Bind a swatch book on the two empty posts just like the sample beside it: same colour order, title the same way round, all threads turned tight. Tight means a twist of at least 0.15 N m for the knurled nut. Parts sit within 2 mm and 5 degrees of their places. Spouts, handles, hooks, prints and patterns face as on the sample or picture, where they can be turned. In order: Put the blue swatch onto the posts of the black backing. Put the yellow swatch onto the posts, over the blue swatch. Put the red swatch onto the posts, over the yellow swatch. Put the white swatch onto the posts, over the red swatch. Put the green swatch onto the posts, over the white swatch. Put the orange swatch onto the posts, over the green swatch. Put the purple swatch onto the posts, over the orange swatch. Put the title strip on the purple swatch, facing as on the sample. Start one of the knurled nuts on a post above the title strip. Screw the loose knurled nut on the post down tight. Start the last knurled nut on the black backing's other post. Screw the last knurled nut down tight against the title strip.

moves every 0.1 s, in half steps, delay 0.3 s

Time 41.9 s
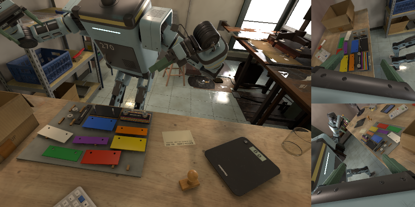C539 R375546416582552476452541423110e316572481 L504566387422563496527539588110e580581436

hold
B500502501
B501506505
B502511510
B503516516
B503522520
B503526524
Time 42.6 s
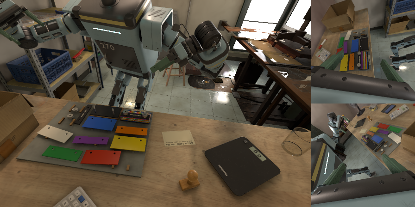C539 R377545414582552477452541422110e317572480 L506566387422563496526539588110e581581436

B504530527
B504533530
B505535532
B505536534
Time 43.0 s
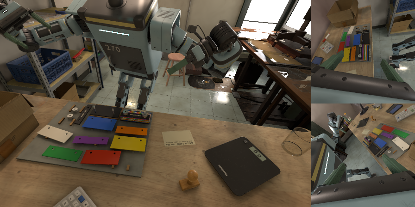C539 R392546404584552482457541419110e326572467 L522566385423563491521539590110e592581439

B505536534
B504535533
B504534531
B504532529
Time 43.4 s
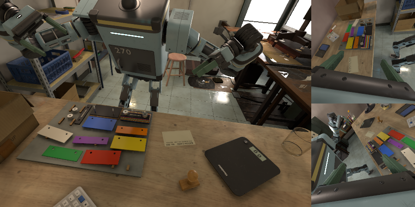C539 R416546390585552491466541415110e343572447 L547566384424563483512539591110e611581445

B504528526
B503524523
B503520519
B502515514
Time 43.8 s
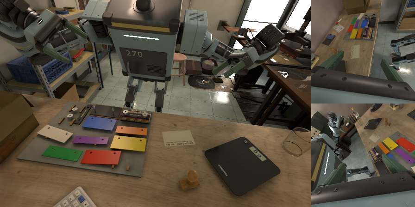C539 R439545380585552499474541413110e362572430 L570566386426563476503539592110e629581453

B502510508
B501504503
hold
hold
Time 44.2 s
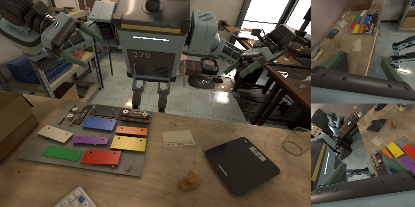C539 R453545375585552503478541411110e375572420 L583566388427562472498539592110e639581459

hold
hold
E499500
E485500
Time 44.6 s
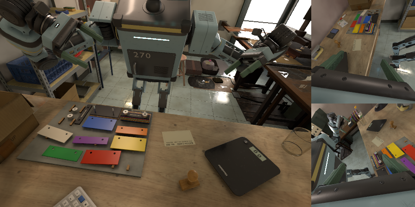C539 R452546375585552503478541411110e376572419 L583566388427563472498539592110e640581459

E459500
E425500
E393500
E371500
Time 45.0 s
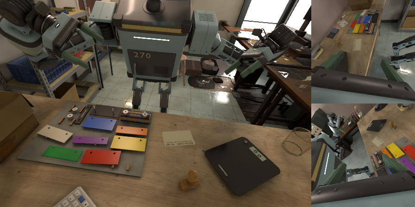C539 R453546375585552503478541411110e376572419 L584566388427563472498539592110e640581459

E361500
E365500
E383500
E413500
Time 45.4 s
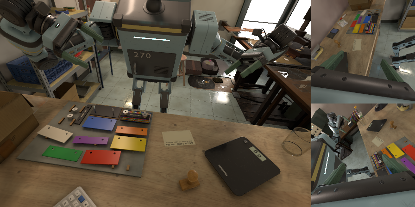C539 R453546375585552503478541411110e376572419 L584566388427563472498539592110e640581459

E449500
hold
hold
hold
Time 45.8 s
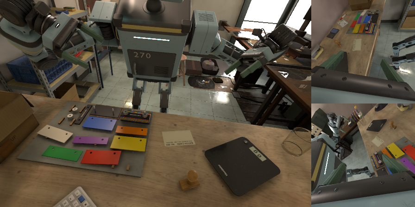C539 R453546375585552503478541411110e376572419 L584566388427563472498539592110e640581459

hold
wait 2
R499508498511506504500
R499520496523516510500
R498536491540530520500
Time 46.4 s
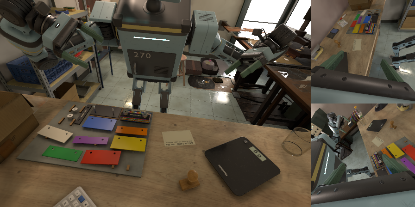C539 R453546375585552503478541411110e376572419 L584566388427563472498539592110e640581459

R497548490556542528500
R496556488562552533500
R496560488561558535460
R496562488559564536460
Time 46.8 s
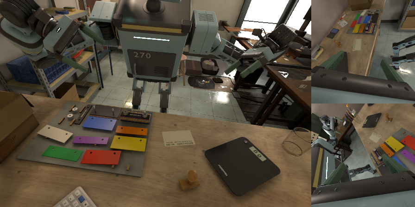C539 R453549374583556503469550419110e375570419 L584566388427563472498539592110e640581459

R496560488556568535463
R495560486552572533500
R493560488548576534500
R493558488541578535500
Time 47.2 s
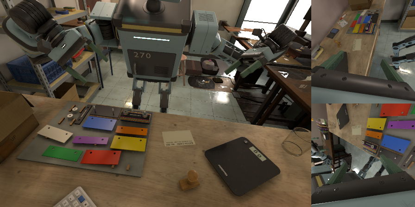C539 R452563371565576502427564476090e374565418 L584566388427563472498539592110e640581459

R495558486538580534500
R495558486533582535500
R495558486528584534500
R493556488522586533500
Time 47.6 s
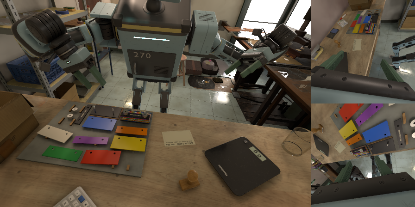C539 R451576369545589502418540541067e376562415 L584566388427563472498539592110e640581459

R493556488518586534500
R493556488511584532500
R496560488505578531500e523502480
R498566494503554520500e513496488
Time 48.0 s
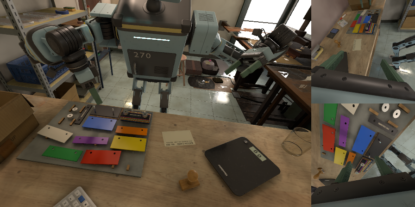C539 R450589366522598501455509589067e381561410 L584566388427563472498539592110e640581459

R498568497500528510500e503506498
R497558500500510503500
R500542500
R500524500500500500500
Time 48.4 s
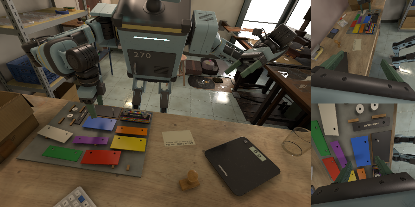C539 R449600363503600501504499600067e385562406 L584566388427563472498539592110e640581459

hold
hold
hold
hold
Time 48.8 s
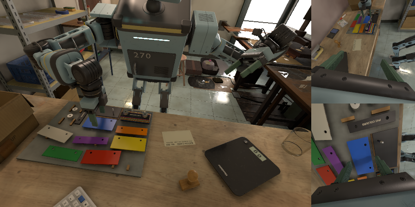C539 R448612363500600501512499599067e385565407 L584566388427563472498539592110e640581459

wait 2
R500506500
R500514497497500500500
R499518496
R500520497
R500520497
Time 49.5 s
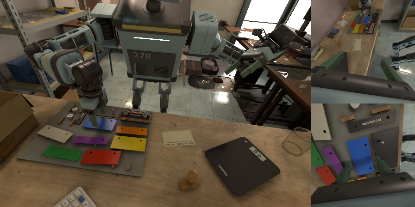C539 R449613363500600501512499599067e385565407 L584566388427563472498539592110e640581459

R502516499
R500510500
hold
R500500500
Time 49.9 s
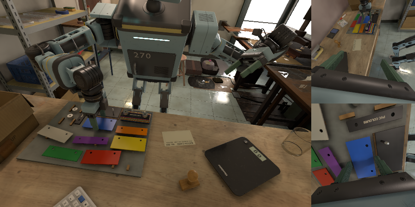C539 R449617362501600500512500599067e385567407 L584566388427563472498539592110e640581459

R500498500500500500493
hold
R500500500
hold
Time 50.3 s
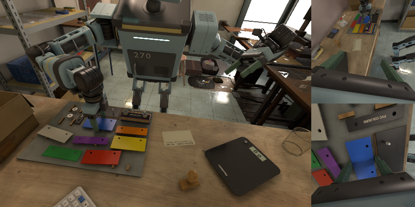C539 R449618362501600500512500599067e385568407 L584566388427563472498539592110e640581459

R500500500500500500497
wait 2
R500486500
R500466500
R500440503500490500500
R502426506499474498500
R502444513500448500500
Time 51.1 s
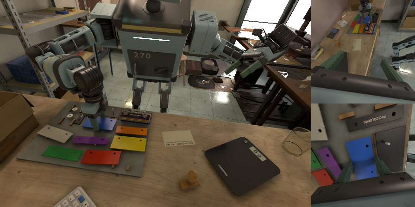C539 R449617362501600500512500599063e385567407 L584566388427563472498539592110e640581459

R501474522500426500500
R501492524500414500500
R501496524500412500500e490490507
R504500525500412500500e490490507
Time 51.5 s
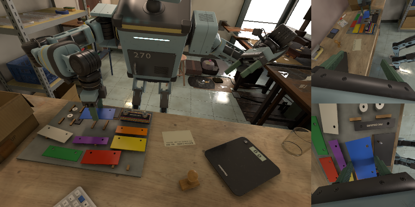C539 R449604363501600499498501600063e385562406 L584566388427563472498539592110e640581459

R504500525499412498500
R502500526500412500500
R501500524500412500500
R502500523500410500500
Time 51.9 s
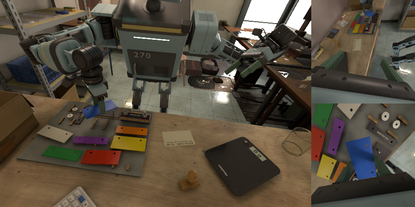C539 R449602369501600499432501573063e383560408 L584566388427563472498539592110e640581459

R504498525500412500500
R504498525500412500500
R501498524499412498500e489490508
R501500524499412498500
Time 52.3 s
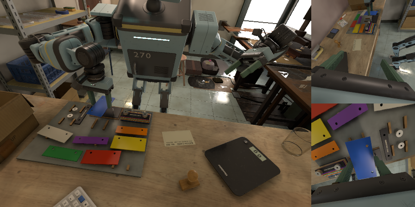C539 R450602375501600499401501515063e381560409 L584566388427563472498539592110e640581459

R502498523500412500500
R504498525500412500500
R504498525500412500500
R502500523498412501500
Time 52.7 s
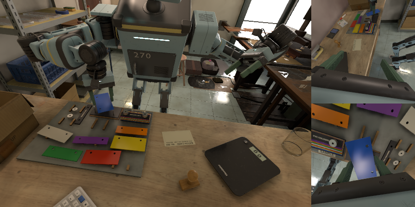C539 R450602380501600499413501451063e379559411 L584566388427563472498539592110e640581459

R501502522497418500500
R501512514500446500500e496502505
R500518507502474499500e498502504
R502514503
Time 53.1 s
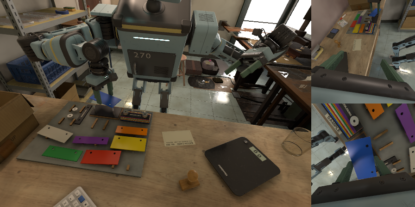C539 R451602385501600499462499408063e378559412 L584566388427563472498539592110e640581459

R500506503500498500500
R500500500
hold
hold
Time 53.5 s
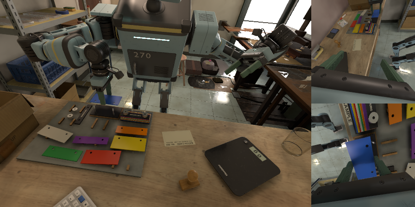C539 R451605387502600499488499401063e377560413 L584566388427563472498539592110e640581459

hold
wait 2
R498502491
R497504482
R498506477
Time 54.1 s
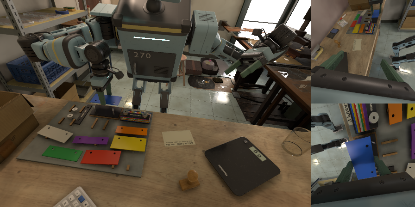C539 R451605387501600499488499401063e378560413 L584566388427563472498539592110e640581459

R498506477
R498510484498498501500
R500512493
R500508497500500500500
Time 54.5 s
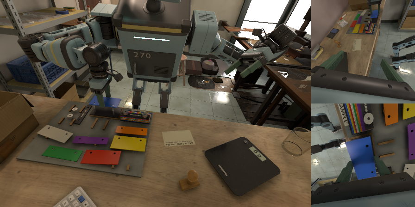C539 R450606384501600499488499401063e378560412 L584566388427563472498539592110e640581459

hold
hold
hold
hold
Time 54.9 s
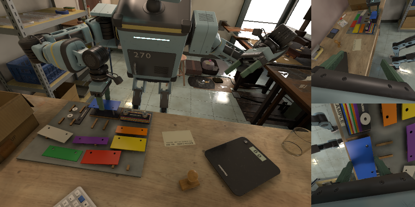C539 R450608382501600499488499401063e379561412 L584566388427563472498539592110e640581459

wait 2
R498504501500502500500
R498510501
R500516500
R500516500
R500514500
R500508500
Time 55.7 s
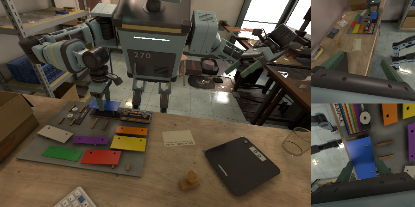C539 R450609382501600499487499401063e378561412 L584566388427563472498539592110e640581459

hold
hold
R500510500
R503522500
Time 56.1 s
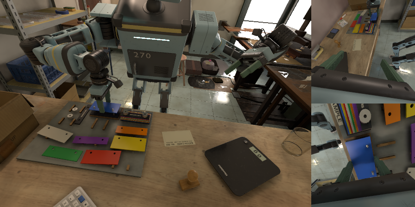C539 R450611382501600499487499401063e379563412 L584566388427563472498539592110e640581459

R504526499
R504524499
R503516500
R502506499500500500507
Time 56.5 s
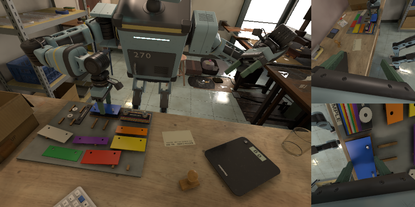C539 R451614382501600499487499401063e379564412 L584566388427563472498539592110e640581459

hold
R500500500
hold
hold
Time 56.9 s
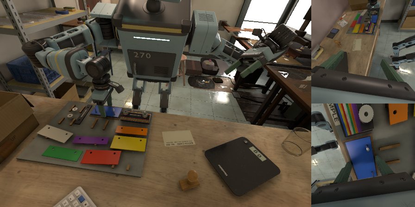C539 R451617382501600499487499401070e379566412 L584566388427563472498539592110e640581459

hold
R500484500
R500466497
R508442487
R520430473501500502493
R537450450501498502500e544470455
R552480426
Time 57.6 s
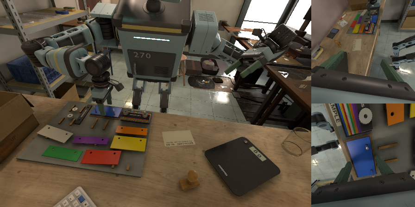C539 R451615382501600499487499401070e379564412 L584566388427563472498539592110e640581459

R560498416500498500500
R561502415500496500500
R561500415
R561500415497498500500
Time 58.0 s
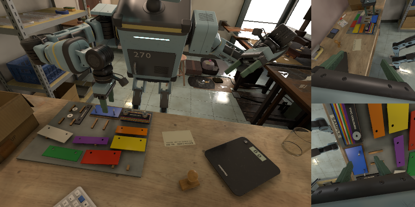C539 R459603371501600499488500401063e388559403 L584566388427563472498539592110e640581459

R561502415497498500500
R558506417497496500500
R545522434
R531540455
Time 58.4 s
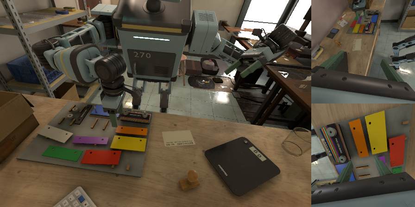C539 R470603355501600500490500400063e406558393 L584566388427563472498539592110e640581459

R515546476
R504540492
R500524500
hold
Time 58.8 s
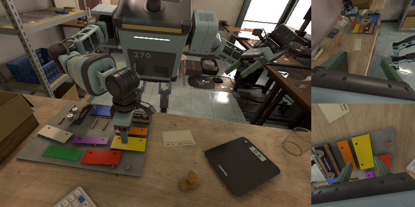C539 R482607339501600500492500400063e422558388 L584566388427563472498539592110e640581459

hold
hold
hold
hold
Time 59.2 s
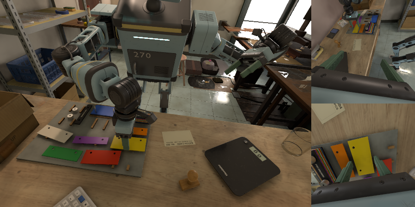C539 R483613338501600499492499400063e423561388 L584566388427563472498539592110e640581459

R500510500
R501518502501500502500
R501522502
R500520500
R498514501
hold
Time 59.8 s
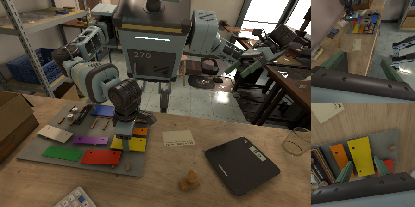C539 R483615338501600499492499400063e423562388 L584566388427563472498539592110e640581459

R500500500
R502500499500500500492
hold
hold
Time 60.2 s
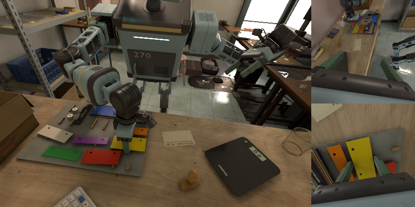C539 R483618338500600499492499400063e424563388 L584566388427563472498539592110e640581459

hold
hold
R500500500500500500497
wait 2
R500482500
R498462501500502500500
R495436506500516500500
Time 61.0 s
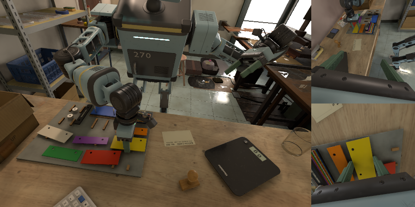C539 R483618338500600500492500400058e424563388 L584566388427563472498539592110e640581459

R489424516500534500500
R479444528500560500500
R468480541500582500500
R466498545502592499500
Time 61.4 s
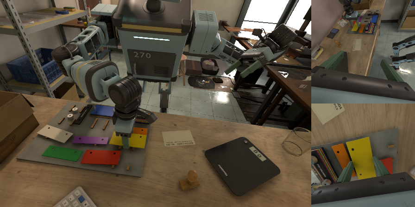C539 R482610339500600500487500401058e423560388 L584566388427563472498539592110e640581459

R466500545502594499500
R468500544500596500500
R466500545500596500500
R466500545502594499500
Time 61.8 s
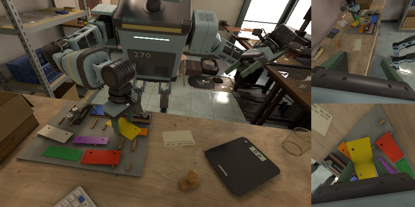C539 R477603346501600499437500423058e413558390 L584566388427563472498539592110e640581459

R466500545502594499500
R468500544501596502500e457504522
R468500544501596502500
R468500544502596499500e458490524
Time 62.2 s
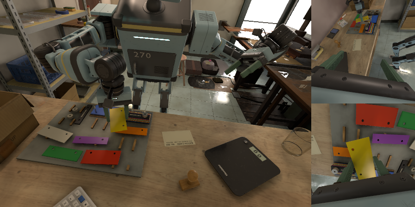C539 R469603356501600499401501483058e403562395 L584566388427563472498539592110e640581459

R466500545502596499500e453484527
R466500545502594499500e459492528
R466500545500594500500
R468500544501594502500
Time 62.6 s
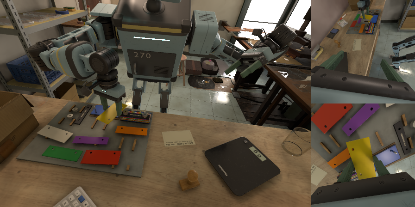C539 R462603366501600499415501552058e393562400 L584566388427563472498539592110e640581459

R469502543503592500500
R475506534502574499500
R482514526502552499500
R491522514500528500500
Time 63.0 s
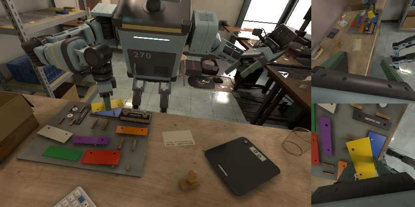C539 R455603376501600499469502595058e384562407 L584566388427563472498539592110e640581459

R496524505500510500500
R500514500
R500504500
R500500500
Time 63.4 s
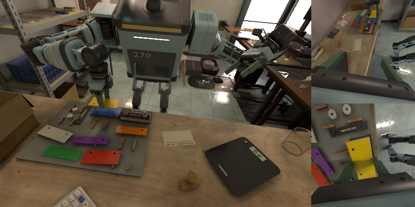C539 R450606381501600499511501599058e380564412 L584566388427563472498539592110e640581459

hold
hold
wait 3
R502504499
R500506497
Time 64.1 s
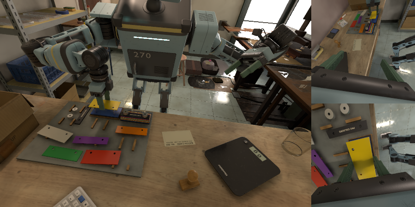C539 R450608382501600499511501599058e379565412 L584566388427563472498539592110e640581459

R500512497
R500516500
R501516502
R500514500500498500500
hold
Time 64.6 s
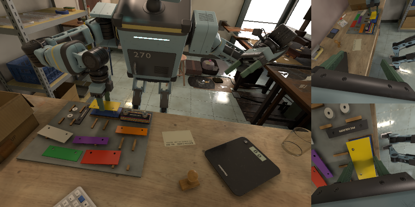C539 R450609381501600499511501599058e380565412 L584566388427563472498539592110e640581459

R500502500500500500500
hold
hold
R500510500
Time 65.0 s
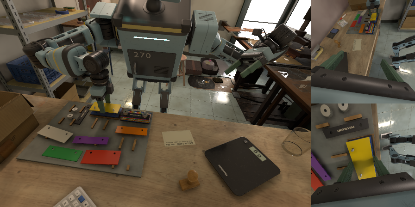C539 R450612381501600499510501599058e380567412 L584566388427563472498539592110e640581459

R500518500
R500522500e500502500
R500520500
R500512500
R500506500500500500507
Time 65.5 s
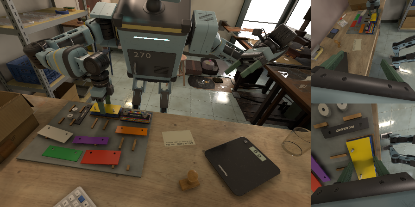C539 R451614381501600499511501599058e380568413 L584566388427563472498539592110e640581459

hold
hold
hold
hold
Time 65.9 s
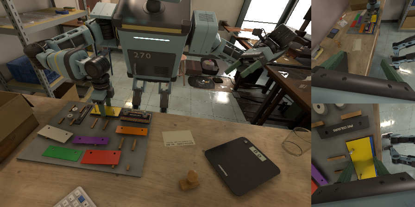C539 R451617381501600499511501599059e379568413 L584566388427563472498539592110e640581459

hold
R500486500
R500470497
R502446489
R505434474500500500496
R511450444500498497500
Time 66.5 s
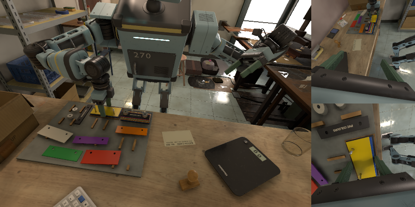C539 R451616381501600499511501599065e379568413 L584566388427563472498539592110e640581459

R513478418
R516494404500498497500
R517500402499496498500
R517500402498496497500
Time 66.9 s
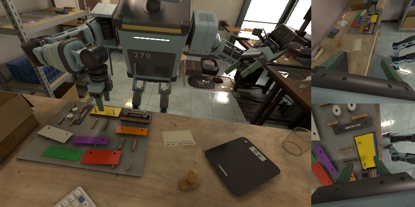C539 R452604375502600499510501599061e382563409 L584566388427563472498539592110e640581459

R517500402
R516502401498498497500e558484464
R516504401498496497500
R516502404
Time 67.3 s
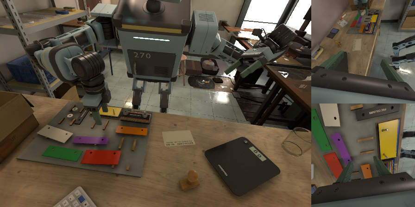C539 R455603354504600500508500600061e393562400 L584566388427563472498539592110e640581459

R516510411499498498500
R513528433
R506546461
R500548483497500500500
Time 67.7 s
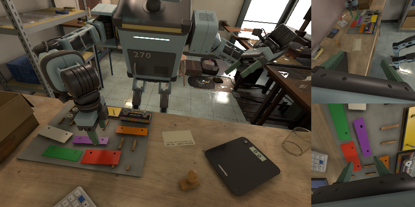C539 R459603333506600500506500600061e407559393 L584566388427563472498539592110e640581459

R499538496
R500522500
hold
hold
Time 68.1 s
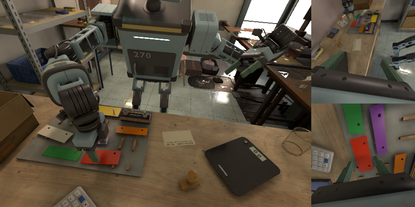C539 R461611323507600500505500600061e417561389 L584566388427563472498539592110e640581459

hold
hold
hold
hold
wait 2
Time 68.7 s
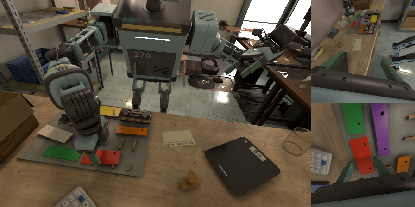C539 R461614323507600499505501600061e417562390 L584566388427563472498539592110e640581459

R497508500
R497518500
R498524501500498500500
R501522502
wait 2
R500500500500500500489
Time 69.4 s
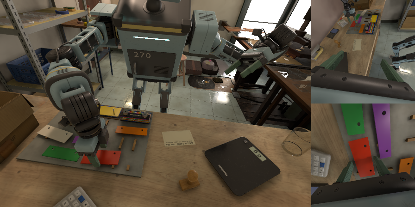C539 R460617323508600499504501600061e417563390 L584566388427563472498539592110e640581459

hold
hold
hold
hold
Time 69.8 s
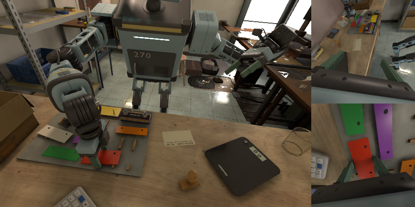C539 R461618323507600499504501600053e417564390 L584566388427563472498539592110e640581459

hold
R500484500
R500464500
R499434506499490498500
R498420517499474498500
R495440534496446501500
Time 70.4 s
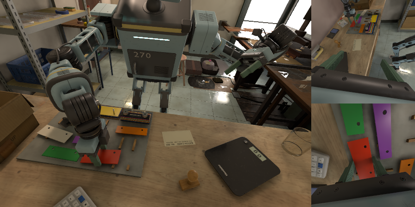C539 R461616323508600499504501600052e417564390 L584566388427563472498539592110e640581459

R491476552495422504500
R490496560495410504500
R490500560497408502500
R490500560497406502500
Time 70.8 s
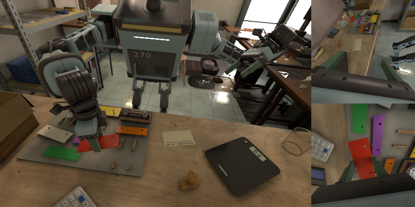C539 R460603329507600498475503597052e411558391 L584566388427563472498539592110e640581459

R490500560496406501500
R490500560496408501500
R490500560497408502500
R490500560497408502500
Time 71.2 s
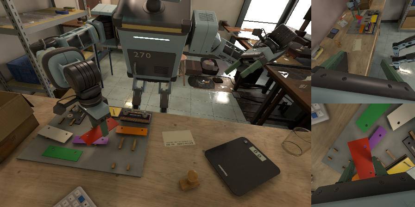C539 R458603340506600499424505564052e401558395 L584566388427563472498539592110e640581459

R490500560497406502500
R490500560498406501500
R490500560500408503500
R490500560500408503500e473494520
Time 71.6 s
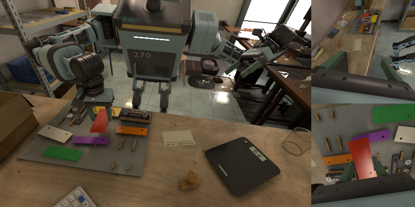C539 R455603355504600498400504491052e392559400 L584566388427563472498539592110e640581459

R490500560498408501500e471490521
R490498560498408501500
R490500557500412503500
R493506545500430503500
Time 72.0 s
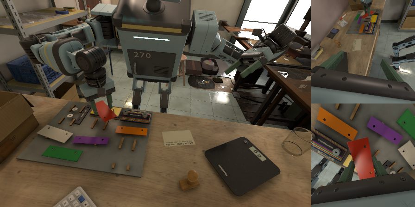C539 R453603368502600499430501429052e385558405 L584566388427563472498539592110e640581459

R495516531500450500500
R496520515502474499500
R499522506
R500514500501498502500
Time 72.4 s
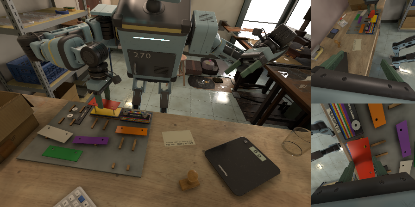C539 R451604379501600499481499402052e380558409 L584566388427563472498539592110e640581459

R500504500
R500500500
hold
hold
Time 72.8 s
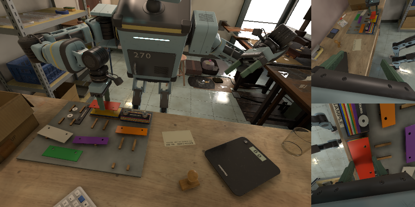C539 R451607380501600500489500401052e379560411 L584566388427563472498539592110e640581459

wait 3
R500502500
R500504500497500500500
R500510500
R500514500500500500500
R500516500
R500516500
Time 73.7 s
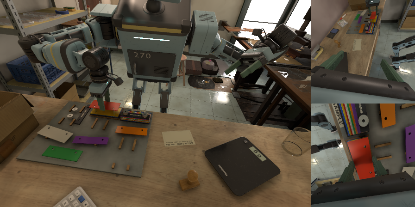C539 R451608380501600498489498401052e379560411 L584566388427563472498539592110e640581459

hold
R500502500
hold
hold
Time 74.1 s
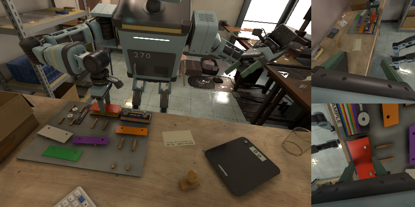C539 R451612381501600499489499401052e379562411 L584566388427563472498539592110e640581459

R500508500
R500514500
R500518500
R501516502
R501512502
R500506500500500500507
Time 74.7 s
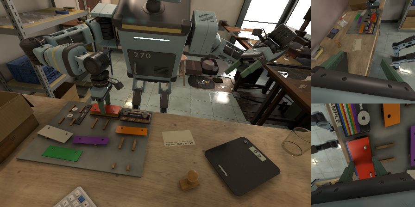C539 R451613380501600499489499401052e379563411 L584566388427563472498539592110e640581459

hold
hold
hold
hold
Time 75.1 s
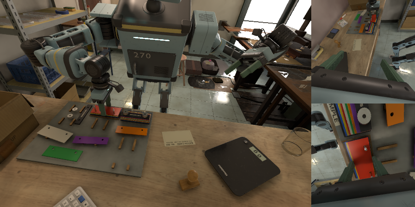C539 R451616381501600499489499401059e379564412 L584566388427563472498539592110e640581459

hold
R500486500
R498468497
R488446487500502500500e493466500
R472436476500504500496
R449456455500508500500
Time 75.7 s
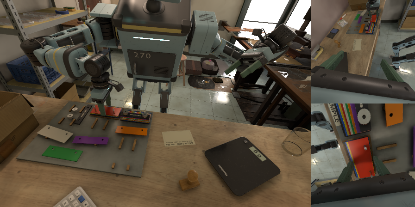C539 R451614381501600499489499401059e379564412 L584566388427563472498539592110e640581459

R431484441500510500500
R422498436500512500500
R421500434500512500500
R423502433500512500500
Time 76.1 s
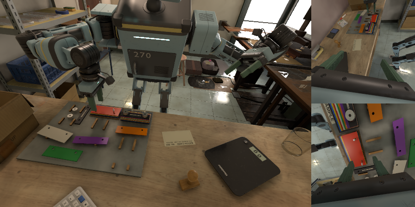C539 R445604375501600499486499401055e377557413 L584566388427563472498539592110e640581459

R424500435500512500500
R424502435500512503500
R426506438500510503500
R444524452498508501500
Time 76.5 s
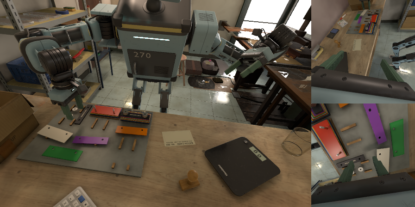C539 R426603359502600499476500403055e374556417 L584566388427563472498539592110e640581459

R463540467
R482546486500502500500
R495536496
R500520500
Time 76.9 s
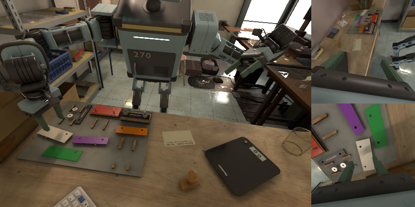C539 R412607347501600499469500405055e374557416 L584566388427563472498539592110e640581459

hold
hold
hold
hold
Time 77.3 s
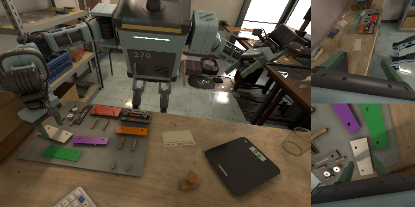C539 R410613346501600500468500405055e375560415 L584566388427563472498539592110e640581459

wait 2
R502510499
R502518499498500501500
R502522499
R500520500
R501514502
hold
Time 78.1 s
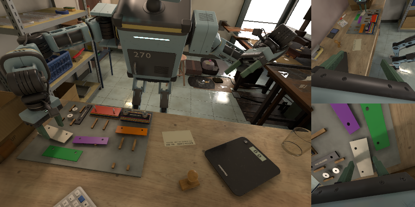C539 R410615346501600499468499405055e375560415 L584566388427563472498539592110e640581459

hold
R500500500500500500489
hold
hold
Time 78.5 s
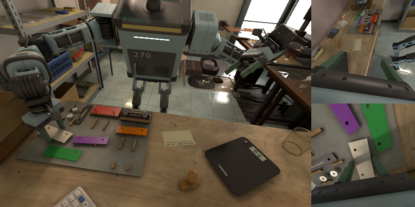C539 R411618346501600499468499405055e375562416 L584566388427563472498539592110e640581459

hold
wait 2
R499484498
R500464500500502500500e498478497
R505438504500510500500
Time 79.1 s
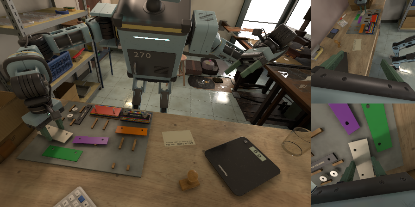C539 R411618346501600499468499405047e375562416 L584566388427563472498539592110e640581459

R513424510501524502500
R526444521500552500500
R535476531500578500500
R539494536502588499500
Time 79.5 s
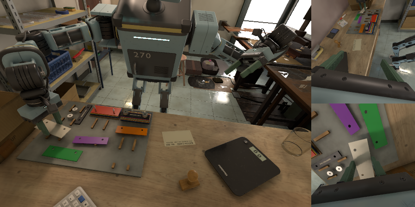C539 R411608346500600499463499407047e375558415 L584566388427563472498539592110e640581459

R542498536502590499500
R542500536500590500500
R542500536500590500500e498500501
R542500536502590499500e500498500
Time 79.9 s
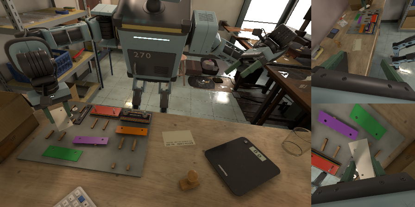C539 R419603353500600499419500442047e374556416 L584566388427563472498539592110e640581459

R542500536502590499500
R542500536500590500500
R542502536500590500500
R542500536502590499500
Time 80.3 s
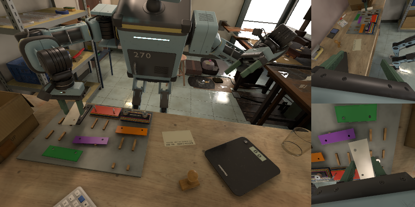C539 R428602361501600499400501505047e374557416 L584566388427563472498539592110e640581459

R540500537502592499500
R540500537500592500500e510504490
R542498536500590500500e512500486
R542498536502590499500e514502485
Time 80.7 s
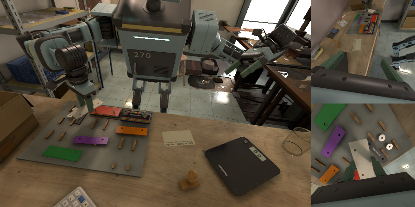C539 R437603369501600499425501567047e375558415 L584566388427563472498539592110e640581459

R538502534502584499500e515506486
R529510526502566499500
R519518516502544499500
R509522508501522502500
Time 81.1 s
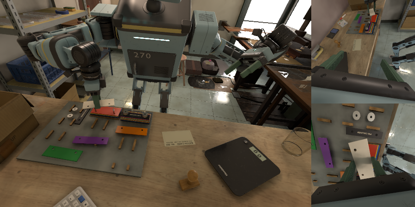C539 R446603377501600499483501599047e377559413 L584566388427563472498539592110e640581459

R502522503
R501514502
R500504500
hold
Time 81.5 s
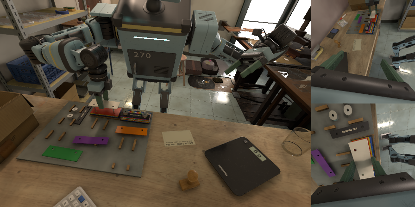C539 R450606380500600499511500599047e379562411 L584566388427563472498539592110e640581459

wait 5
R500502497
R500506497
R500512500
R500516500
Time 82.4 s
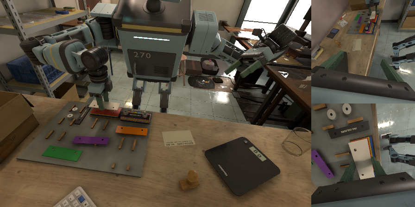C539 R450608380500600500511500599047e379563411 L584566388427563472498539592110e640581459

R500518500
R500516500
hold
hold
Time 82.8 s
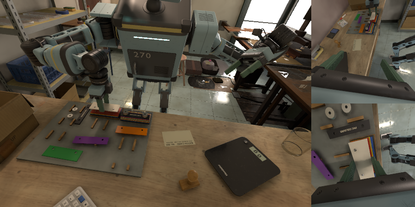C539 R450610380500600499511500599047e379564412 L584566388427563472498539592110e640581459

hold
R500510500
R500520500
R500518500
R500508500500500500507
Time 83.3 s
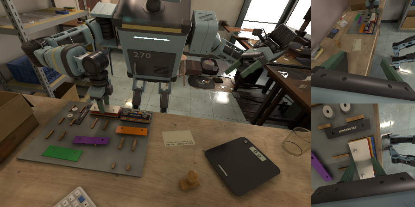C539 R450612380500600500511500599047e380565412 L584566388427563472498539592110e640581459

hold
hold
hold
hold
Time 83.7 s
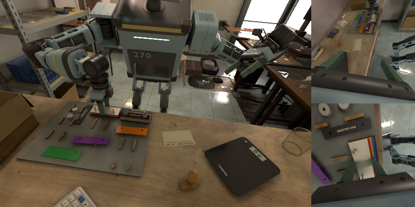C539 R450615380500600500511500599051e380566412 L584566388427563472498539592110e640581459

hold
R500486500
R499470498
R494450485
R485440466500502500496
R475456439e503472490
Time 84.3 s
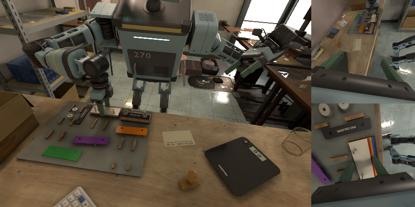C539 R450614380500600499511500599054e380566412 L584566388427563472498539592110e640581459

R466484421e506482491
R460498410500502500500e509490488
R459502408
R459502408
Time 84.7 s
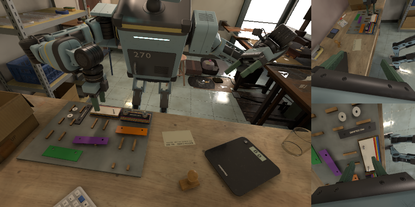C539 R447603373500600499512501599050e380560410 L584566388427563472498539592110e640581459

R460500410497502500500
R459500408
R459502408498502501500
R463506413498502501500
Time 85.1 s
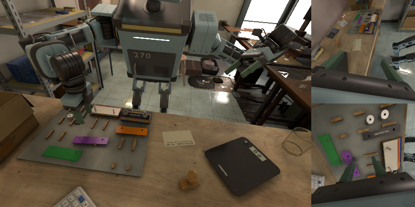C539 R438603353501600500513500599050e383559407 L584566388427563472498539592110e640581459

R466514421
R476536448
R488552474
R496552491
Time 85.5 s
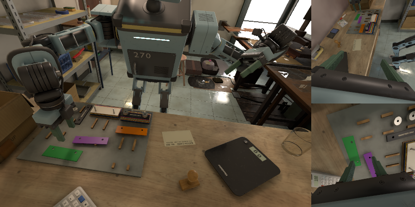C539 R430603336501600500514500599050e391557401 L584566388427563472498539592110e640581459

R499538498
R500520500
R500506500
hold
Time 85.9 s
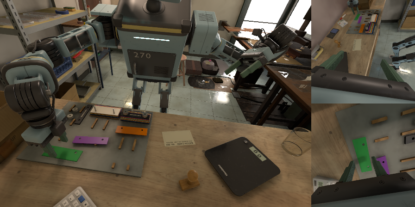C539 R426612326501600499514500599050e396560398 L584566388427563472498539592110e640581459

hold
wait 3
R500508500
R500518503500502500500
R500524503
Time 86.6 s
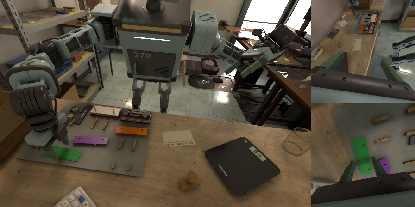C539 R426615326501600499514501599050e396562398 L584566388427563472498539592110e640581459

R500522500500500500500
R502512499
R500504500
hold
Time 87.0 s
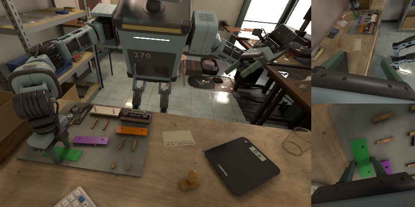C539 R426619326501600499515501599050e396563399 L584566388427563472498539592110e640581459

R500502500500500500489
hold
hold
hold
hold
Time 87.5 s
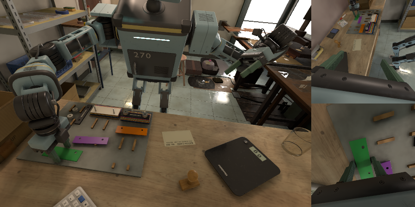C539 R426620326501600499515501599049e396564398 L584566388427563472498539592110e640581459

R500502500500500500497
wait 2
R500486500
R500466500
R500436500500496500500
R505420506500486500500
R512432523500458500500
R518462541500430500500
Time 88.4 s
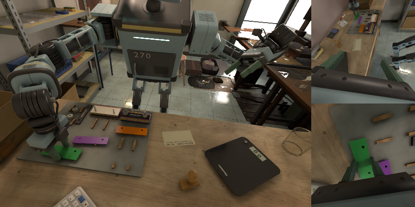C539 R426616326501600499515501599042e396562398 L584566388427563472498539592110e640581459

R521486549500416500500e468490521
R524496552502412499500
R525500551502412499500
R524502552500410500500
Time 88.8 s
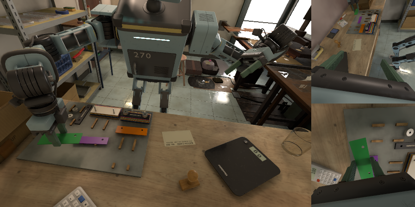C539 R428603331500600499485501599042e392557400 L584566388427563472498539592110e640581459

R524500552500410500500
R524500552502412499500
R525500551502412499500
R523500550500410500500
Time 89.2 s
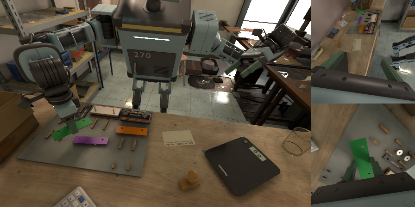C539 R434603343500600499426501568042e386556404 L584566388427563472498539592110e640581459

R524500552499410498500
R524500552499412498500e486492511
R524498549500412500500e490492507
R525498551500410500500
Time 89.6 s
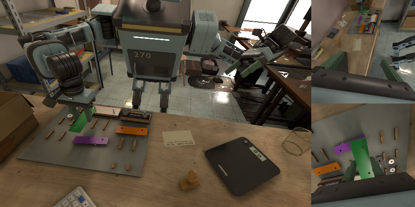C539 R439603354501600499400501506042e383557407 L584566388427563472498539592110e640581459

R524498552500410500500
R524502552502412499500
R524500549502412499500
R522502546500418500500
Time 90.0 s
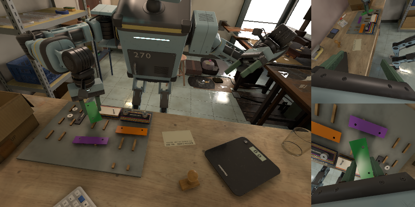C539 R444602365501600498418500443042e380556409 L584566388427563472498539592110e640581459

R516508535500438500500
R511518524500460500500
R506522511500480500500e498504501
R501522504
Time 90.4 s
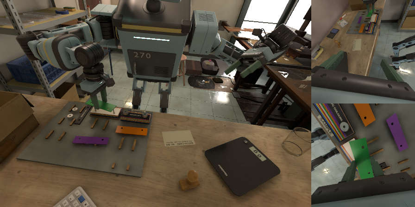C539 R449603376501600499470499405042e379557410 L584566388427563472498539592110e640581459

R500512500
R500504500502500499500
hold
R500500500500500500500
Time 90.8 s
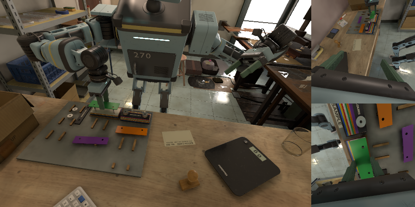C539 R451607379501600499489499401042e379558410 L584566388427563472498539592110e640581459

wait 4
R500502500
R501506502
R501510502
R500514500
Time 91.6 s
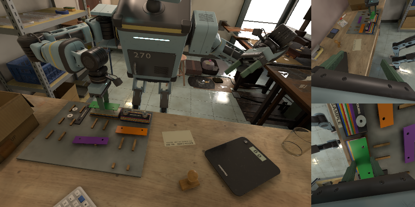C539 R451608379501600499489500401042e379559411 L584566388427563472498539592110e640581459

R500516500
R500514500
R500508500
hold
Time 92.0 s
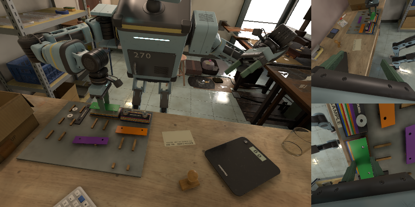C539 R451610379501600500489500401042e379560411 L584566388427563472498539592110e640581459

hold
R500510500
R500518500
R500514500
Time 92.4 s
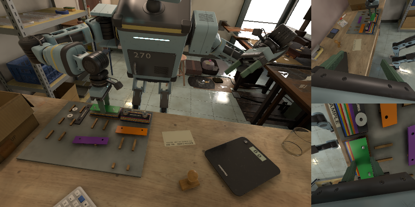C539 R451612379501600499489500401042e379561411 L584566388427563472498539592110e640581459

R500506500500500500507
hold
hold
hold
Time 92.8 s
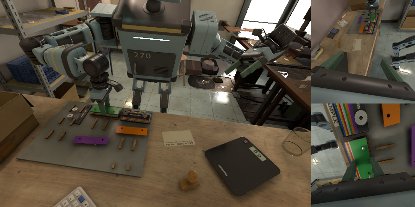C539 R451614379501600499489500401042e379562411 L584566388427563472498539592110e640581459

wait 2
R500486500
R502468496
R515450486
R531444475500498500496
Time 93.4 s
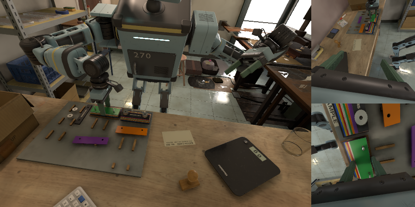C539 R451614379501600500489500401049e379562411 L584566388427563472498539592110e640581459

R553462458
R571486445498498501500
R579498439498498501500e583494444
R579502439500496500500e585490450
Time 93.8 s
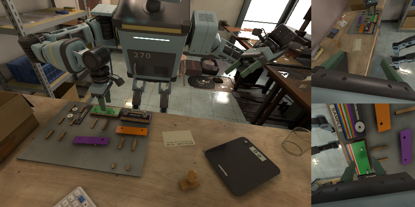C539 R454605377502600499489500401045e383558407 L584566388427563472498539592110e640581459

R576502438
R573506441498498501500
R557524455498498501500
R537542473
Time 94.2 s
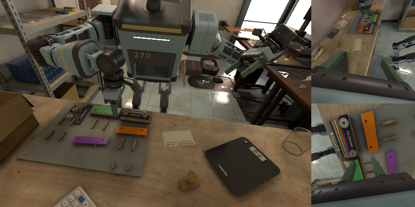C539 R470603364501600500491500400045e400556396 L584566388427563472498539592110e640581459

R516546485
R505536494
R500520500
hold
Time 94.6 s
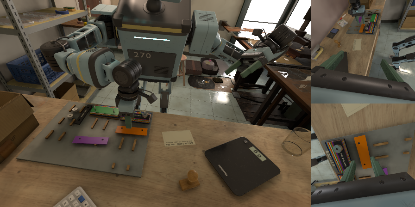C539 R483608354500600500493500400045e414558390 L584566388427563472498539592110e640581459

hold
hold
hold
hold
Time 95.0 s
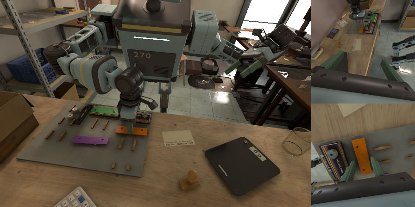C539 R484613354500600499493500400045e415560390 L584566388427563472498539592110e640581459

R497500500
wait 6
R501506502
R501512502
R501516502
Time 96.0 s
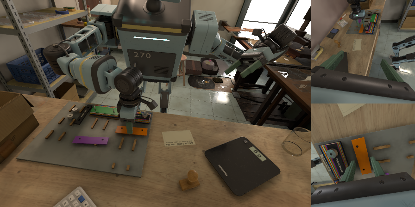C539 R483613354501600499493499400045e415560390 L584566388427563472498539592110e640581459

R500516500
R500516500
R500514500
R500508500499500498500
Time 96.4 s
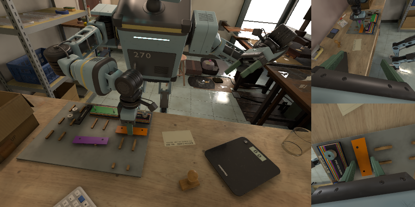C539 R483615354501600499493499400045e415562390 L584566388427563472498539592110e640581459

hold
R500500500
R500500500500500500489
hold
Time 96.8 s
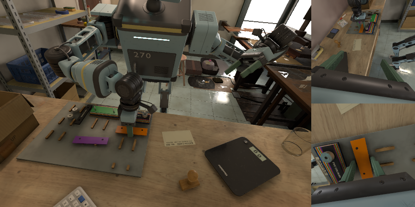C539 R483618354501600499493499400045e415563390 L584566388427563472498539592110e640581459

hold
hold
hold
hold
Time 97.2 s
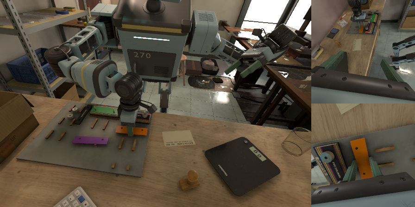C539 R483618354501600499493499400036e414563391 L584566388427563472498539592110e640581459

R502482499
R500462500500502500500
R495436504500514500500
R487424510501532502500
R479444516500560500500
R470478523502582499500
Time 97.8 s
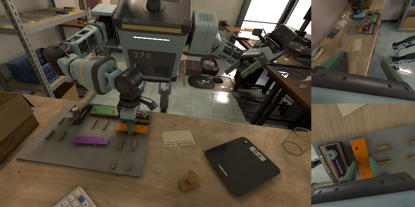C539 R484614354501600499492499400036e414561390 L584566388427563472498539592110e640581459

R465498526502592499500
R466500525501594502500
R466500525501596502500
R466500525500596500500
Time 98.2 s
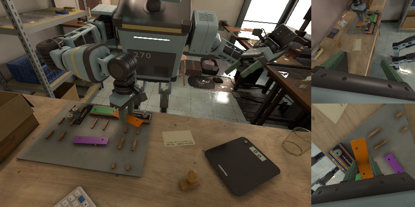C539 R478602358501600499445500417036e409557391 L584566388427563472498539592110e640581459

R466502525500596500500
R466500525502596499500e464502519
R466500525502594499500e463500520
R466500525501594502500
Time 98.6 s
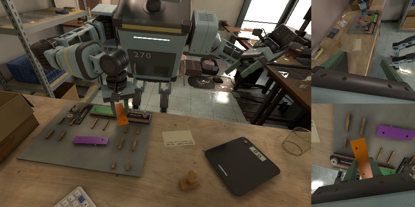C539 R471602363501600499404501473036e401559395 L584566388427563472498539592110e640581459

R466500528501594502500
R468498527500594500500
R466500525502596499500
R466500525502596499500
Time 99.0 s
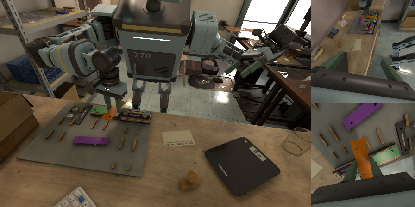C539 R463603369501600499410501543036e394560399 L584566388427563472498539592110e640581459

R465500526501594502500
R466502525501592502500e468496527
R474508519500576500500e475500524
R481514514502554499500e480506520
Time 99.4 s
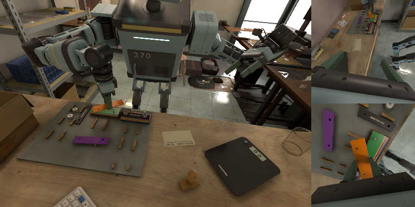C539 R456603375501600499460501592036e386561405 L584566388427563472498539592110e640581459

R492522509502530499500
R497524502
R498514501
hold
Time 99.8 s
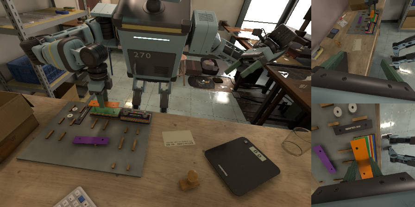C539 R450605379501600499509501600036e381562410 L584566388427563472498539592110e640581459

hold
hold
hold
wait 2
R502504499
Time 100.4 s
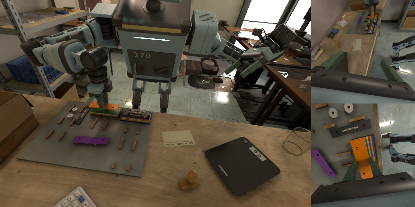C539 R450607379501600499511501599036e380564411 L584566388427563472498539592110e640581459

R500508497
R500512500501500502500
R500514500
R500516500
R500514500
R500508500
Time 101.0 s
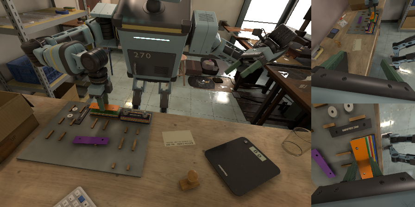C539 R450609379501600500511500599036e380564411 L584566388427563472498539592110e640581459

hold
hold
R500506500
R500510500
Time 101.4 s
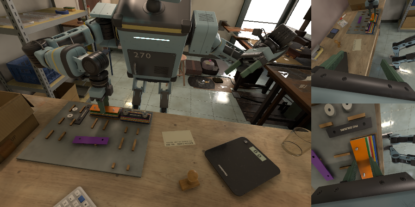C539 R450612379500600500511500599036e380566411 L584566388427563472498539592110e640581459

R500510500
R500506500500500500507
hold
hold
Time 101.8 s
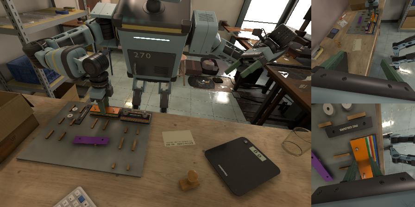C539 R450613379500600500511500599036e380566411 L584566388427563472498539592110e640581459

hold
R500486500
R499472496
R498454481
R497446462500498500496
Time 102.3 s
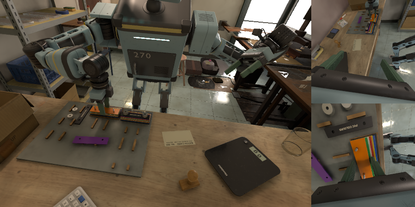C539 R450614379500600500511500599043e380567411 L584566388427563472498539592110e640581459

R494462435500494500500
R491488414499492498500
R490500406500494500500
R490502403498494501500
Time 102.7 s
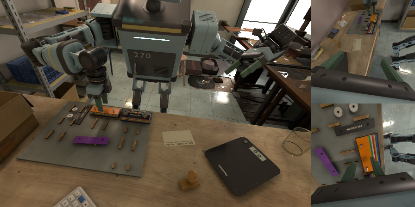C539 R450605375500600500511500599039e382563409 L584566388427563472498539592110e640581459

R491502404498492501500
R492508412497492500500e539488471
R493526433
R495542459498498501500
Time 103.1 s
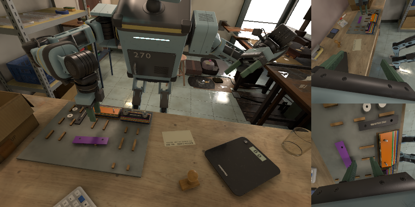C539 R448603355501600500505500600039e388561403 L584566388427563472498539592110e640581459

R497546482
R500534493
R500520500
hold
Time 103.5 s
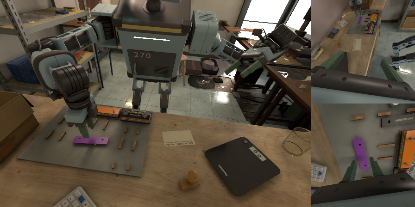C539 R446608341501600500502500600039e395561399 L584566388427563472498539592110e640581459

hold
hold
hold
hold
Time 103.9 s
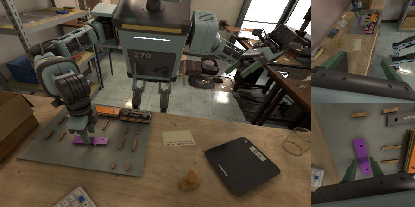C539 R446613340500600499501501600039e396563399 L584566388427563472498539592110e640581459

hold
R500510500
R500520500
R501524502
R501520502
R500512500
hold
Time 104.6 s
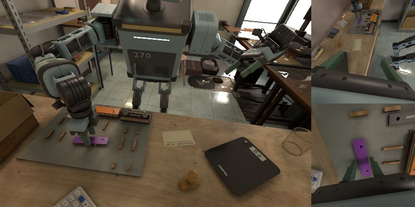C539 R446615340500600499501501600039e396564399 L584566388427563472498539592110e640581459

R502500499
R502500499500500500489
R500500500
hold
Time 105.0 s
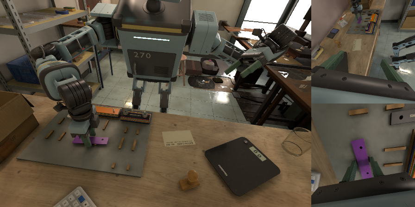C539 R446618340500600499501501600039e396565399 L584566388427563472498539592110e640581459

hold
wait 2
R500484500
R500464500500498500500
R501438504499488498500
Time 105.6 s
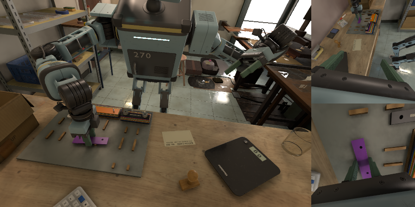C539 R446618340500600499501501600031e396565399 L584566388427563472498539592110e640581459

R501424512500472500500
R502442523500444500500
R503476535500420500500
R503496540500410500500
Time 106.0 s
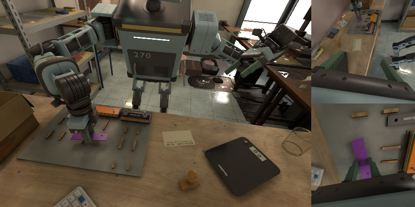C539 R447610340501600499498501600031e395562399 L584566388427563472498539592110e640581459

R503498540500410500500
R504500539500410500500
R504500539500408500500
R505500541500408500500e482494513
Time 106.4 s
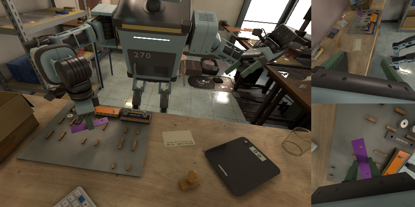C539 R447602347501600499447502585031e391559401 L584566388427563472498539592110e640581459

R504500539500408500500e482494513
R504500539500408500500e484494512
R503502540501408502500
R504498539500408500500
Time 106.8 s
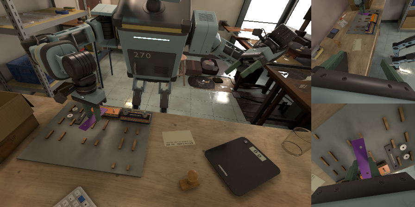C539 R448602356501600499405501532031e387558404 L584566388427563472498539592110e640581459

R504498539500408500500
R504500539500408500500
R504500539500408500500
R503500540500408500500
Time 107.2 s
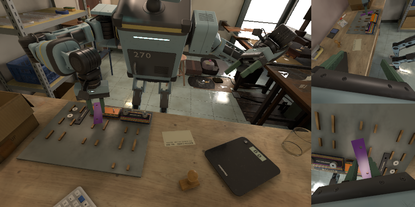C539 R449602364501600499407500463031e384557406 L584566388427563472498539592110e640581459

R503502538500414500500
R503510530500432500500e493498508
R503518520500452500500
R502522509502476499500
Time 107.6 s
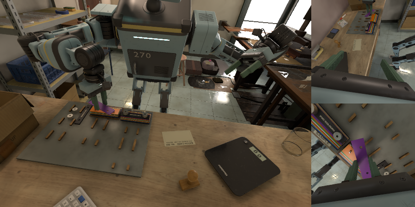C539 R450602373501600499452499412031e381558409 L584566388427563472498539592110e640581459

R501522504502492499500
R498514501
R500504500
hold
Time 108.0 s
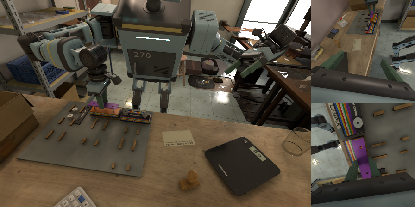C539 R450606378501600499488499401031e380559410 L584566388427563472498539592110e640581459

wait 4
R500502500
R500506500
R500512500
R500516500
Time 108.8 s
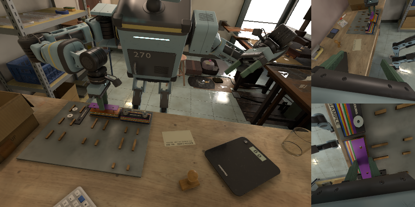C539 R450607378502600499488499401031e379559411 L584566388427563472498539592110e640581459

R501516502
R501514502
R500508500
hold
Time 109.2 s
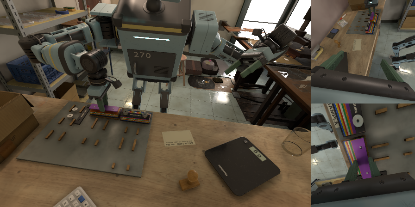C539 R450610378502600499488499401031e380561411 L584566388427563472498539592110e640581459

hold
R500502500
R500506500
R500506500
R500504500500500500507
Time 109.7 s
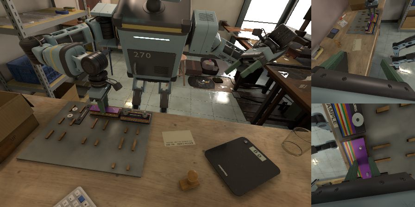C539 R450612378502600499488499401031e380561411 L584566388427563472498539592110e640581459

hold
hold
hold
hold
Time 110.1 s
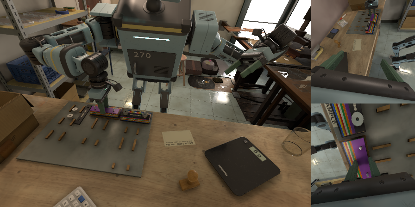C539 R450613378501600499488499401031e380562411 L584566388427563472498539592110e640581459

hold
R500486500
R497470500500496500500
R488456497500478500500
R476452495500456500490
R464468492498434501500
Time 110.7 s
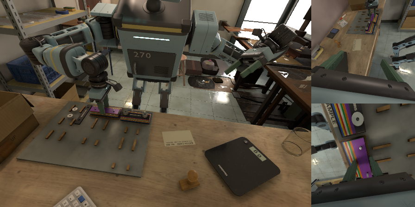C539 R450612378502600499488499401038e380562411 L584566388427563472498539592110e640581459

R456488491498420501500
R453500490500414500500e473486528
R453502490500412500500e476490528
R453500490500412500500e481492524
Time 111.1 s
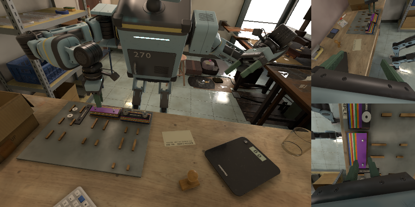C539 R446603377501600499519498402028e377557413 L584566388427563472498539592110e640581459

R453500490500414500500
R454502489498416501500
R457506489498422501500
R470518493500442500500
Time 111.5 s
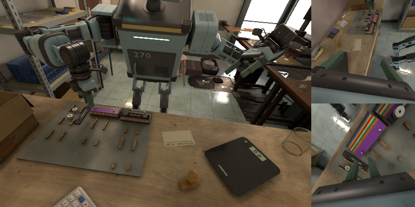C539 R435603375501600499575498434028e371555419 L584566388427563472498539592110e640581459

R483528498500466500500
R494530499
R497528500500496500500
R500516500
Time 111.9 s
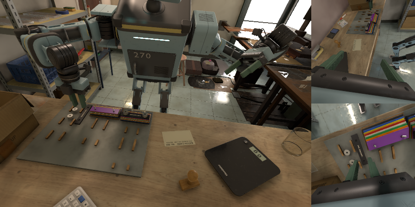C539 R426605373501600499598499482028e368555424 L584566388427563472498539592110e640581459

hold
hold
R500500500
hold
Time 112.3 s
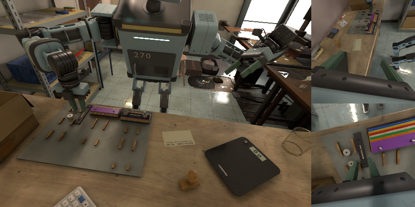C539 R425610372501600499599499489028e368558425 L584566388427563472498539592110e640581459

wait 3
R500508500501500504503
R501514502503500508500
R501520502506500508500
R500522500505500506500
R500524500
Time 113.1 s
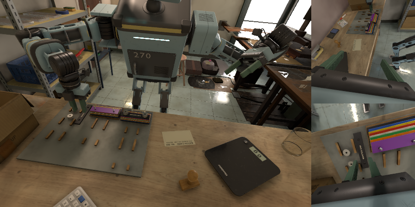C539 R426611373499600500599501489031e368558424 L584566388427563472498539592110e640581459

R501524502
R498522501
R498518501
R500510500
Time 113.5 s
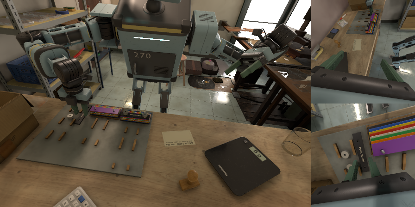C539 R426616373495600503599505489031e370560422 L584566388427563472498539592110e640581459

hold
R500500500
R500500500500500500489
hold
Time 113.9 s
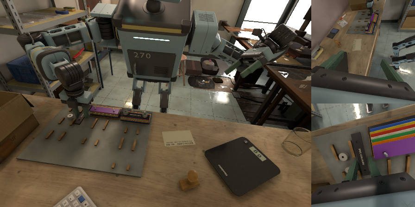C539 R426619373496600502599505489031e370561422 L584566388427563472498539592110e640581459

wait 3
R500500500500500500497
hold
hold
R500484500
R500464500500502500500
R502436499500506500500e499470496
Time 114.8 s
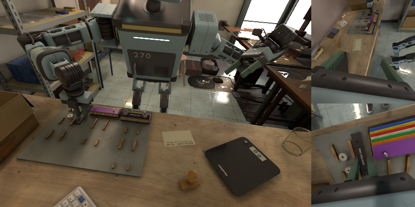C539 R426619373496600502599505489022e370561422 L584566388427563472498539592110e640581459

R508420501500516500500e501464492
R522436503497546500500e506476488
R536466508496574501500e511488482
R542488509496588501500
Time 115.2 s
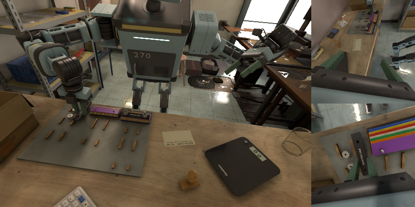C539 R426612373496600502599505487022e370558422 L584566388427563472498539592110e640581459

R543498508494590499500
R543500508496590498500
R543500508496592498500
R543500508498592497500
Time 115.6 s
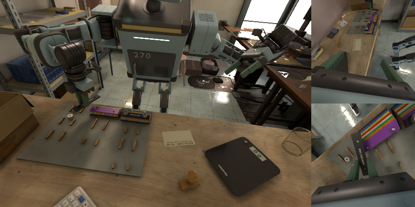C539 R431602374497600502586504450022e372554418 L584566388427563472498539592110e640581459

R543502508498586497500
R532510506498568497500e515506486
R521516504499548498500e507502492
R511522504500526500500e505508496
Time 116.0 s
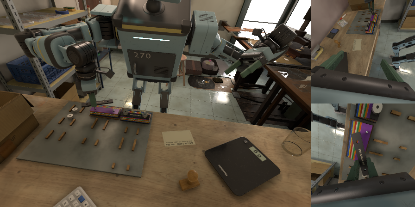C539 R442602376499600500527500404022e376556414 L584566388427563472498539592110e640581459

R506522501
R502512499
hold
hold
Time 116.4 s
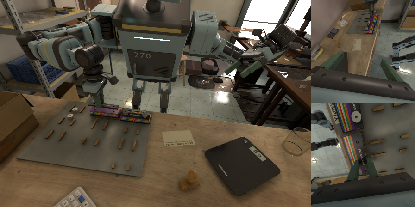C539 R447606377500600499489499401022e378558412 L584566388427563472498539592110e640581459

hold
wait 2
R498492507
R498486514
R498488521
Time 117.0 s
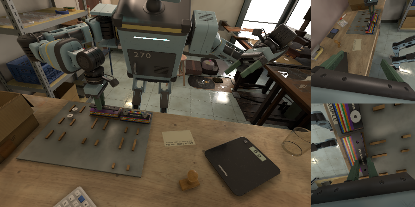C539 R447607377501600499489499401022e378559412 L584566388427563472498539592110e640581459

R498496527
R499500518
R499500506
hold
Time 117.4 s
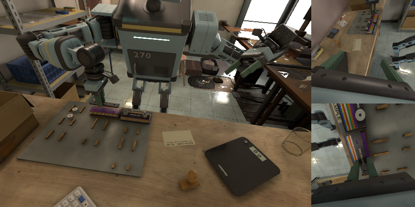C539 R447605380500600499489499401022e377558413 L584566388427563472498539592110e640581459

hold
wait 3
R500502493
R499502486
R498504481499502498500
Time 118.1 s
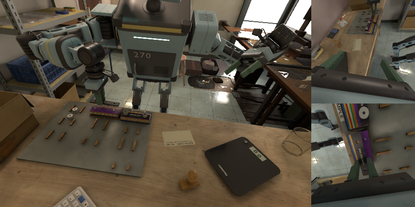C539 R447605382500600499489499401022e376558414 L584566388427563472498539592110e640581459

R497506480
R498508484
R500510493
R500506497
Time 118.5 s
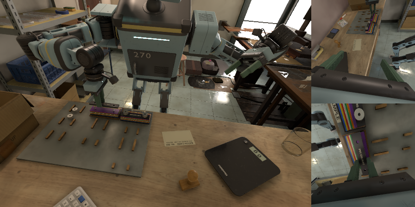C539 R447606379501600499489499401022e377558413 L584566388427563472498539592110e640581459

hold
hold
hold
hold
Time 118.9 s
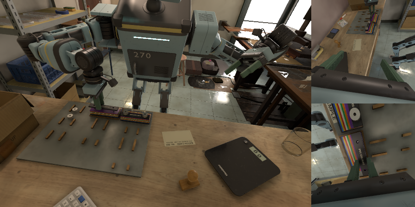C539 R446607377501600499488499401022e377559413 L584566388427563472498539592110e640581459

hold
R498502501
R498506501
R498512501502500499500
R500516500
R500518500
R501516502
R501510502
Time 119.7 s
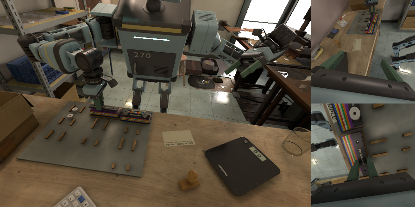C539 R446608377501600499489499401022e377560413 L584566388427563472498539592110e640581459

hold
hold
R500502500501500502507
hold
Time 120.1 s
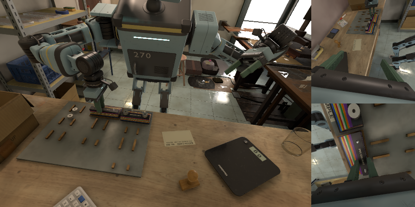C539 R446612377502600499488499401022e377561414 L584566388427563472498539592110e640581459

hold
R500500500498500501500
hold
hold
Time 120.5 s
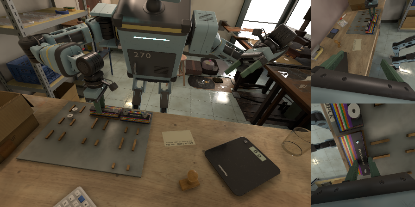C539 R446612377502600500488500401029e377561413 L584566388427563472498539592110e640581459

hold
R499486498
R494470499
R474458505500496500500
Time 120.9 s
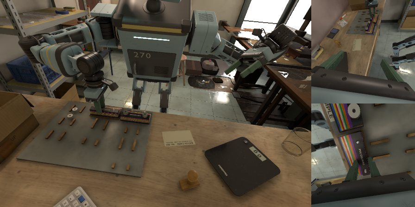C539 R447612377501600499488499401029e377561413 L584566388427563472498539592110e640581459

R449458508500494500500
R424474509500494500500
R408490511500492500500e448482571
R404500514501490502500e449486578
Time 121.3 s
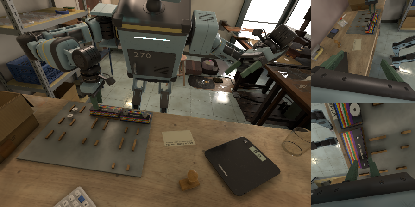C539 R443605378501600499490499400029e376559415 L584566388427563472498539592110e640581459

R408506514501490502500e458490574
R430526510e472498556
R456542505500496500500
R480544503
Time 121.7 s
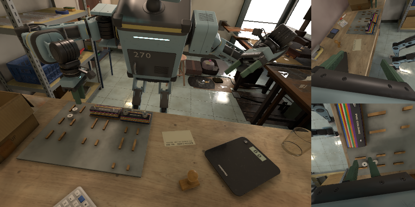C539 R423603381501600499497499400029e365555429 L584566388427563472498539592110e640581459

R494536502
R500518500
hold
R502500499
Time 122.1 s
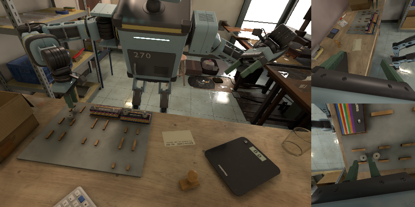C539 R414611382501600499499499400029e361556438 L584566388427563472498539592110e640581459

hold
hold
hold
hold
hold
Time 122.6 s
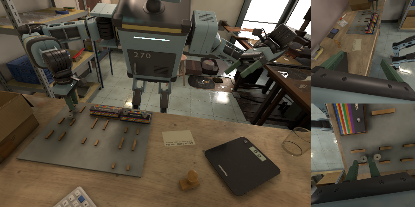C539 R415613382501600499499499400029e361557438 L584566388427563472498539592110e640581459

hold
R500508500
R500514500
R499518498
R499520498
R500520500
R500518500
R500510500
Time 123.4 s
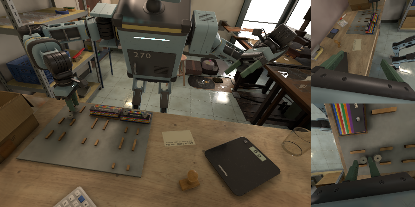C539 R415615381501600499499499400029e361558438 L584566388427563472498539592110e640581459

hold
hold
R500500500500500500489
hold
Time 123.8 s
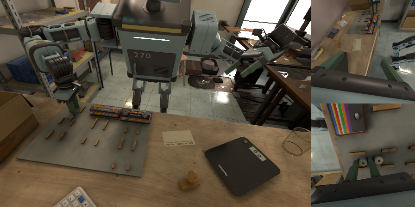C539 R415619381501600499499499400029e361559438 L584566388427563472498539592110e640581459

hold
hold
R500500500500500500497
hold
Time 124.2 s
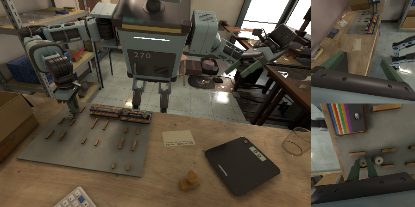C539 R415619381501600499499499400021e361559438 L584566388427563472498539592110e640581459

hold
R500484500
R500464500
R500436500500496500500
R504418499500488500500
R515430496500458500500
R526456495500428500500e509484476
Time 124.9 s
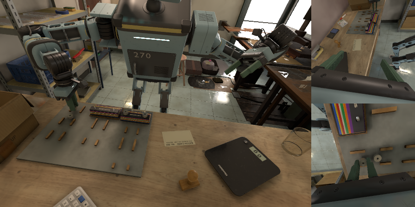C539 R415613381501600499500499400021e361558438 L584566388427563472498539592110e640581459

R531480495500414500500e511492474
R532492496500410500500e512498473
R530496497500410500500e512500476
R532496496500410500500e516500471
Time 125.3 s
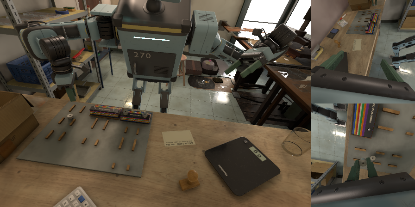C539 R419600381501600499537499407021e362554435 L584566388427563472498539592110e640581459

R532496496500410500500
R532498496500410500500
R531494495499410498500
R531498495500410500500
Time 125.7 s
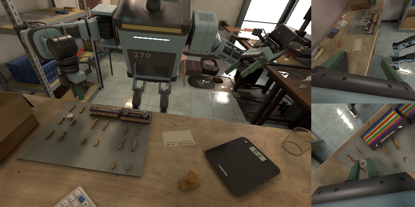C539 R425599380501600499587499451021e365553429 L584566388427563472498539592110e640581459

R532498496500408500500e518498474
R532496496500408500500e518494474
R532496496500412500500
R529500496500418500500
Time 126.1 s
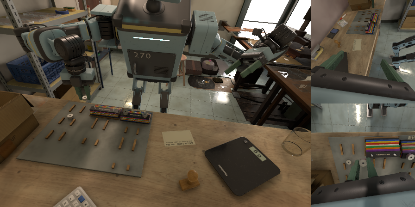C539 R432599379501600499598499517021e368554423 L584566388427563472498539592110e640581459

R520508497499444498500
R509518498499472498500
R503514500500490500500
hold
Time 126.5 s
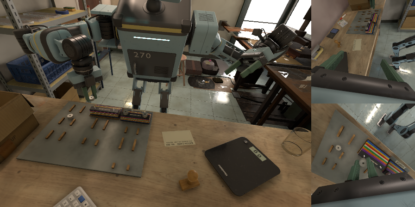C539 R439598378501600499569500572021e372554418 L584566388427563472498539592110e640581459

R500500500500500500500
hold
hold
hold
hold
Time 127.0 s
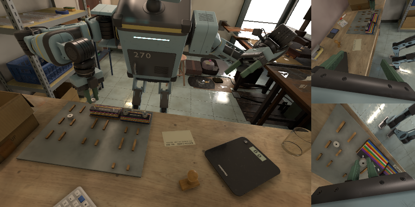C539 R440601378501600499564500577021e373555417 L584566388427563472498539592110e640581459

hold
R500510500500494500500
R498520501500488500500
R498526501500488500500
R500524500498490501500
R500522500500494500500
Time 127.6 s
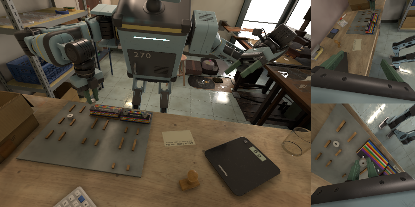C539 R440602378501600500561500579021e373556417 L584566388427563472498539592110e640581459

R500518500
R499514498
R500512500
hold
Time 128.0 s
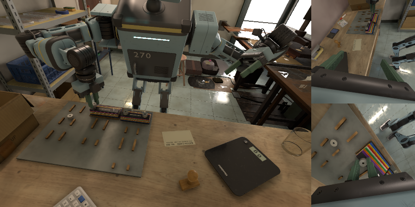C539 R439607378501600499556500583021e373558418 L584566388427563472498539592110e640581459

hold
R500502500500526500500
R500500500500556500500
R500502500500582500500e500498500
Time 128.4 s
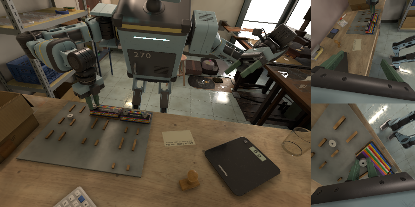C539 R439609378501600499556500583021e373559418 L584566388427563472498539592110e640581459

R500502500500596500500
R500504500502602499500
R500504500502604499500
R500504500500604500500
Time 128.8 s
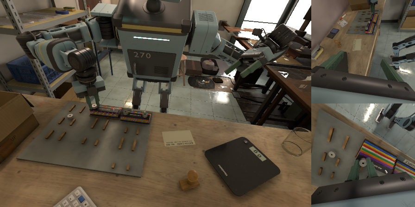C539 R439609378501600499587500549021e373559418 L584566388427563472498539592110e640581459

R500504500500604500500e500502500
R500504500502604499500
R500504500502604499500
R500504500502606499500
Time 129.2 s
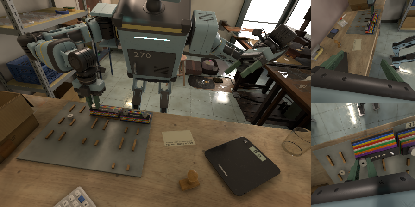C539 R440609378501600498596499473021e373560418 L584566388427563472498539592110e640581459

R500504500502604499500
R500504500502604499500e500500500
R500504500500604500500
R500504500502604499500
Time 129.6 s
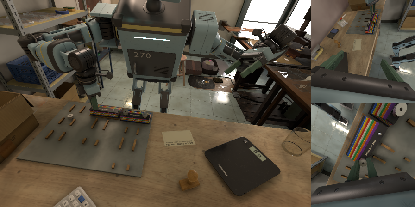C539 R440609378501600499549498413021e373561418 L584566388427563472498539592110e640581459

R498504501502604499500
R498504501503604500500
R498504501503604500500
R498504501502604499500
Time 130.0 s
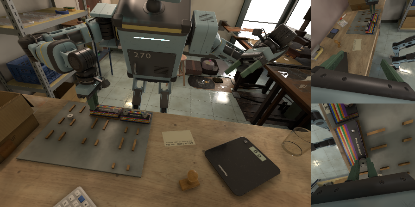C539 R440609378501600499484499401021e373562418 L584566388427563472498539592110e640581459

R498504501500604500500e501504502
R498504501502604499500
R500504500502604499500
R500504500503604500500
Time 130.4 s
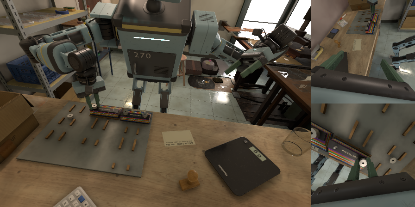C539 R440609378501600499419500441021e373564418 L584566388427563472498539592110e640581459

R500504500502604499500e500502500
R500504503502604499500
R501504502502604499500
R501504502503604500500
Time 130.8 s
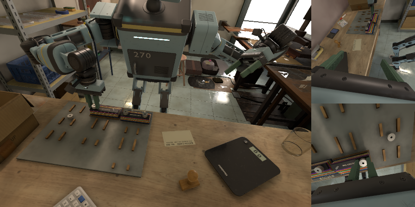C539 R439609378501600499401501516021e374565419 L584566388427563472498539592110e640581459

R501504502502604499500
R501504502502604499500
R501504502502600499500e501506502
R501502502502586499500
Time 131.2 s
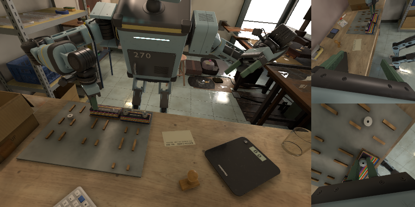C539 R439609378501600499449501586021e374566419 L584566388427563472498539592110e640581459

R500502500502568499500
R500502500502540499500
hold
R500502500500502500500
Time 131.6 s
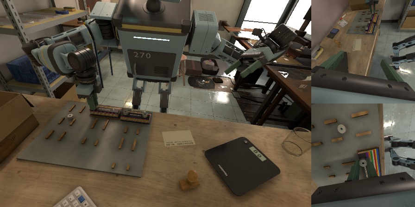C539 R439609378501600499509501600021e374568419 L584566388427563472498539592110e640581459

hold
hold
R500502500503470500507
R500502500500438500500
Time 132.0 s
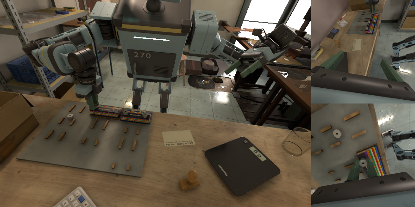C539 R439609378501600498528501596021e374568419 L584566388427563472498539592110e640581459

R500502500500412500500e497490500
R500500500500396500500
R500498500500390500500
R500498500500390500500
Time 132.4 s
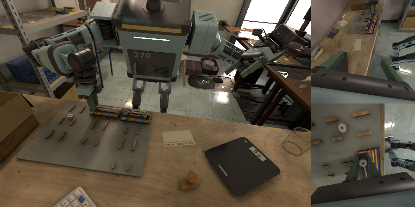C539 R439609378501600499506501600028e374568419 L584566388427563472498539592110e640581459

R500500500500388500500
R500500500500388500500e497488500
R500500500499390498500
R500500500499390498500
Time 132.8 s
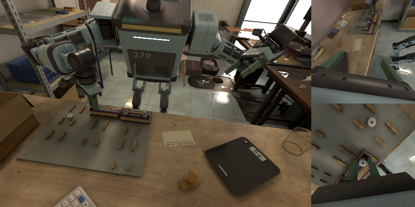C539 R439609378501600499432501574028e374566419 L584566388427563472498539592110e640581459

R501500502500388500500
R500498500498388501500
R500500500499390498500e497490500
R500500500499390498500
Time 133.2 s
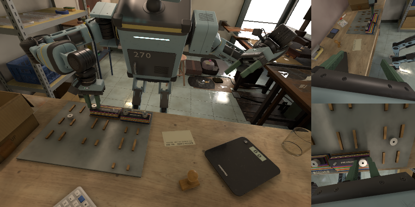C539 R439609378501600499401501489028e374565419 L584566388427563472498539592110e640581459

R499500498500390500500
R500500500498388501500
R500500500500388500500
R500498500500390500500e497488500
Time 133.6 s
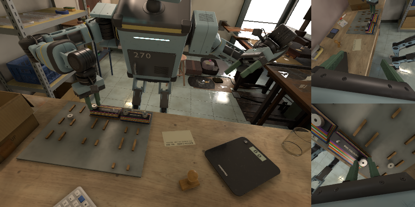C539 R439609378501600499441500419028e373563418 L584566388427563472498539592110e640581459

R500500500500390500500
R500500500500388500500
R500500500500388500500
R500500500499390498500
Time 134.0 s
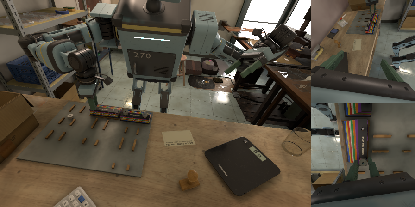C539 R439609378501600499521499402028e373562418 L584566388427563472498539592110e640581459

R500500500500390500500e497488500
R500500500500390500500
R502500499500390500500
R500500500500390500500
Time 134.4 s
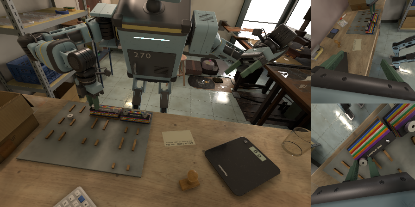C539 R439609378501600499587499450028e373561418 L584566388427563472498539592110e640581459

R500500500500388500500
R500500500499392498500
R500500500499406498500
R500500500498432501491e500494500
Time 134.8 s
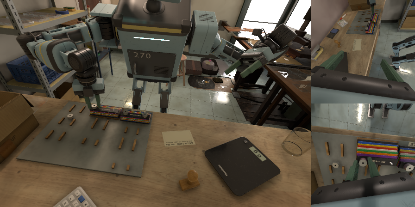C539 R440609378501600499598499520028e373560418 L584566388427563472498539592110e640581459

R500500500498488501500
R500500500500544500500
R500500500502582499500
R500502500500602500497e502500499
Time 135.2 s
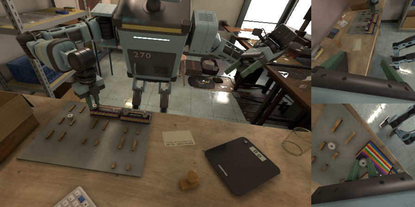C539 R440609378501600499562500578021e373559418 L584566388427563472498539592110e640581459

R500502500501610502500
R500502500502612499500
R500502500500610500500
R498502501500610500500
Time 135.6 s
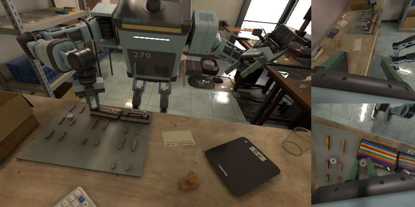C539 R440609378501600499597500526021e373559418 L584566388427563472498539592110e640581459

R501502502502612499500e500502500
R501502502502612499500
R500502503502610499500
R498502501502612499500
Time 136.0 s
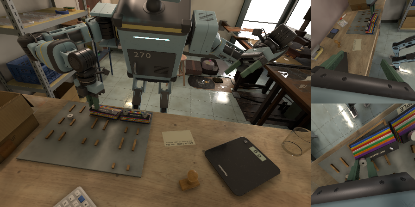C539 R439609378501600499584499446021e373561418 L584566388427563472498539592110e640581459

R500502500500612500500
R500502500500610500500e500502500
R500502500502610499500
R500502500502612499500
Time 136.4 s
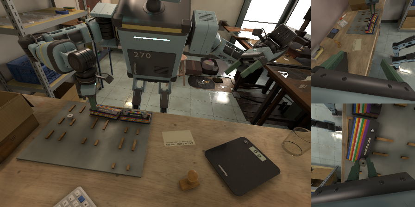C539 R440609378501600499516499401021e373562418 L584566388427563472498539592110e640581459

R500502503500612500500
R500502503500610500500
R500502500502610499500e500502500
R500502500502612499500
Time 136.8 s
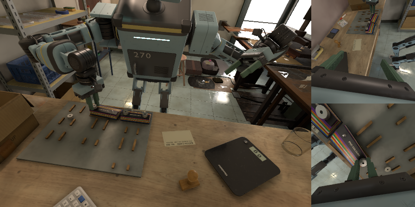C539 R439609378501600499437499422021e373563418 L584566388427563472498539592110e640581459

R500502500502612499500
R500502500502610499500
R500502500500610500500
R501502502500612500500
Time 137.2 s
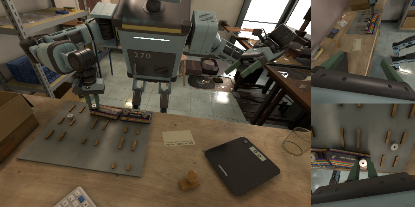C539 R439609378500600499400500494021e373564418 L584566388427563472498539592110e640581459

R501502502502612499500e501504502
R503502500502612499500
R503502500500610500500
R502502499500608500500
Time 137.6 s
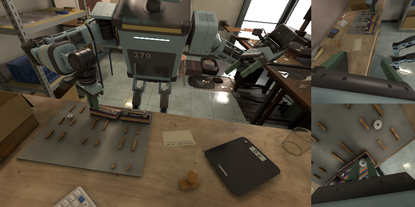C539 R439609378500600499428501570021e374566419 L584566388427563472498539592110e640581459

R502502499502594499500
R502500499499574498500e498500501
R502500499499542498500
hold
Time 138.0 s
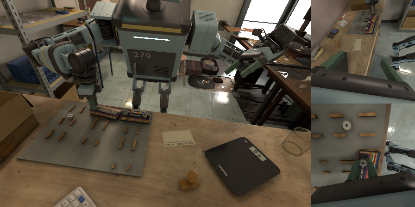C539 R439609378500600499501501600021e374568419 L584566388427563472498539592110e640581459

hold
R500500500500470500507
R500500500500440500500
R500500500500414500500
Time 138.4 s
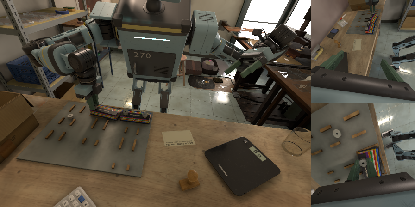C539 R439609378501600499527501596021e374568419 L584566388427563472498539592110e640581459

R500500500500398500500
R500500500499392498500
R500500500499390498500e496488501
R500500500500388500500
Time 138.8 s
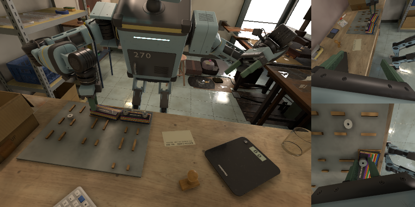C539 R439609378500600499478501597028e374568419 L584566388427563472498539592110e640581459

R500500500500388500500
R500498500500388500500
R500500500500390500500
R500500500499390498500e498492501
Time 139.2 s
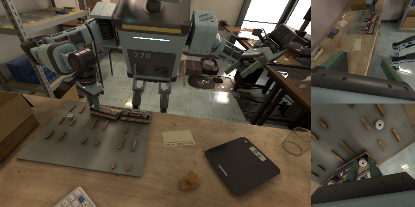C539 R440609378501600499413501549028e374566418 L584566388427563472498539592110e640581459

R500500500499390498500
R500500500498390501500
R500500500498388501500
R500500500500388500500e497488500
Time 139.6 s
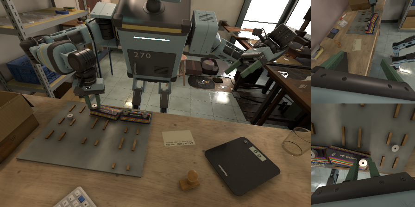C539 R439609378501600499405501469028e374565418 L584566388427563472498539592110e640581459

R500500500500390500500
R499500498500390500500
R500500500500388500500
R500500500500388500500
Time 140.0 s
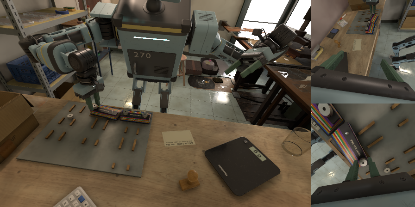C539 R440609378500600499460499408028e373563418 L584566388427563472498539592110e640581459

R500500500500390500500
R500500500500390500500e497490500
R500500500500390500500
R500498500500388500500
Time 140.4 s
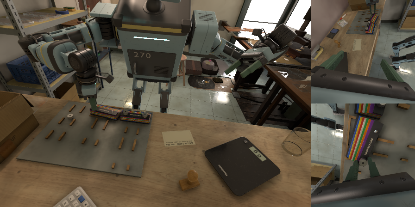C539 R440609378500600499541499409028e373562418 L584566388427563472498539592110e640581459

R500498500500388500500
R500500500500390500500
R500502500500390500500e497488500
R500500500500390500500
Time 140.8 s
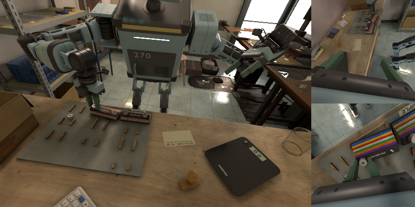C539 R440609378500600499595499469028e373561418 L584566388427563472498539592110e640581459

R500498500500392500500
R500500500500406500500
R500500500500430500491
R500500500500486500500
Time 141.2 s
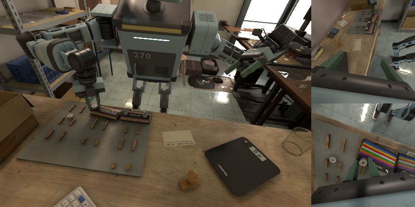C539 R440609378501600499587500549028e373559418 L584566388427563472498539592110e640581459

R500500500500544500500
R500502500500584500500
R500502500500604500497
R500504500500610500500e500498500
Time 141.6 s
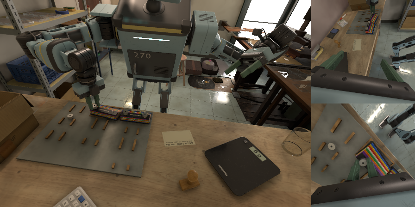C539 R440609378501600499564500576021e373559418 L584566388427563472498539592110e640581459

R500504500502610499500
R500504500502610499500
R500504500500612500500
R500504500500612500500
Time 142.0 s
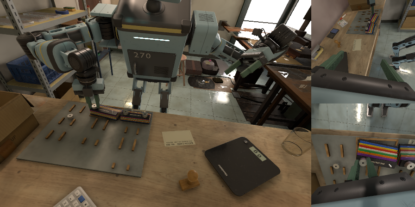C539 R440609378501600499600499505021e373560418 L584566388427563472498539592110e640581459

R500504500502610499500
R500504500502610499500
R500504500502612499500e501504502
R500504500500612500500
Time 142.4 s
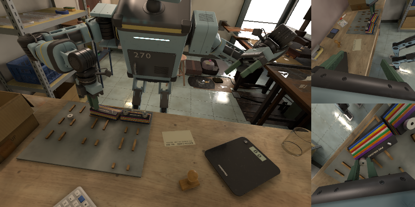C539 R440609378501600499571499430021e373561418 L584566388427563472498539592110e640581459

R500504500500612500500
R500504500502610499500
R500504500502610499500e500502500
R500504500502612499500
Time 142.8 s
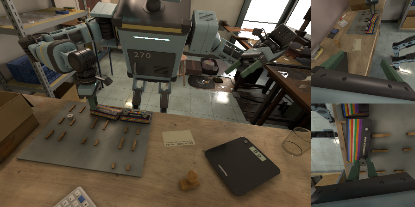C539 R440609378501600499506499400021e373562418 L584566388427563472498539592110e640581459

R500504500501612502500
R500504500501610502500
R500504500502610499500
R500504500502612499500e500506503
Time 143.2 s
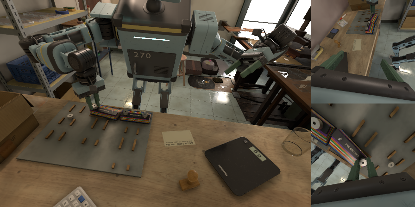C539 R440609378501600499423500436021e373563418 L584566388427563472498539592110e640581459

R500504500500612500500
R500504500500612500500
R500504500502612499500
R500504500502610499500e500504500
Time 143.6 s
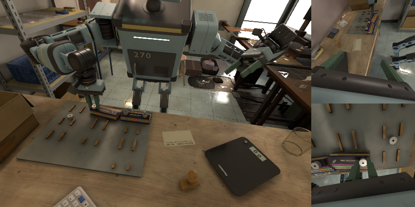C539 R440609378501600499401501515021e374565418 L584566388427563472498539592110e640581459

R500504500500610500500
R500504500500612500500
R500504500502608499500
R500504500502594499500
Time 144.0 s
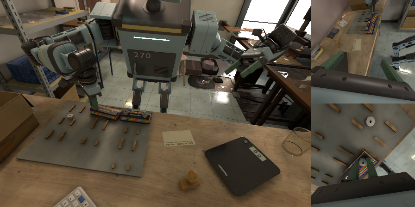C539 R439609378501600499444501583021e374567419 L584566388427563472498539592110e640581459

R500502500500574500500
R500502500500542500500
hold
hold
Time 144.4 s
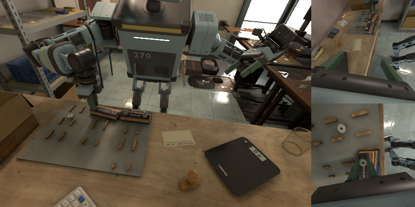C539 R439609378501600499515501599021e374569419 L584566388427563472498539592110e640581459

R500502500500470500507
R500502500500440500500e497490500
R500500500500414500500
R500500500500398500500
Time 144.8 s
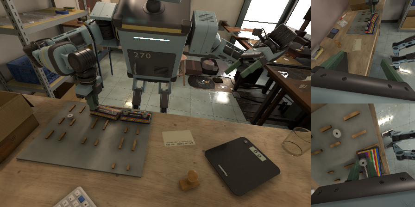C539 R439609378501600499525501597022e375569419 L584566388427563472498539592110e640581459

R500500500500390500500
R500498500500388500500
R500500500499390498500e497486500
R500500500499390498500
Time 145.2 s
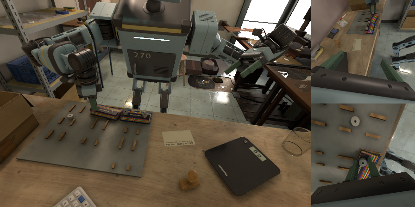C539 R440610378501600499459501591028e374568419 L584566388427563472498539592110e640581459

R500500500498390501500
R500500500498390501500
R500500500500388500500
R500500500500388500500
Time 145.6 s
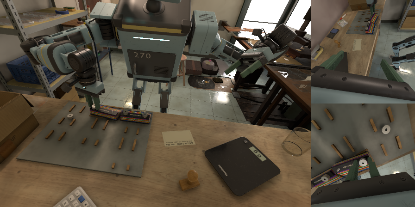C539 R439609378501600499405501531028e374565419 L584566388427563472498539592110e640581459

R500500500500390500500e497488500
R500500500500390500500
R500500500500390500500
R500500500500390500500
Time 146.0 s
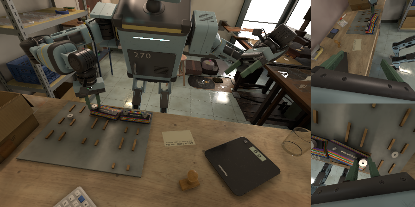C539 R440609378501600499413500450028e374565418 L584566388427563472498539592110e640581459

R500500500499390498500
R500500500499388498500
R498500501500390500500e497486500
R500500500500390500500
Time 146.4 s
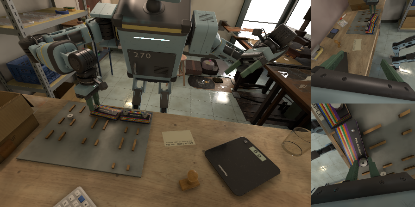C539 R440609378501600499478499402028e373563418 L584566388427563472498539592110e640581459

R500498500500390500500
R500500500500388500500
R500500500500390500500
R500500500500390500500
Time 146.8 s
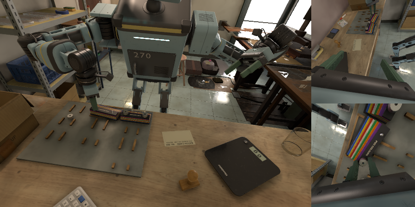C539 R440609378501600499558499418028e373561418 L584566388427563472498539592110e640581459

R500500500500388500500
R500500500500388500500e497488500
R500500500499390498500
R499500498499392498500
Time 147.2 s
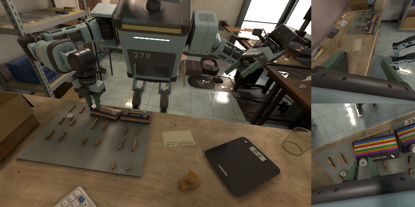C539 R440609378501600499599499488028e373561418 L584566388427563472498539592110e640581459

R500500500498406501500
R500500500498432501483
R500500500500486500500
R500500500500540500500
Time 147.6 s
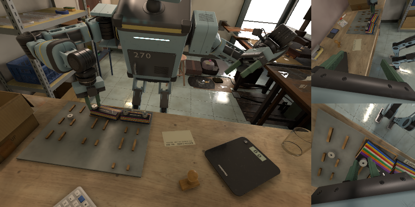C539 R439609378501600499577500563028e373559418 L584566388427563472498539592110e640581459

R500502500500576500500
R500502500500594500500e500500500
R500504500502602499500
R500506500502602499500
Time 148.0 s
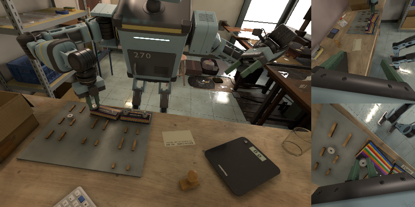C539 R439609378501600499579500562021e373560418 L584566388427563472498539592110e640581459

R500506500502604499500
R500506500502604499500
R500506500502602499500e500500500
R500506500502602499500
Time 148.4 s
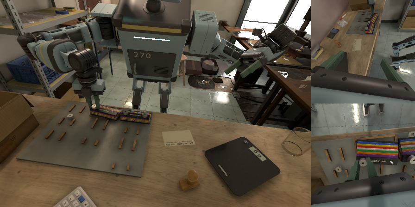C539 R440609378501600499600499491021e373560418 L584566388427563472498539592110e640581459

R500506500502604499500
R500506500502604499500
R498506501502602499500
R498506501500602500500
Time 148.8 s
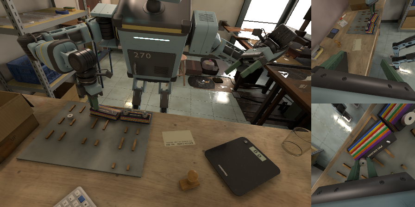C539 R440609378500600499565499424021e373561418 L584566388427563472498539592110e640581459

R498508501500604500500
R500510500500604497500
R498514501500604497500e499506506
R498518501502602499500
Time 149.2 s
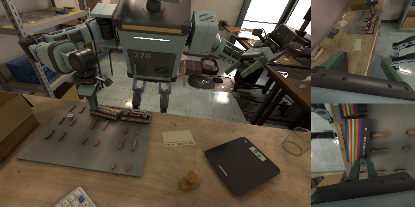C539 R440609378500600499493499400021e373563418 L584566388427563472498539592110e640581459

R498520501502602499500
R498524501500604500500
R498526501502604499500
R500526503502602499500
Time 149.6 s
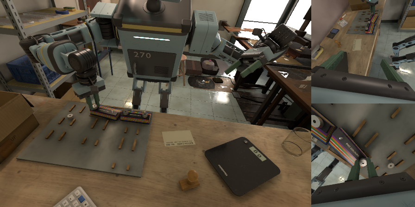C539 R440609378501600499432500427021e374564418 L584566388427563472498539592110e640581459

R500526503502604499500e501512504
R501526502502600499500
R501526502502588499500
R501526502502570499500
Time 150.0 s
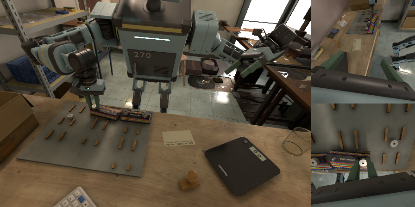C539 R439609378500600498400501504021e374566419 L584566389427563472498539592110e640581459

R501526502502542499500
hold
hold
R501514502
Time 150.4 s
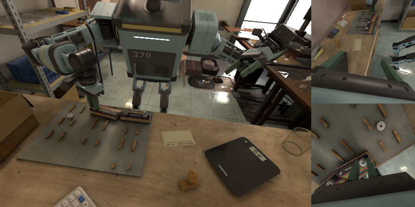C539 R439609378500600498419501558021e374567419 L584566389427563472498539592110e640581459

R501502502502498499500
R501500502502492499500
R501500502502484499500
R501500502502478499500
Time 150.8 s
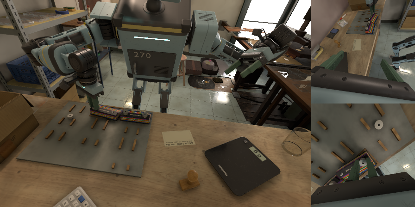C539 R439609378500600499420501561021e374567418 L584566388427563472498539592110e640581459

R502500499499474498500
R502500499499476498500
R502500499499484498500
R500500500502492499500
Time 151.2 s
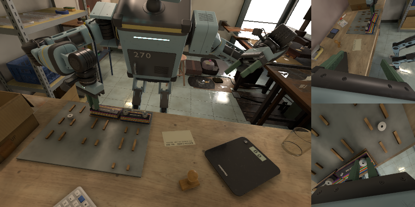C539 R439609378500600499413501550021e374567418 L584566388427563472498539592110e640581459

hold
hold
R500500500499500498510
R500500500499500498509
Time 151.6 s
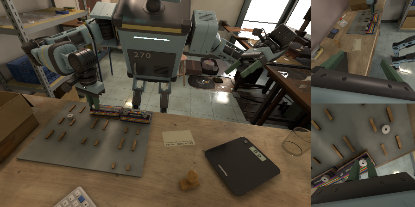C539 R440609378500600499409501541021e374567418 L584566388427563472498539592110e640581459

R500500500500500500500
hold
hold
hold
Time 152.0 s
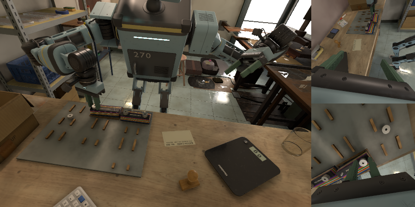C539 R440609378501600499409501541030e374567419 L584566388427563472498539592110e640581459

R500486500
R497470500500492500500
R486468495500464500500
R474476492500434500500e486478511
R466488491500418500500e482478516
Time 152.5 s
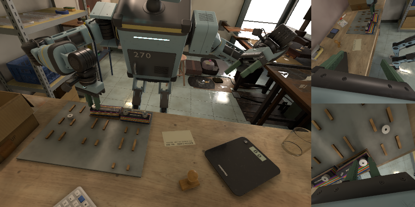C539 R440609378501600499409501541030e374567418 L584566388427563472498539592110e640581459

R463496490500412500500
R464500489500408500500
R464500489500408500500
R463502490500408500500
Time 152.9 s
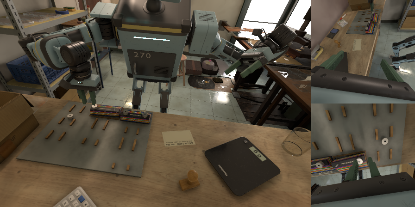C539 R435603377501600499400501500030e372562420 L584566388427563472498539592110e640581459

R464500489500408500500
R464500489500408500500
R464500489500408500500
R464502489499408498500e487490520
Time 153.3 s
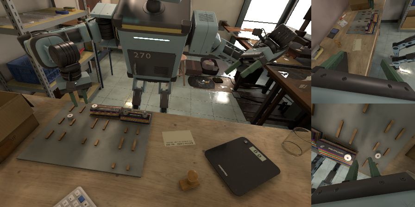C539 R428603375501600499418500443030e369561424 L584566388427563472498539592110e640581459

R466504491499412498500e489488518
R470522493500424500500
R476540495498440501500
R488546497500466500500
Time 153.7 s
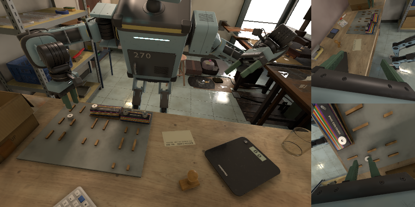C539 R419603372501600499481500402030e366560428 L584566388427563472498539592110e640581459

R496538498
R500522500
hold
hold
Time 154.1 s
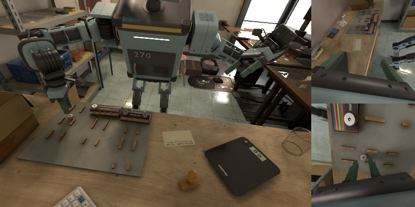C539 R414610371501600499525499403030e365561431 L584566388427563472498539592110e640581459

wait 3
R500506500
R500514500
R500520500
R500522500
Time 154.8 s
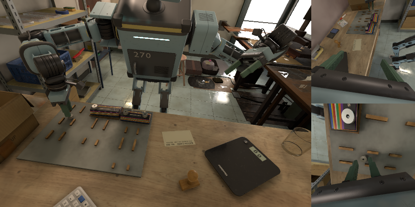C539 R414613371501600499525499403030e365562431 L584566388427563472498539592110e640581459

R500520500
R500516500
hold
hold
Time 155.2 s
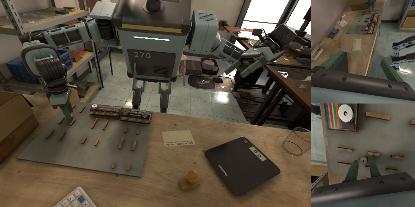C539 R414616371501600500525499403030e365563431 L584566388427563472498539592110e640581459

R502500499498500501488
hold
hold
hold
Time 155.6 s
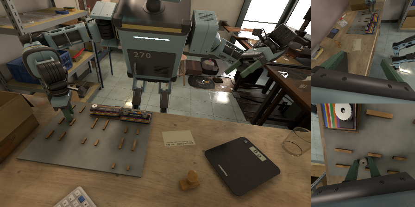C539 R414619371501600500525499403030e365564431 L584566388427563472498539592110e640581459

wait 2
R500484500
R500466500
R500438500500496500500
R506418501500488500500
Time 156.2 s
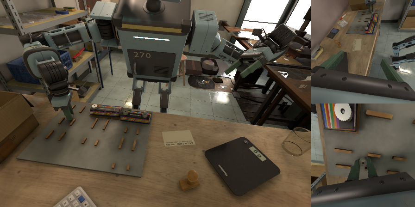C539 R414618370500600499525499403021e365564431 L584566388427563472498539592110e640581459

R528430504502460499500
R549456506502432499500
R558478507500416500500e519490466
R560490507500412500500
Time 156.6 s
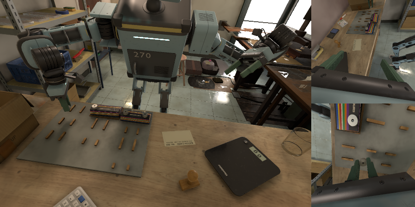C539 R415604371501600498532498405021e365560430 L584566388427563472498539592110e640581459

R562496509500410500500
R562496509500410500500
R559496509500412500500
R559496509500412500500
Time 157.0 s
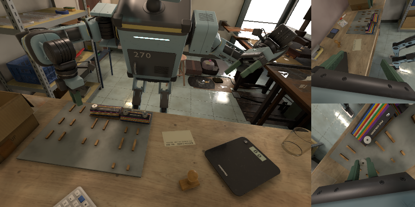C539 R428600372501600499582499443021e369558423 L584566388427563472498539592110e640581459

R560496507500410500500
R562496509500410500500e534496462
R562496509499410498500e535494464
R559494509499412498500e537496465
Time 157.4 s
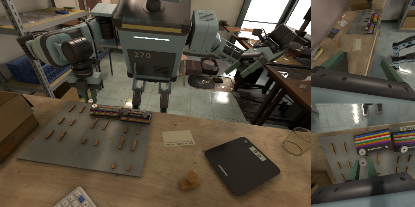C539 R441599374500600499600500507021e375559415 L584566388427563472498539592110e640581459

R556496508500416500500e539496466
R552500506500424500500e535480469
R534510505500450500500e517478482
R514518502500476500500e504496495
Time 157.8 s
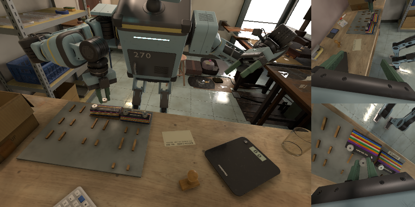C539 R454598376501600499574500568021e383559407 L584566388427563472498539592110e640581459

R504514502
hold
hold
hold
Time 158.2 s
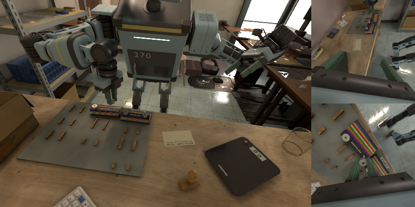C539 R461600377501600499548500588021e388556403 L584566388427563472498539592110e640581459

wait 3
R500510500500494500500
R501520502500488500500
R501524502500486500500
R501524502500488500500
R502520499
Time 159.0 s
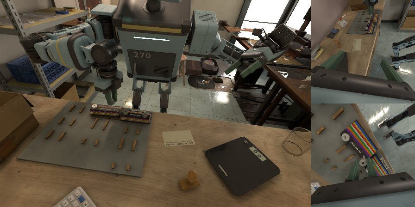C539 R461601377501600499547500588021e388557403 L584566388427563472498539592110e640581459

R502516499500498500500
R501514502
R500514500
hold
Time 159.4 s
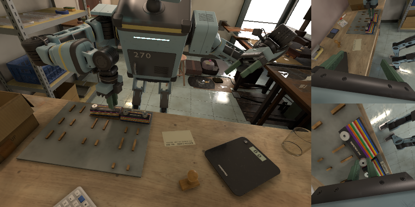C539 R461606377501600499540500592021e388559403 L584566388427563472498539592110e640581459

hold
hold
R500500500500528500500
R500500500500560500500
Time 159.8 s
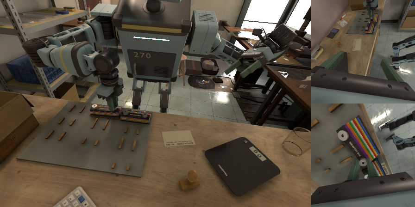C539 R461609377501600499539500592021e388561403 L584566388427563472498539592110e640581459

R500502500500586500500
R500504500502602499500
R500504500502610499500
R498506501502612499500
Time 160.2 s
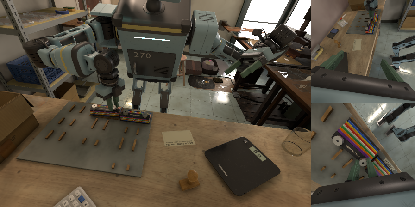C539 R461609377500600499565501576021e388561403 L584566388427563472498539592110e640581459

R498506501502612499500
R498506501502610499500e500506503
R498506501500610500500
R498506501500612500500
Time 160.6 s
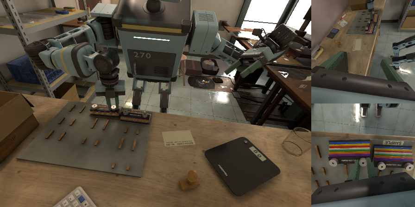C539 R461609377501600499600499504021e388564404 L584566388427563472498539592110e640581459

R498506501502612499500
R498506501502612499500
R498506501500612500500
R498506501500610500500
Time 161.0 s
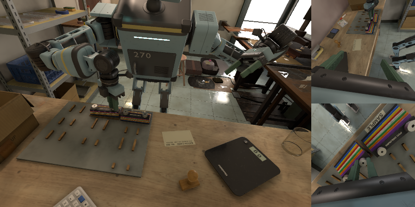C539 R461609377501600499570499429021e389565404 L584566388427563472498539592110e640581459

R498506501502610499500
R498506501502612499500e501510502
R498506501503612500500
R498506501503610500500
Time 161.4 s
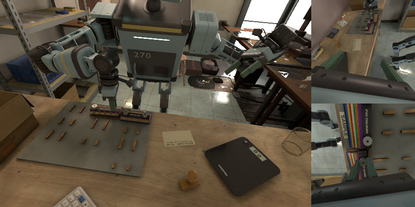C539 R461609377501600499495499400021e389568404 L584566388427563472498539592110e640581459

R500506503502612499500
R500506503502612499500
R500506503503610500500
R500506503503610500500
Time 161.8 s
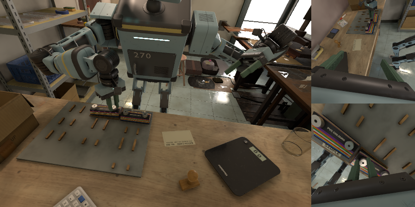C539 R461609377501600499422500437021e390570405 L584566388427563472498539592110e640581459

R500506503502608499500
R501506502502608499500e496492501
R501506502502608499500
R501506502502610499500e498502501
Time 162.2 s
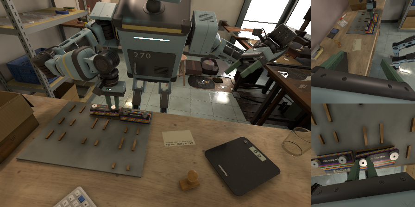C539 R461609377501600499401501515021e391574405 L584566388427563472498539592110e640581459

R501506502502610499500
R501506502502608499500
R501506502502596499500e496492501
R501506502502578499500
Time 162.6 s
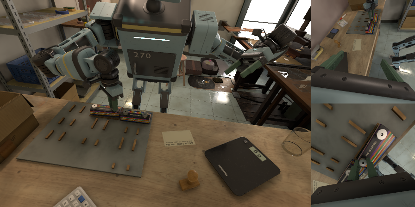C539 R461609377500600499443501582021e391573405 L584566388427563472498539592110e640581459

R501506502502546499500
hold
hold
R501502502
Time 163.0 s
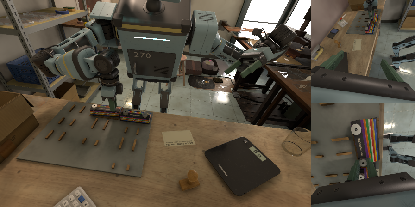C539 R461609377500600499505501600021e391573405 L584566388427563472498539592110e640581459

R501500502502494499510
R500500500502470499507
R500500500500442500500e490472497
R500498500500416500500e486458495
R500498500500398500500
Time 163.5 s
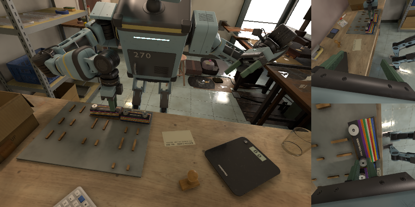C539 R461609377500600499507501600021e391573405 L584566388427563472498539592110e640581459

R500500500500390500500
R500500500500390500500
R500500500500390500500
R500500500500390500500
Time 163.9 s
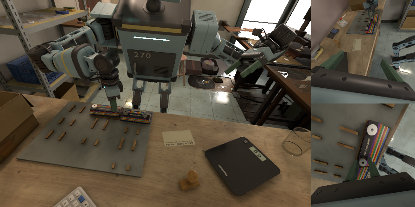C539 R461609377500600499450501587028e389567404 L584566388427563472498539592110e640581459

R500500500500388500500e493486500
R500500500500388500500
R500500500500388500500
R500500500500390500500
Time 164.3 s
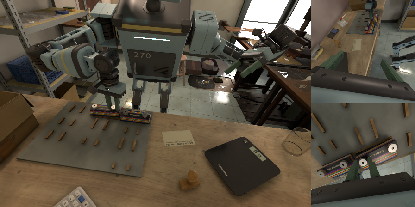C539 R461609377500600499402501521028e389566404 L584566388427563472498539592110e640581459

R498500501500390500500
R500502500500390500500e497490500
R500500500500390500500
R500500500499390498500
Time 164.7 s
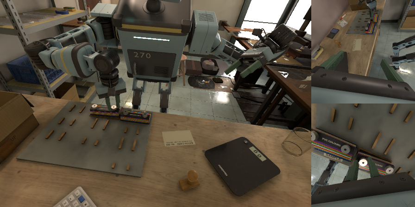C539 R461609377500600499419500442028e388563404 L584566388427563472498539592110e640581459

R500500500500388500500
R500500500500388500500
R500500500500388500500e499488498
R500500500500390500500
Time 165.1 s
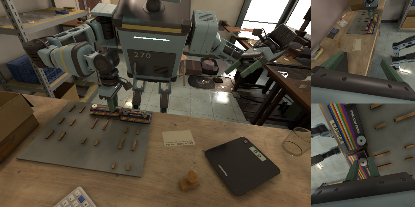C539 R461609377501600499478499402028e388562404 L584566388427563472498539592110e640581459

R500500500500390500500
R500500500500388500500
R500500500500388500500
R500500500500390500500e497486500
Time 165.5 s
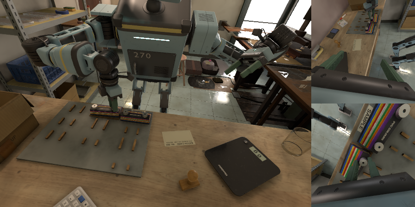C539 R461609377501600499566499425028e388560403 L584566388427563472498539592110e640581459

R500500500500390500500
R500500500500388500500
R500500500500388500500
R500500500499392498500
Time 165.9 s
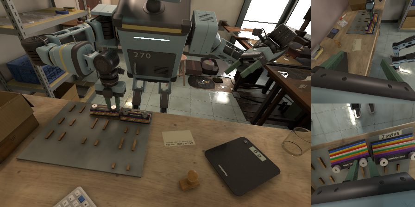C539 R461609377501600499600499498028e388558403 L584566388427563472498539592110e640581459

R500500500499408498500
R500500500500432500491
R500500500500486500500
R500500500500542500500e502496499
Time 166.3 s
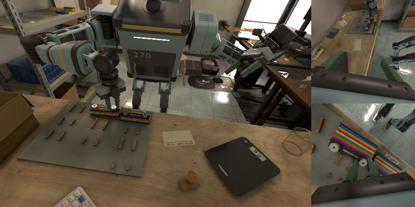C539 R461609377501600499569500573028e387557403 L584566388427563472498539592110e640581459

R500502500500584500500
R500504500501604502500
R500504500501610502497
R500506500500610500500
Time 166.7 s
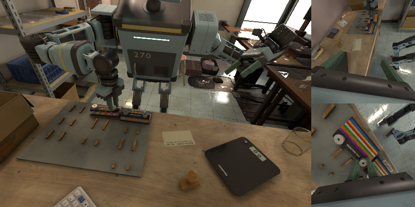C539 R461609377501600499558500581021e387557403 L584566388427563472498539592110e640581459

R499506498500612500500e497504502
R499506498500612500500
R499506498500612500500
R499506498502612499500
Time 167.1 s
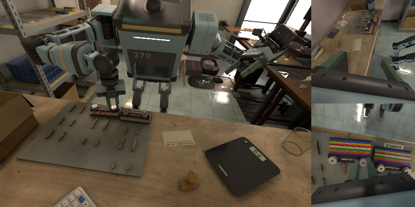C539 R461609377501600499599499515021e388558403 L584566388427563472498539592110e640581459

R497506500502610499500
R497506500500612500500
R497506500500612500500e503506500
R497506500502612499500
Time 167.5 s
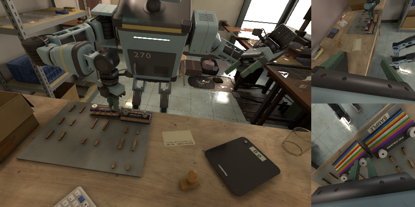C539 R461609377501600499577499436021e388560403 L584566388427563472498539592110e640581459

R497506500502612499500
R497506500501612502500
R498506501501610502500
R498506501501610502500e498506501
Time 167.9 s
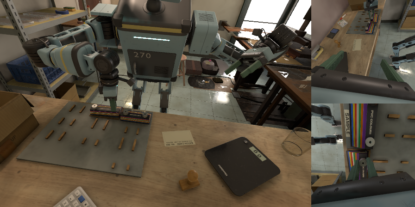C539 R461609377501600499505499400021e388561404 L584566388427563472498539592110e640581459

R498506501502612499500
R498506501502612499500
R498506501503612500500
R498506501503612500500
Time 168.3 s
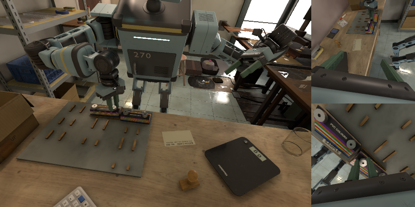C539 R461609377501600499429500429021e388563404 L584566388427563472498539592110e640581459

R500506503502612499500
R500506503502612499500e501508502
R500506503502612499500
R501506502502610499500
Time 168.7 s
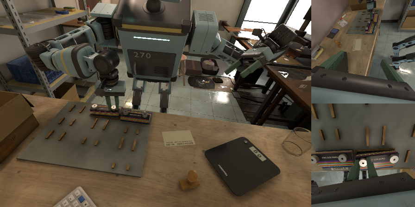C539 R461609377501600499400501505021e389566404 L584566388427563472498539592110e640581459

R501506502502610499500
R501506502502608499500
R501506502502594499500
R501506502502574499500
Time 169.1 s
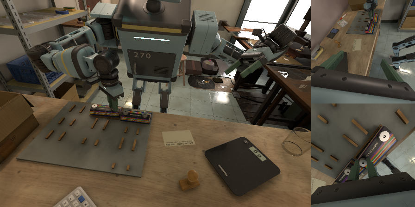C539 R461609377501600498437502577021e389568404 L584566388427563472498539592110e640581459

R501506502502542499500
R501506502502514499500
hold
hold
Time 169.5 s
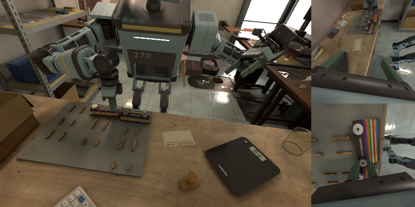C539 R461609377501600499501501600021e390570405 L584566388427563472498539592110e640581459

R500504500500470500507e499492498
R500504500500438500500
R500504500500414500500
R500500500500398500500
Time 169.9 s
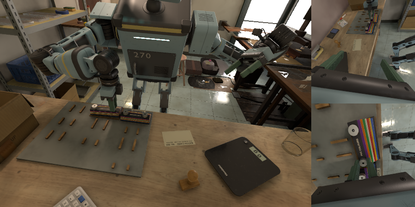C539 R461609377501600499508501600021e390571405 L584566388427563472498539592110e640581459

R500500500500390500500
R500500500500388500500
R500500500500388500500e496480498
R500498500500390500500
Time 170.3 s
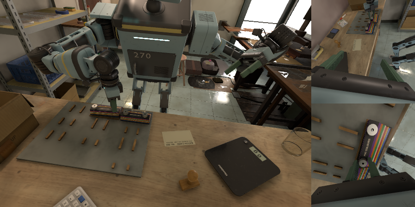C539 R461610377501600499450502587028e389569405 L584566388427563472498539592110e640581459

R500498500498390501500
R500502500500390500500
R500500500500388500500
R500498500500388500500
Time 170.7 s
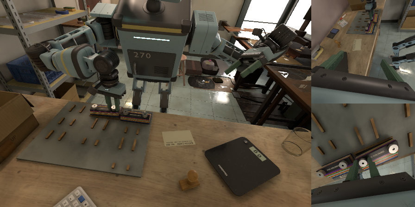C539 R461609377501600499402501521028e388565404 L584566388427563472498539592110e640581459

R500498500499390498500
R500500500499390498500
R498500501500388500500e497486500
R500500500500388500500
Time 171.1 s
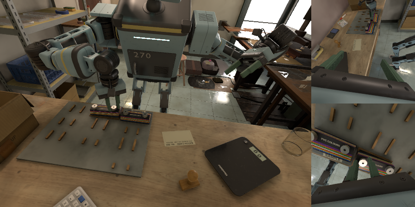C539 R461609377501600499419500442028e388564404 L584566388427563472498539592110e640581459

R502500499498390501500
R500502500498390501500
R500498500500388500500
R500498500500390500500
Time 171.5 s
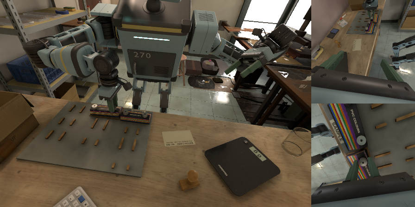C539 R461609377501600499489499401028e388562404 L584566388427563472498539592110e640581459

R500500500500390500500e499488498
R500500500500388500500
R500500500500388500500
R500500500500390500500
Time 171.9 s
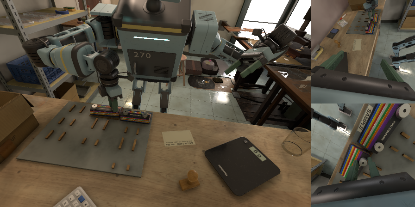C539 R461609377501600499566499425028e388561404 L584566388427563472498539592110e640581459

R500498500500390500500
R500498500500390500500e499488498
R500500500500390500500
R500500500500392500500
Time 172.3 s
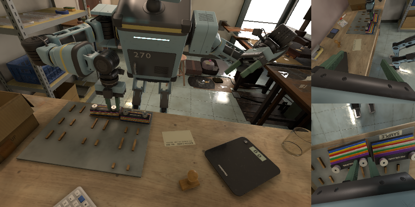C539 R461609377501600499600499499028e388559403 L584566388427563472498539592110e640581459

R500500500500406500500
R500500500500430500490
R500500500500486500500
R500500500500544500500
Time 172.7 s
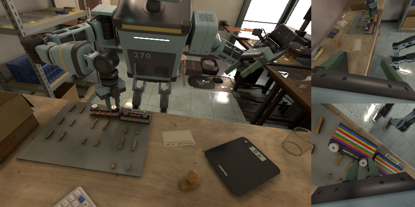C539 R461609377501600499569500572028e388557403 L584566388427563472498539592110e640581459

R500502500500584500500e498500501
R500504500500604500500
R500504500500610500500
R500506500500610500500
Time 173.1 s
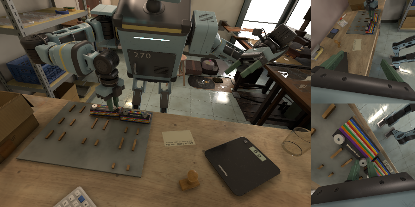C539 R461609377501600499559500581021e388557403 L584566388427563472498539592110e640581459

R500506500500610500500
R500506500500610500500e498504501
R499506498500612500500
R499506498502612499500
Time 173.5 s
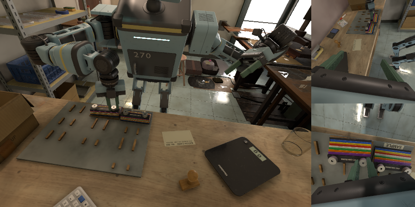C539 R461609377501600499599499515021e388558403 L584566388427563472498539592110e640581459

R497506500502610499500
R497506500500610500500
R498506501500612500500
R498506501500612500500e501506502
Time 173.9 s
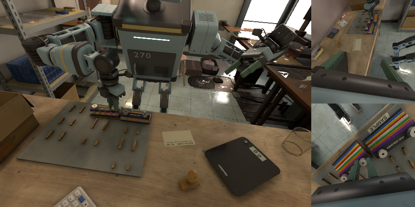C539 R461609377501600499577499436021e388560403 L584566388427563472498539592110e640581459

R498506501500612500500
R498506501502610499500
R498506501502610499500
R498506501503612500500
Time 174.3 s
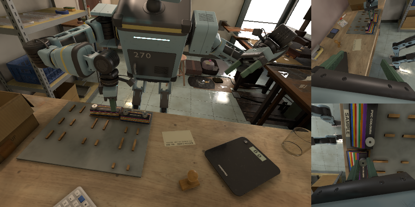C539 R461609377501600499515499401021e388562404 L584566388427563472498539592110e640581459

R498506501503612500500e500506500
R498506501503610500500
R498506501502610499500
R498506501502612499500
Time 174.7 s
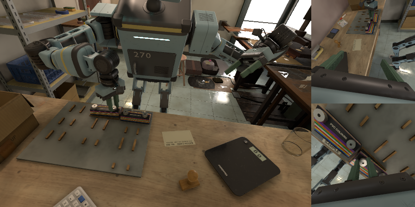C539 R461609377501600499429500430021e388564404 L584566388427563472498539592110e640581459

R498506501502612499500
R500506503502612499500
R500506503502610499500
R501506502502610499500e501510502
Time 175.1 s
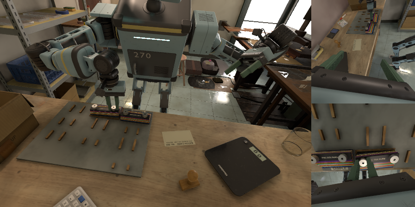C539 R461609377501600499400501505021e389566404 L584566388427563472498539592110e640581459

R501506502502612499500
R501506502502608499500
R501506502502594499500
R501506502502574499500
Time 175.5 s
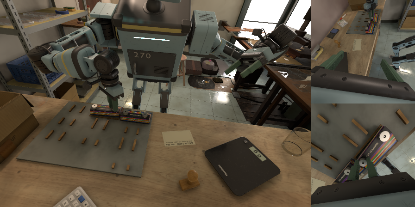C539 R461609377501600499437501577021e389568404 L584566388427563472498539592110e640581459

R501506502502542499500
hold
hold
R500504500500472500510
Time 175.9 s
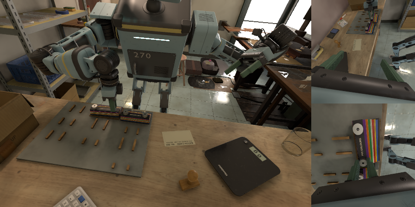C539 R461609377501600499501501600021e390571405 L584566388427563472498539592110e640581459

R500504500500440500507
R500504500500414500500e494486499
R500500500500400500500
R500498500500394500500
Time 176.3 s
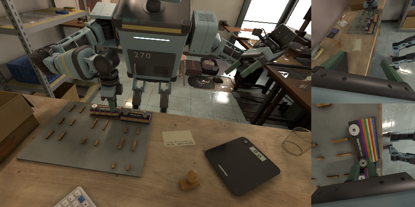C539 R461610377501600499500501600028e390571405 L584566388427563472498539592110e640581459

R500500500500392500500
R500500500500392500500
R500500500500392500500
R500500500500392500500
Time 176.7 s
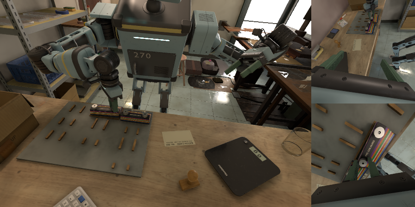C539 R461610377501600499435501576028e389568404 L584566388427563472498539592110e640581459

R500500500500392500500e499486498
R500498500500392500500
R500500500500392500500
R500500500499392498500
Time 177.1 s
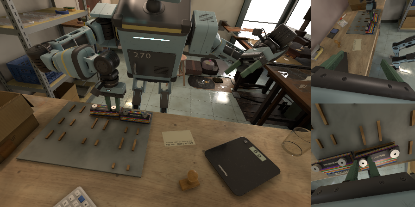C539 R461610377501600499400501504028e389566404 L584566388427563472498539592110e640581459

R500498500499392498500
R498500501500392500500e499486498
R500500500500392500500
R500500500500392500500
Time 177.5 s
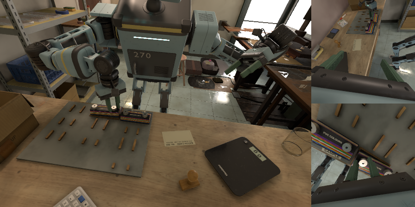C539 R461610377501600499428500431028e388564404 L584566388427563472498539592110e640581459

R500500500500392500500
R500500500500392500500
R500500500499392498500e497488500
R500500500499392498500
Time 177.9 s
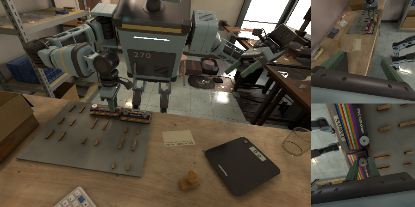C539 R461610377501600499501499400028e388562404 L584566388427563472498539592110e640581459

R500498500498392501500
R500498500498392501500
R500500500500392500500
R500500500500392500500
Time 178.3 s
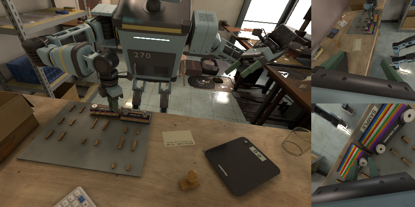C539 R461610377501600499573498432028e387560404 L584566388427563472498539592110e640581459

R500500500500392500500e499488498
R500500500500392500500
R500498500500394500500
R500498500500408500500
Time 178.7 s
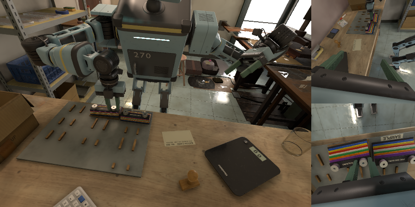C539 R461609377501600499600499506028e387559403 L584566388427563472498539592110e640581459

R500500500500432500483
R500500500500488500500
R500500500500542500500
R500502500500580500500e498498501
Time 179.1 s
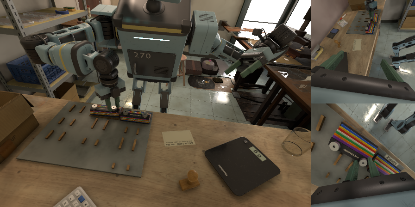C539 R461609377501600499567500574028e387557403 L584566388427563472498539592110e640581459

R500504500500598500500
R500504500500604500500
R500506500500606500500
R500506500500608500500
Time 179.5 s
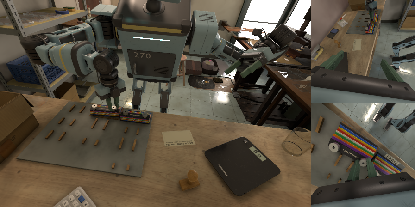C539 R461609377501600499575500566020e387557403 L584566388427563472498539592110e640581459

R499506498500606500500
R499506498500606500500
R499506498502608499500e503506500
R497506500502606499500
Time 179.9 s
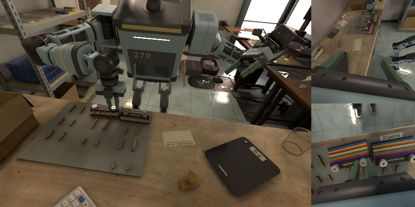C539 R461609377501600499599499484020e388559403 L584566388427563472498539592110e640581459

R498506501502606499500
R498508501502606499500
R498510501502606499500
R498514501502606499500
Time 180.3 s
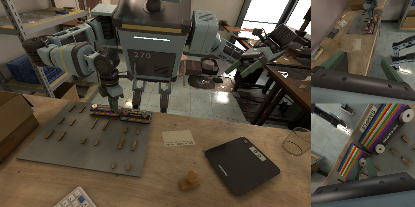C539 R461609377501600499557499418020e388560403 L584566388427563472498539592110e640581459

R498518501502606499500e498512504
R498520501502606499500
R498524501502608499500
R498526501502606499500
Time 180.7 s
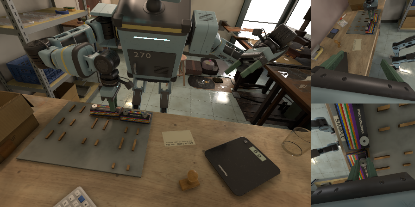C539 R461609377500600499481499402020e388563404 L584566388427563472498539592110e640581459

R500526503502606499500
R500526503502606499500
R500528503502604499500e498520507
R500528503502590499500
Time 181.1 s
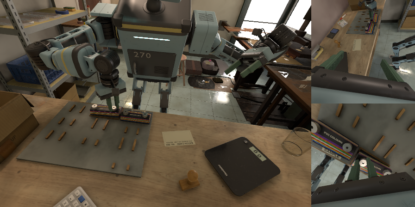C539 R461609377500600499416499445020e389565404 L584566389427563472498539592110e640581459

R500526503502572499500
R500526503502542499500
R500526503502516499500
hold
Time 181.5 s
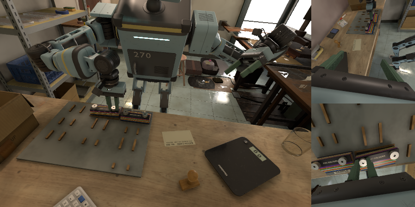C539 R461609377500600498401500516020e389566404 L584566389427563472498539592110e640581459

hold
R500514503502500499500
R500502503502500499510
R500500503502500499509
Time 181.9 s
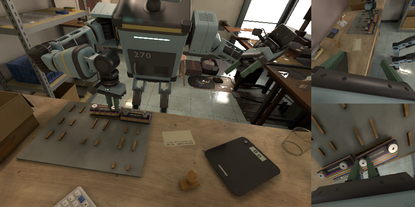C539 R461609377500600498406501533020e389567404 L584566389427563472498539592110e640581459

hold
hold
hold
hold
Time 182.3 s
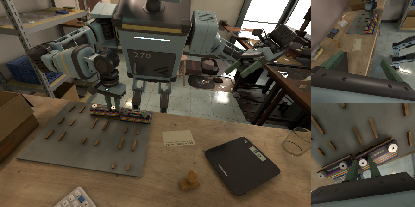C539 R461609377500600499406501534029e389567404 L584566388427563472498539592110e640581459

R500488500
R500470500500498500500
R498446497497494500500e497462492
R494428492494486499500e486436495
R481422482484466499500e476436508
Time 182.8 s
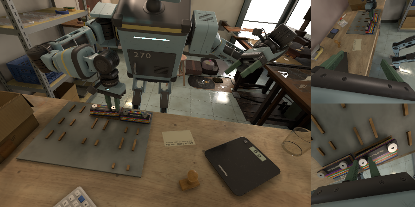C539 R461608377501600499406501534029e389567404 L584566388427563472498539592110e640581459

R470424473474446499500
R463428467470436500500
R463432467468434504500
R466440471469440508500
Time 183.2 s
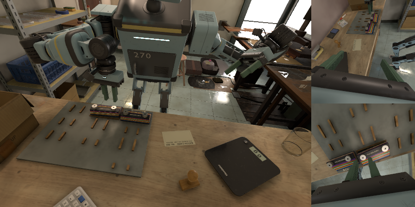C539 R459594375502600493402503520029e386556404 L584566388427563472498539592110e640581459

R472452476474452509500
R481466482482466506500
R489478488489480506500
R496490495495490504500
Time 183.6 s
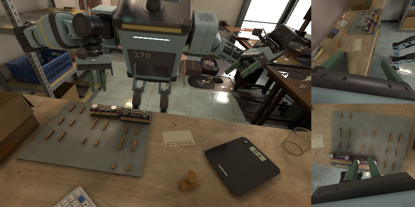C539 R452581370507596474402501478029e378550411 L584566388427563472498539592110e640581459

R499498498
hold
hold
hold
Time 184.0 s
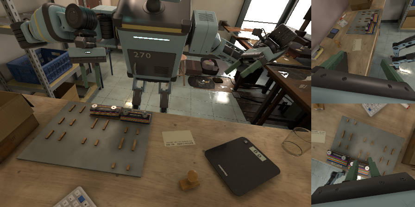C539 R448574366509593464410492457029e376548414 L584566388427563472498539592110e640581459

hold
hold
hold
hold
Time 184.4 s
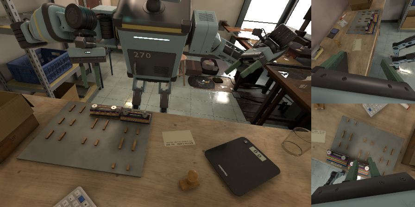C539 R448574366509593464410492457029e375548414 L584566388427563472498539592110e640581459

hold
hold
hold
hold
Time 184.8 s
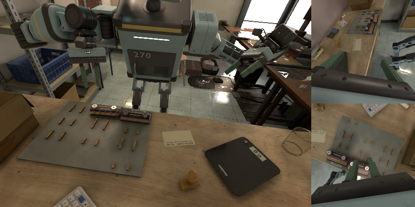C539 R448574366509593464410492457029e375548414 L584566388427563472498539592110e640581459

done
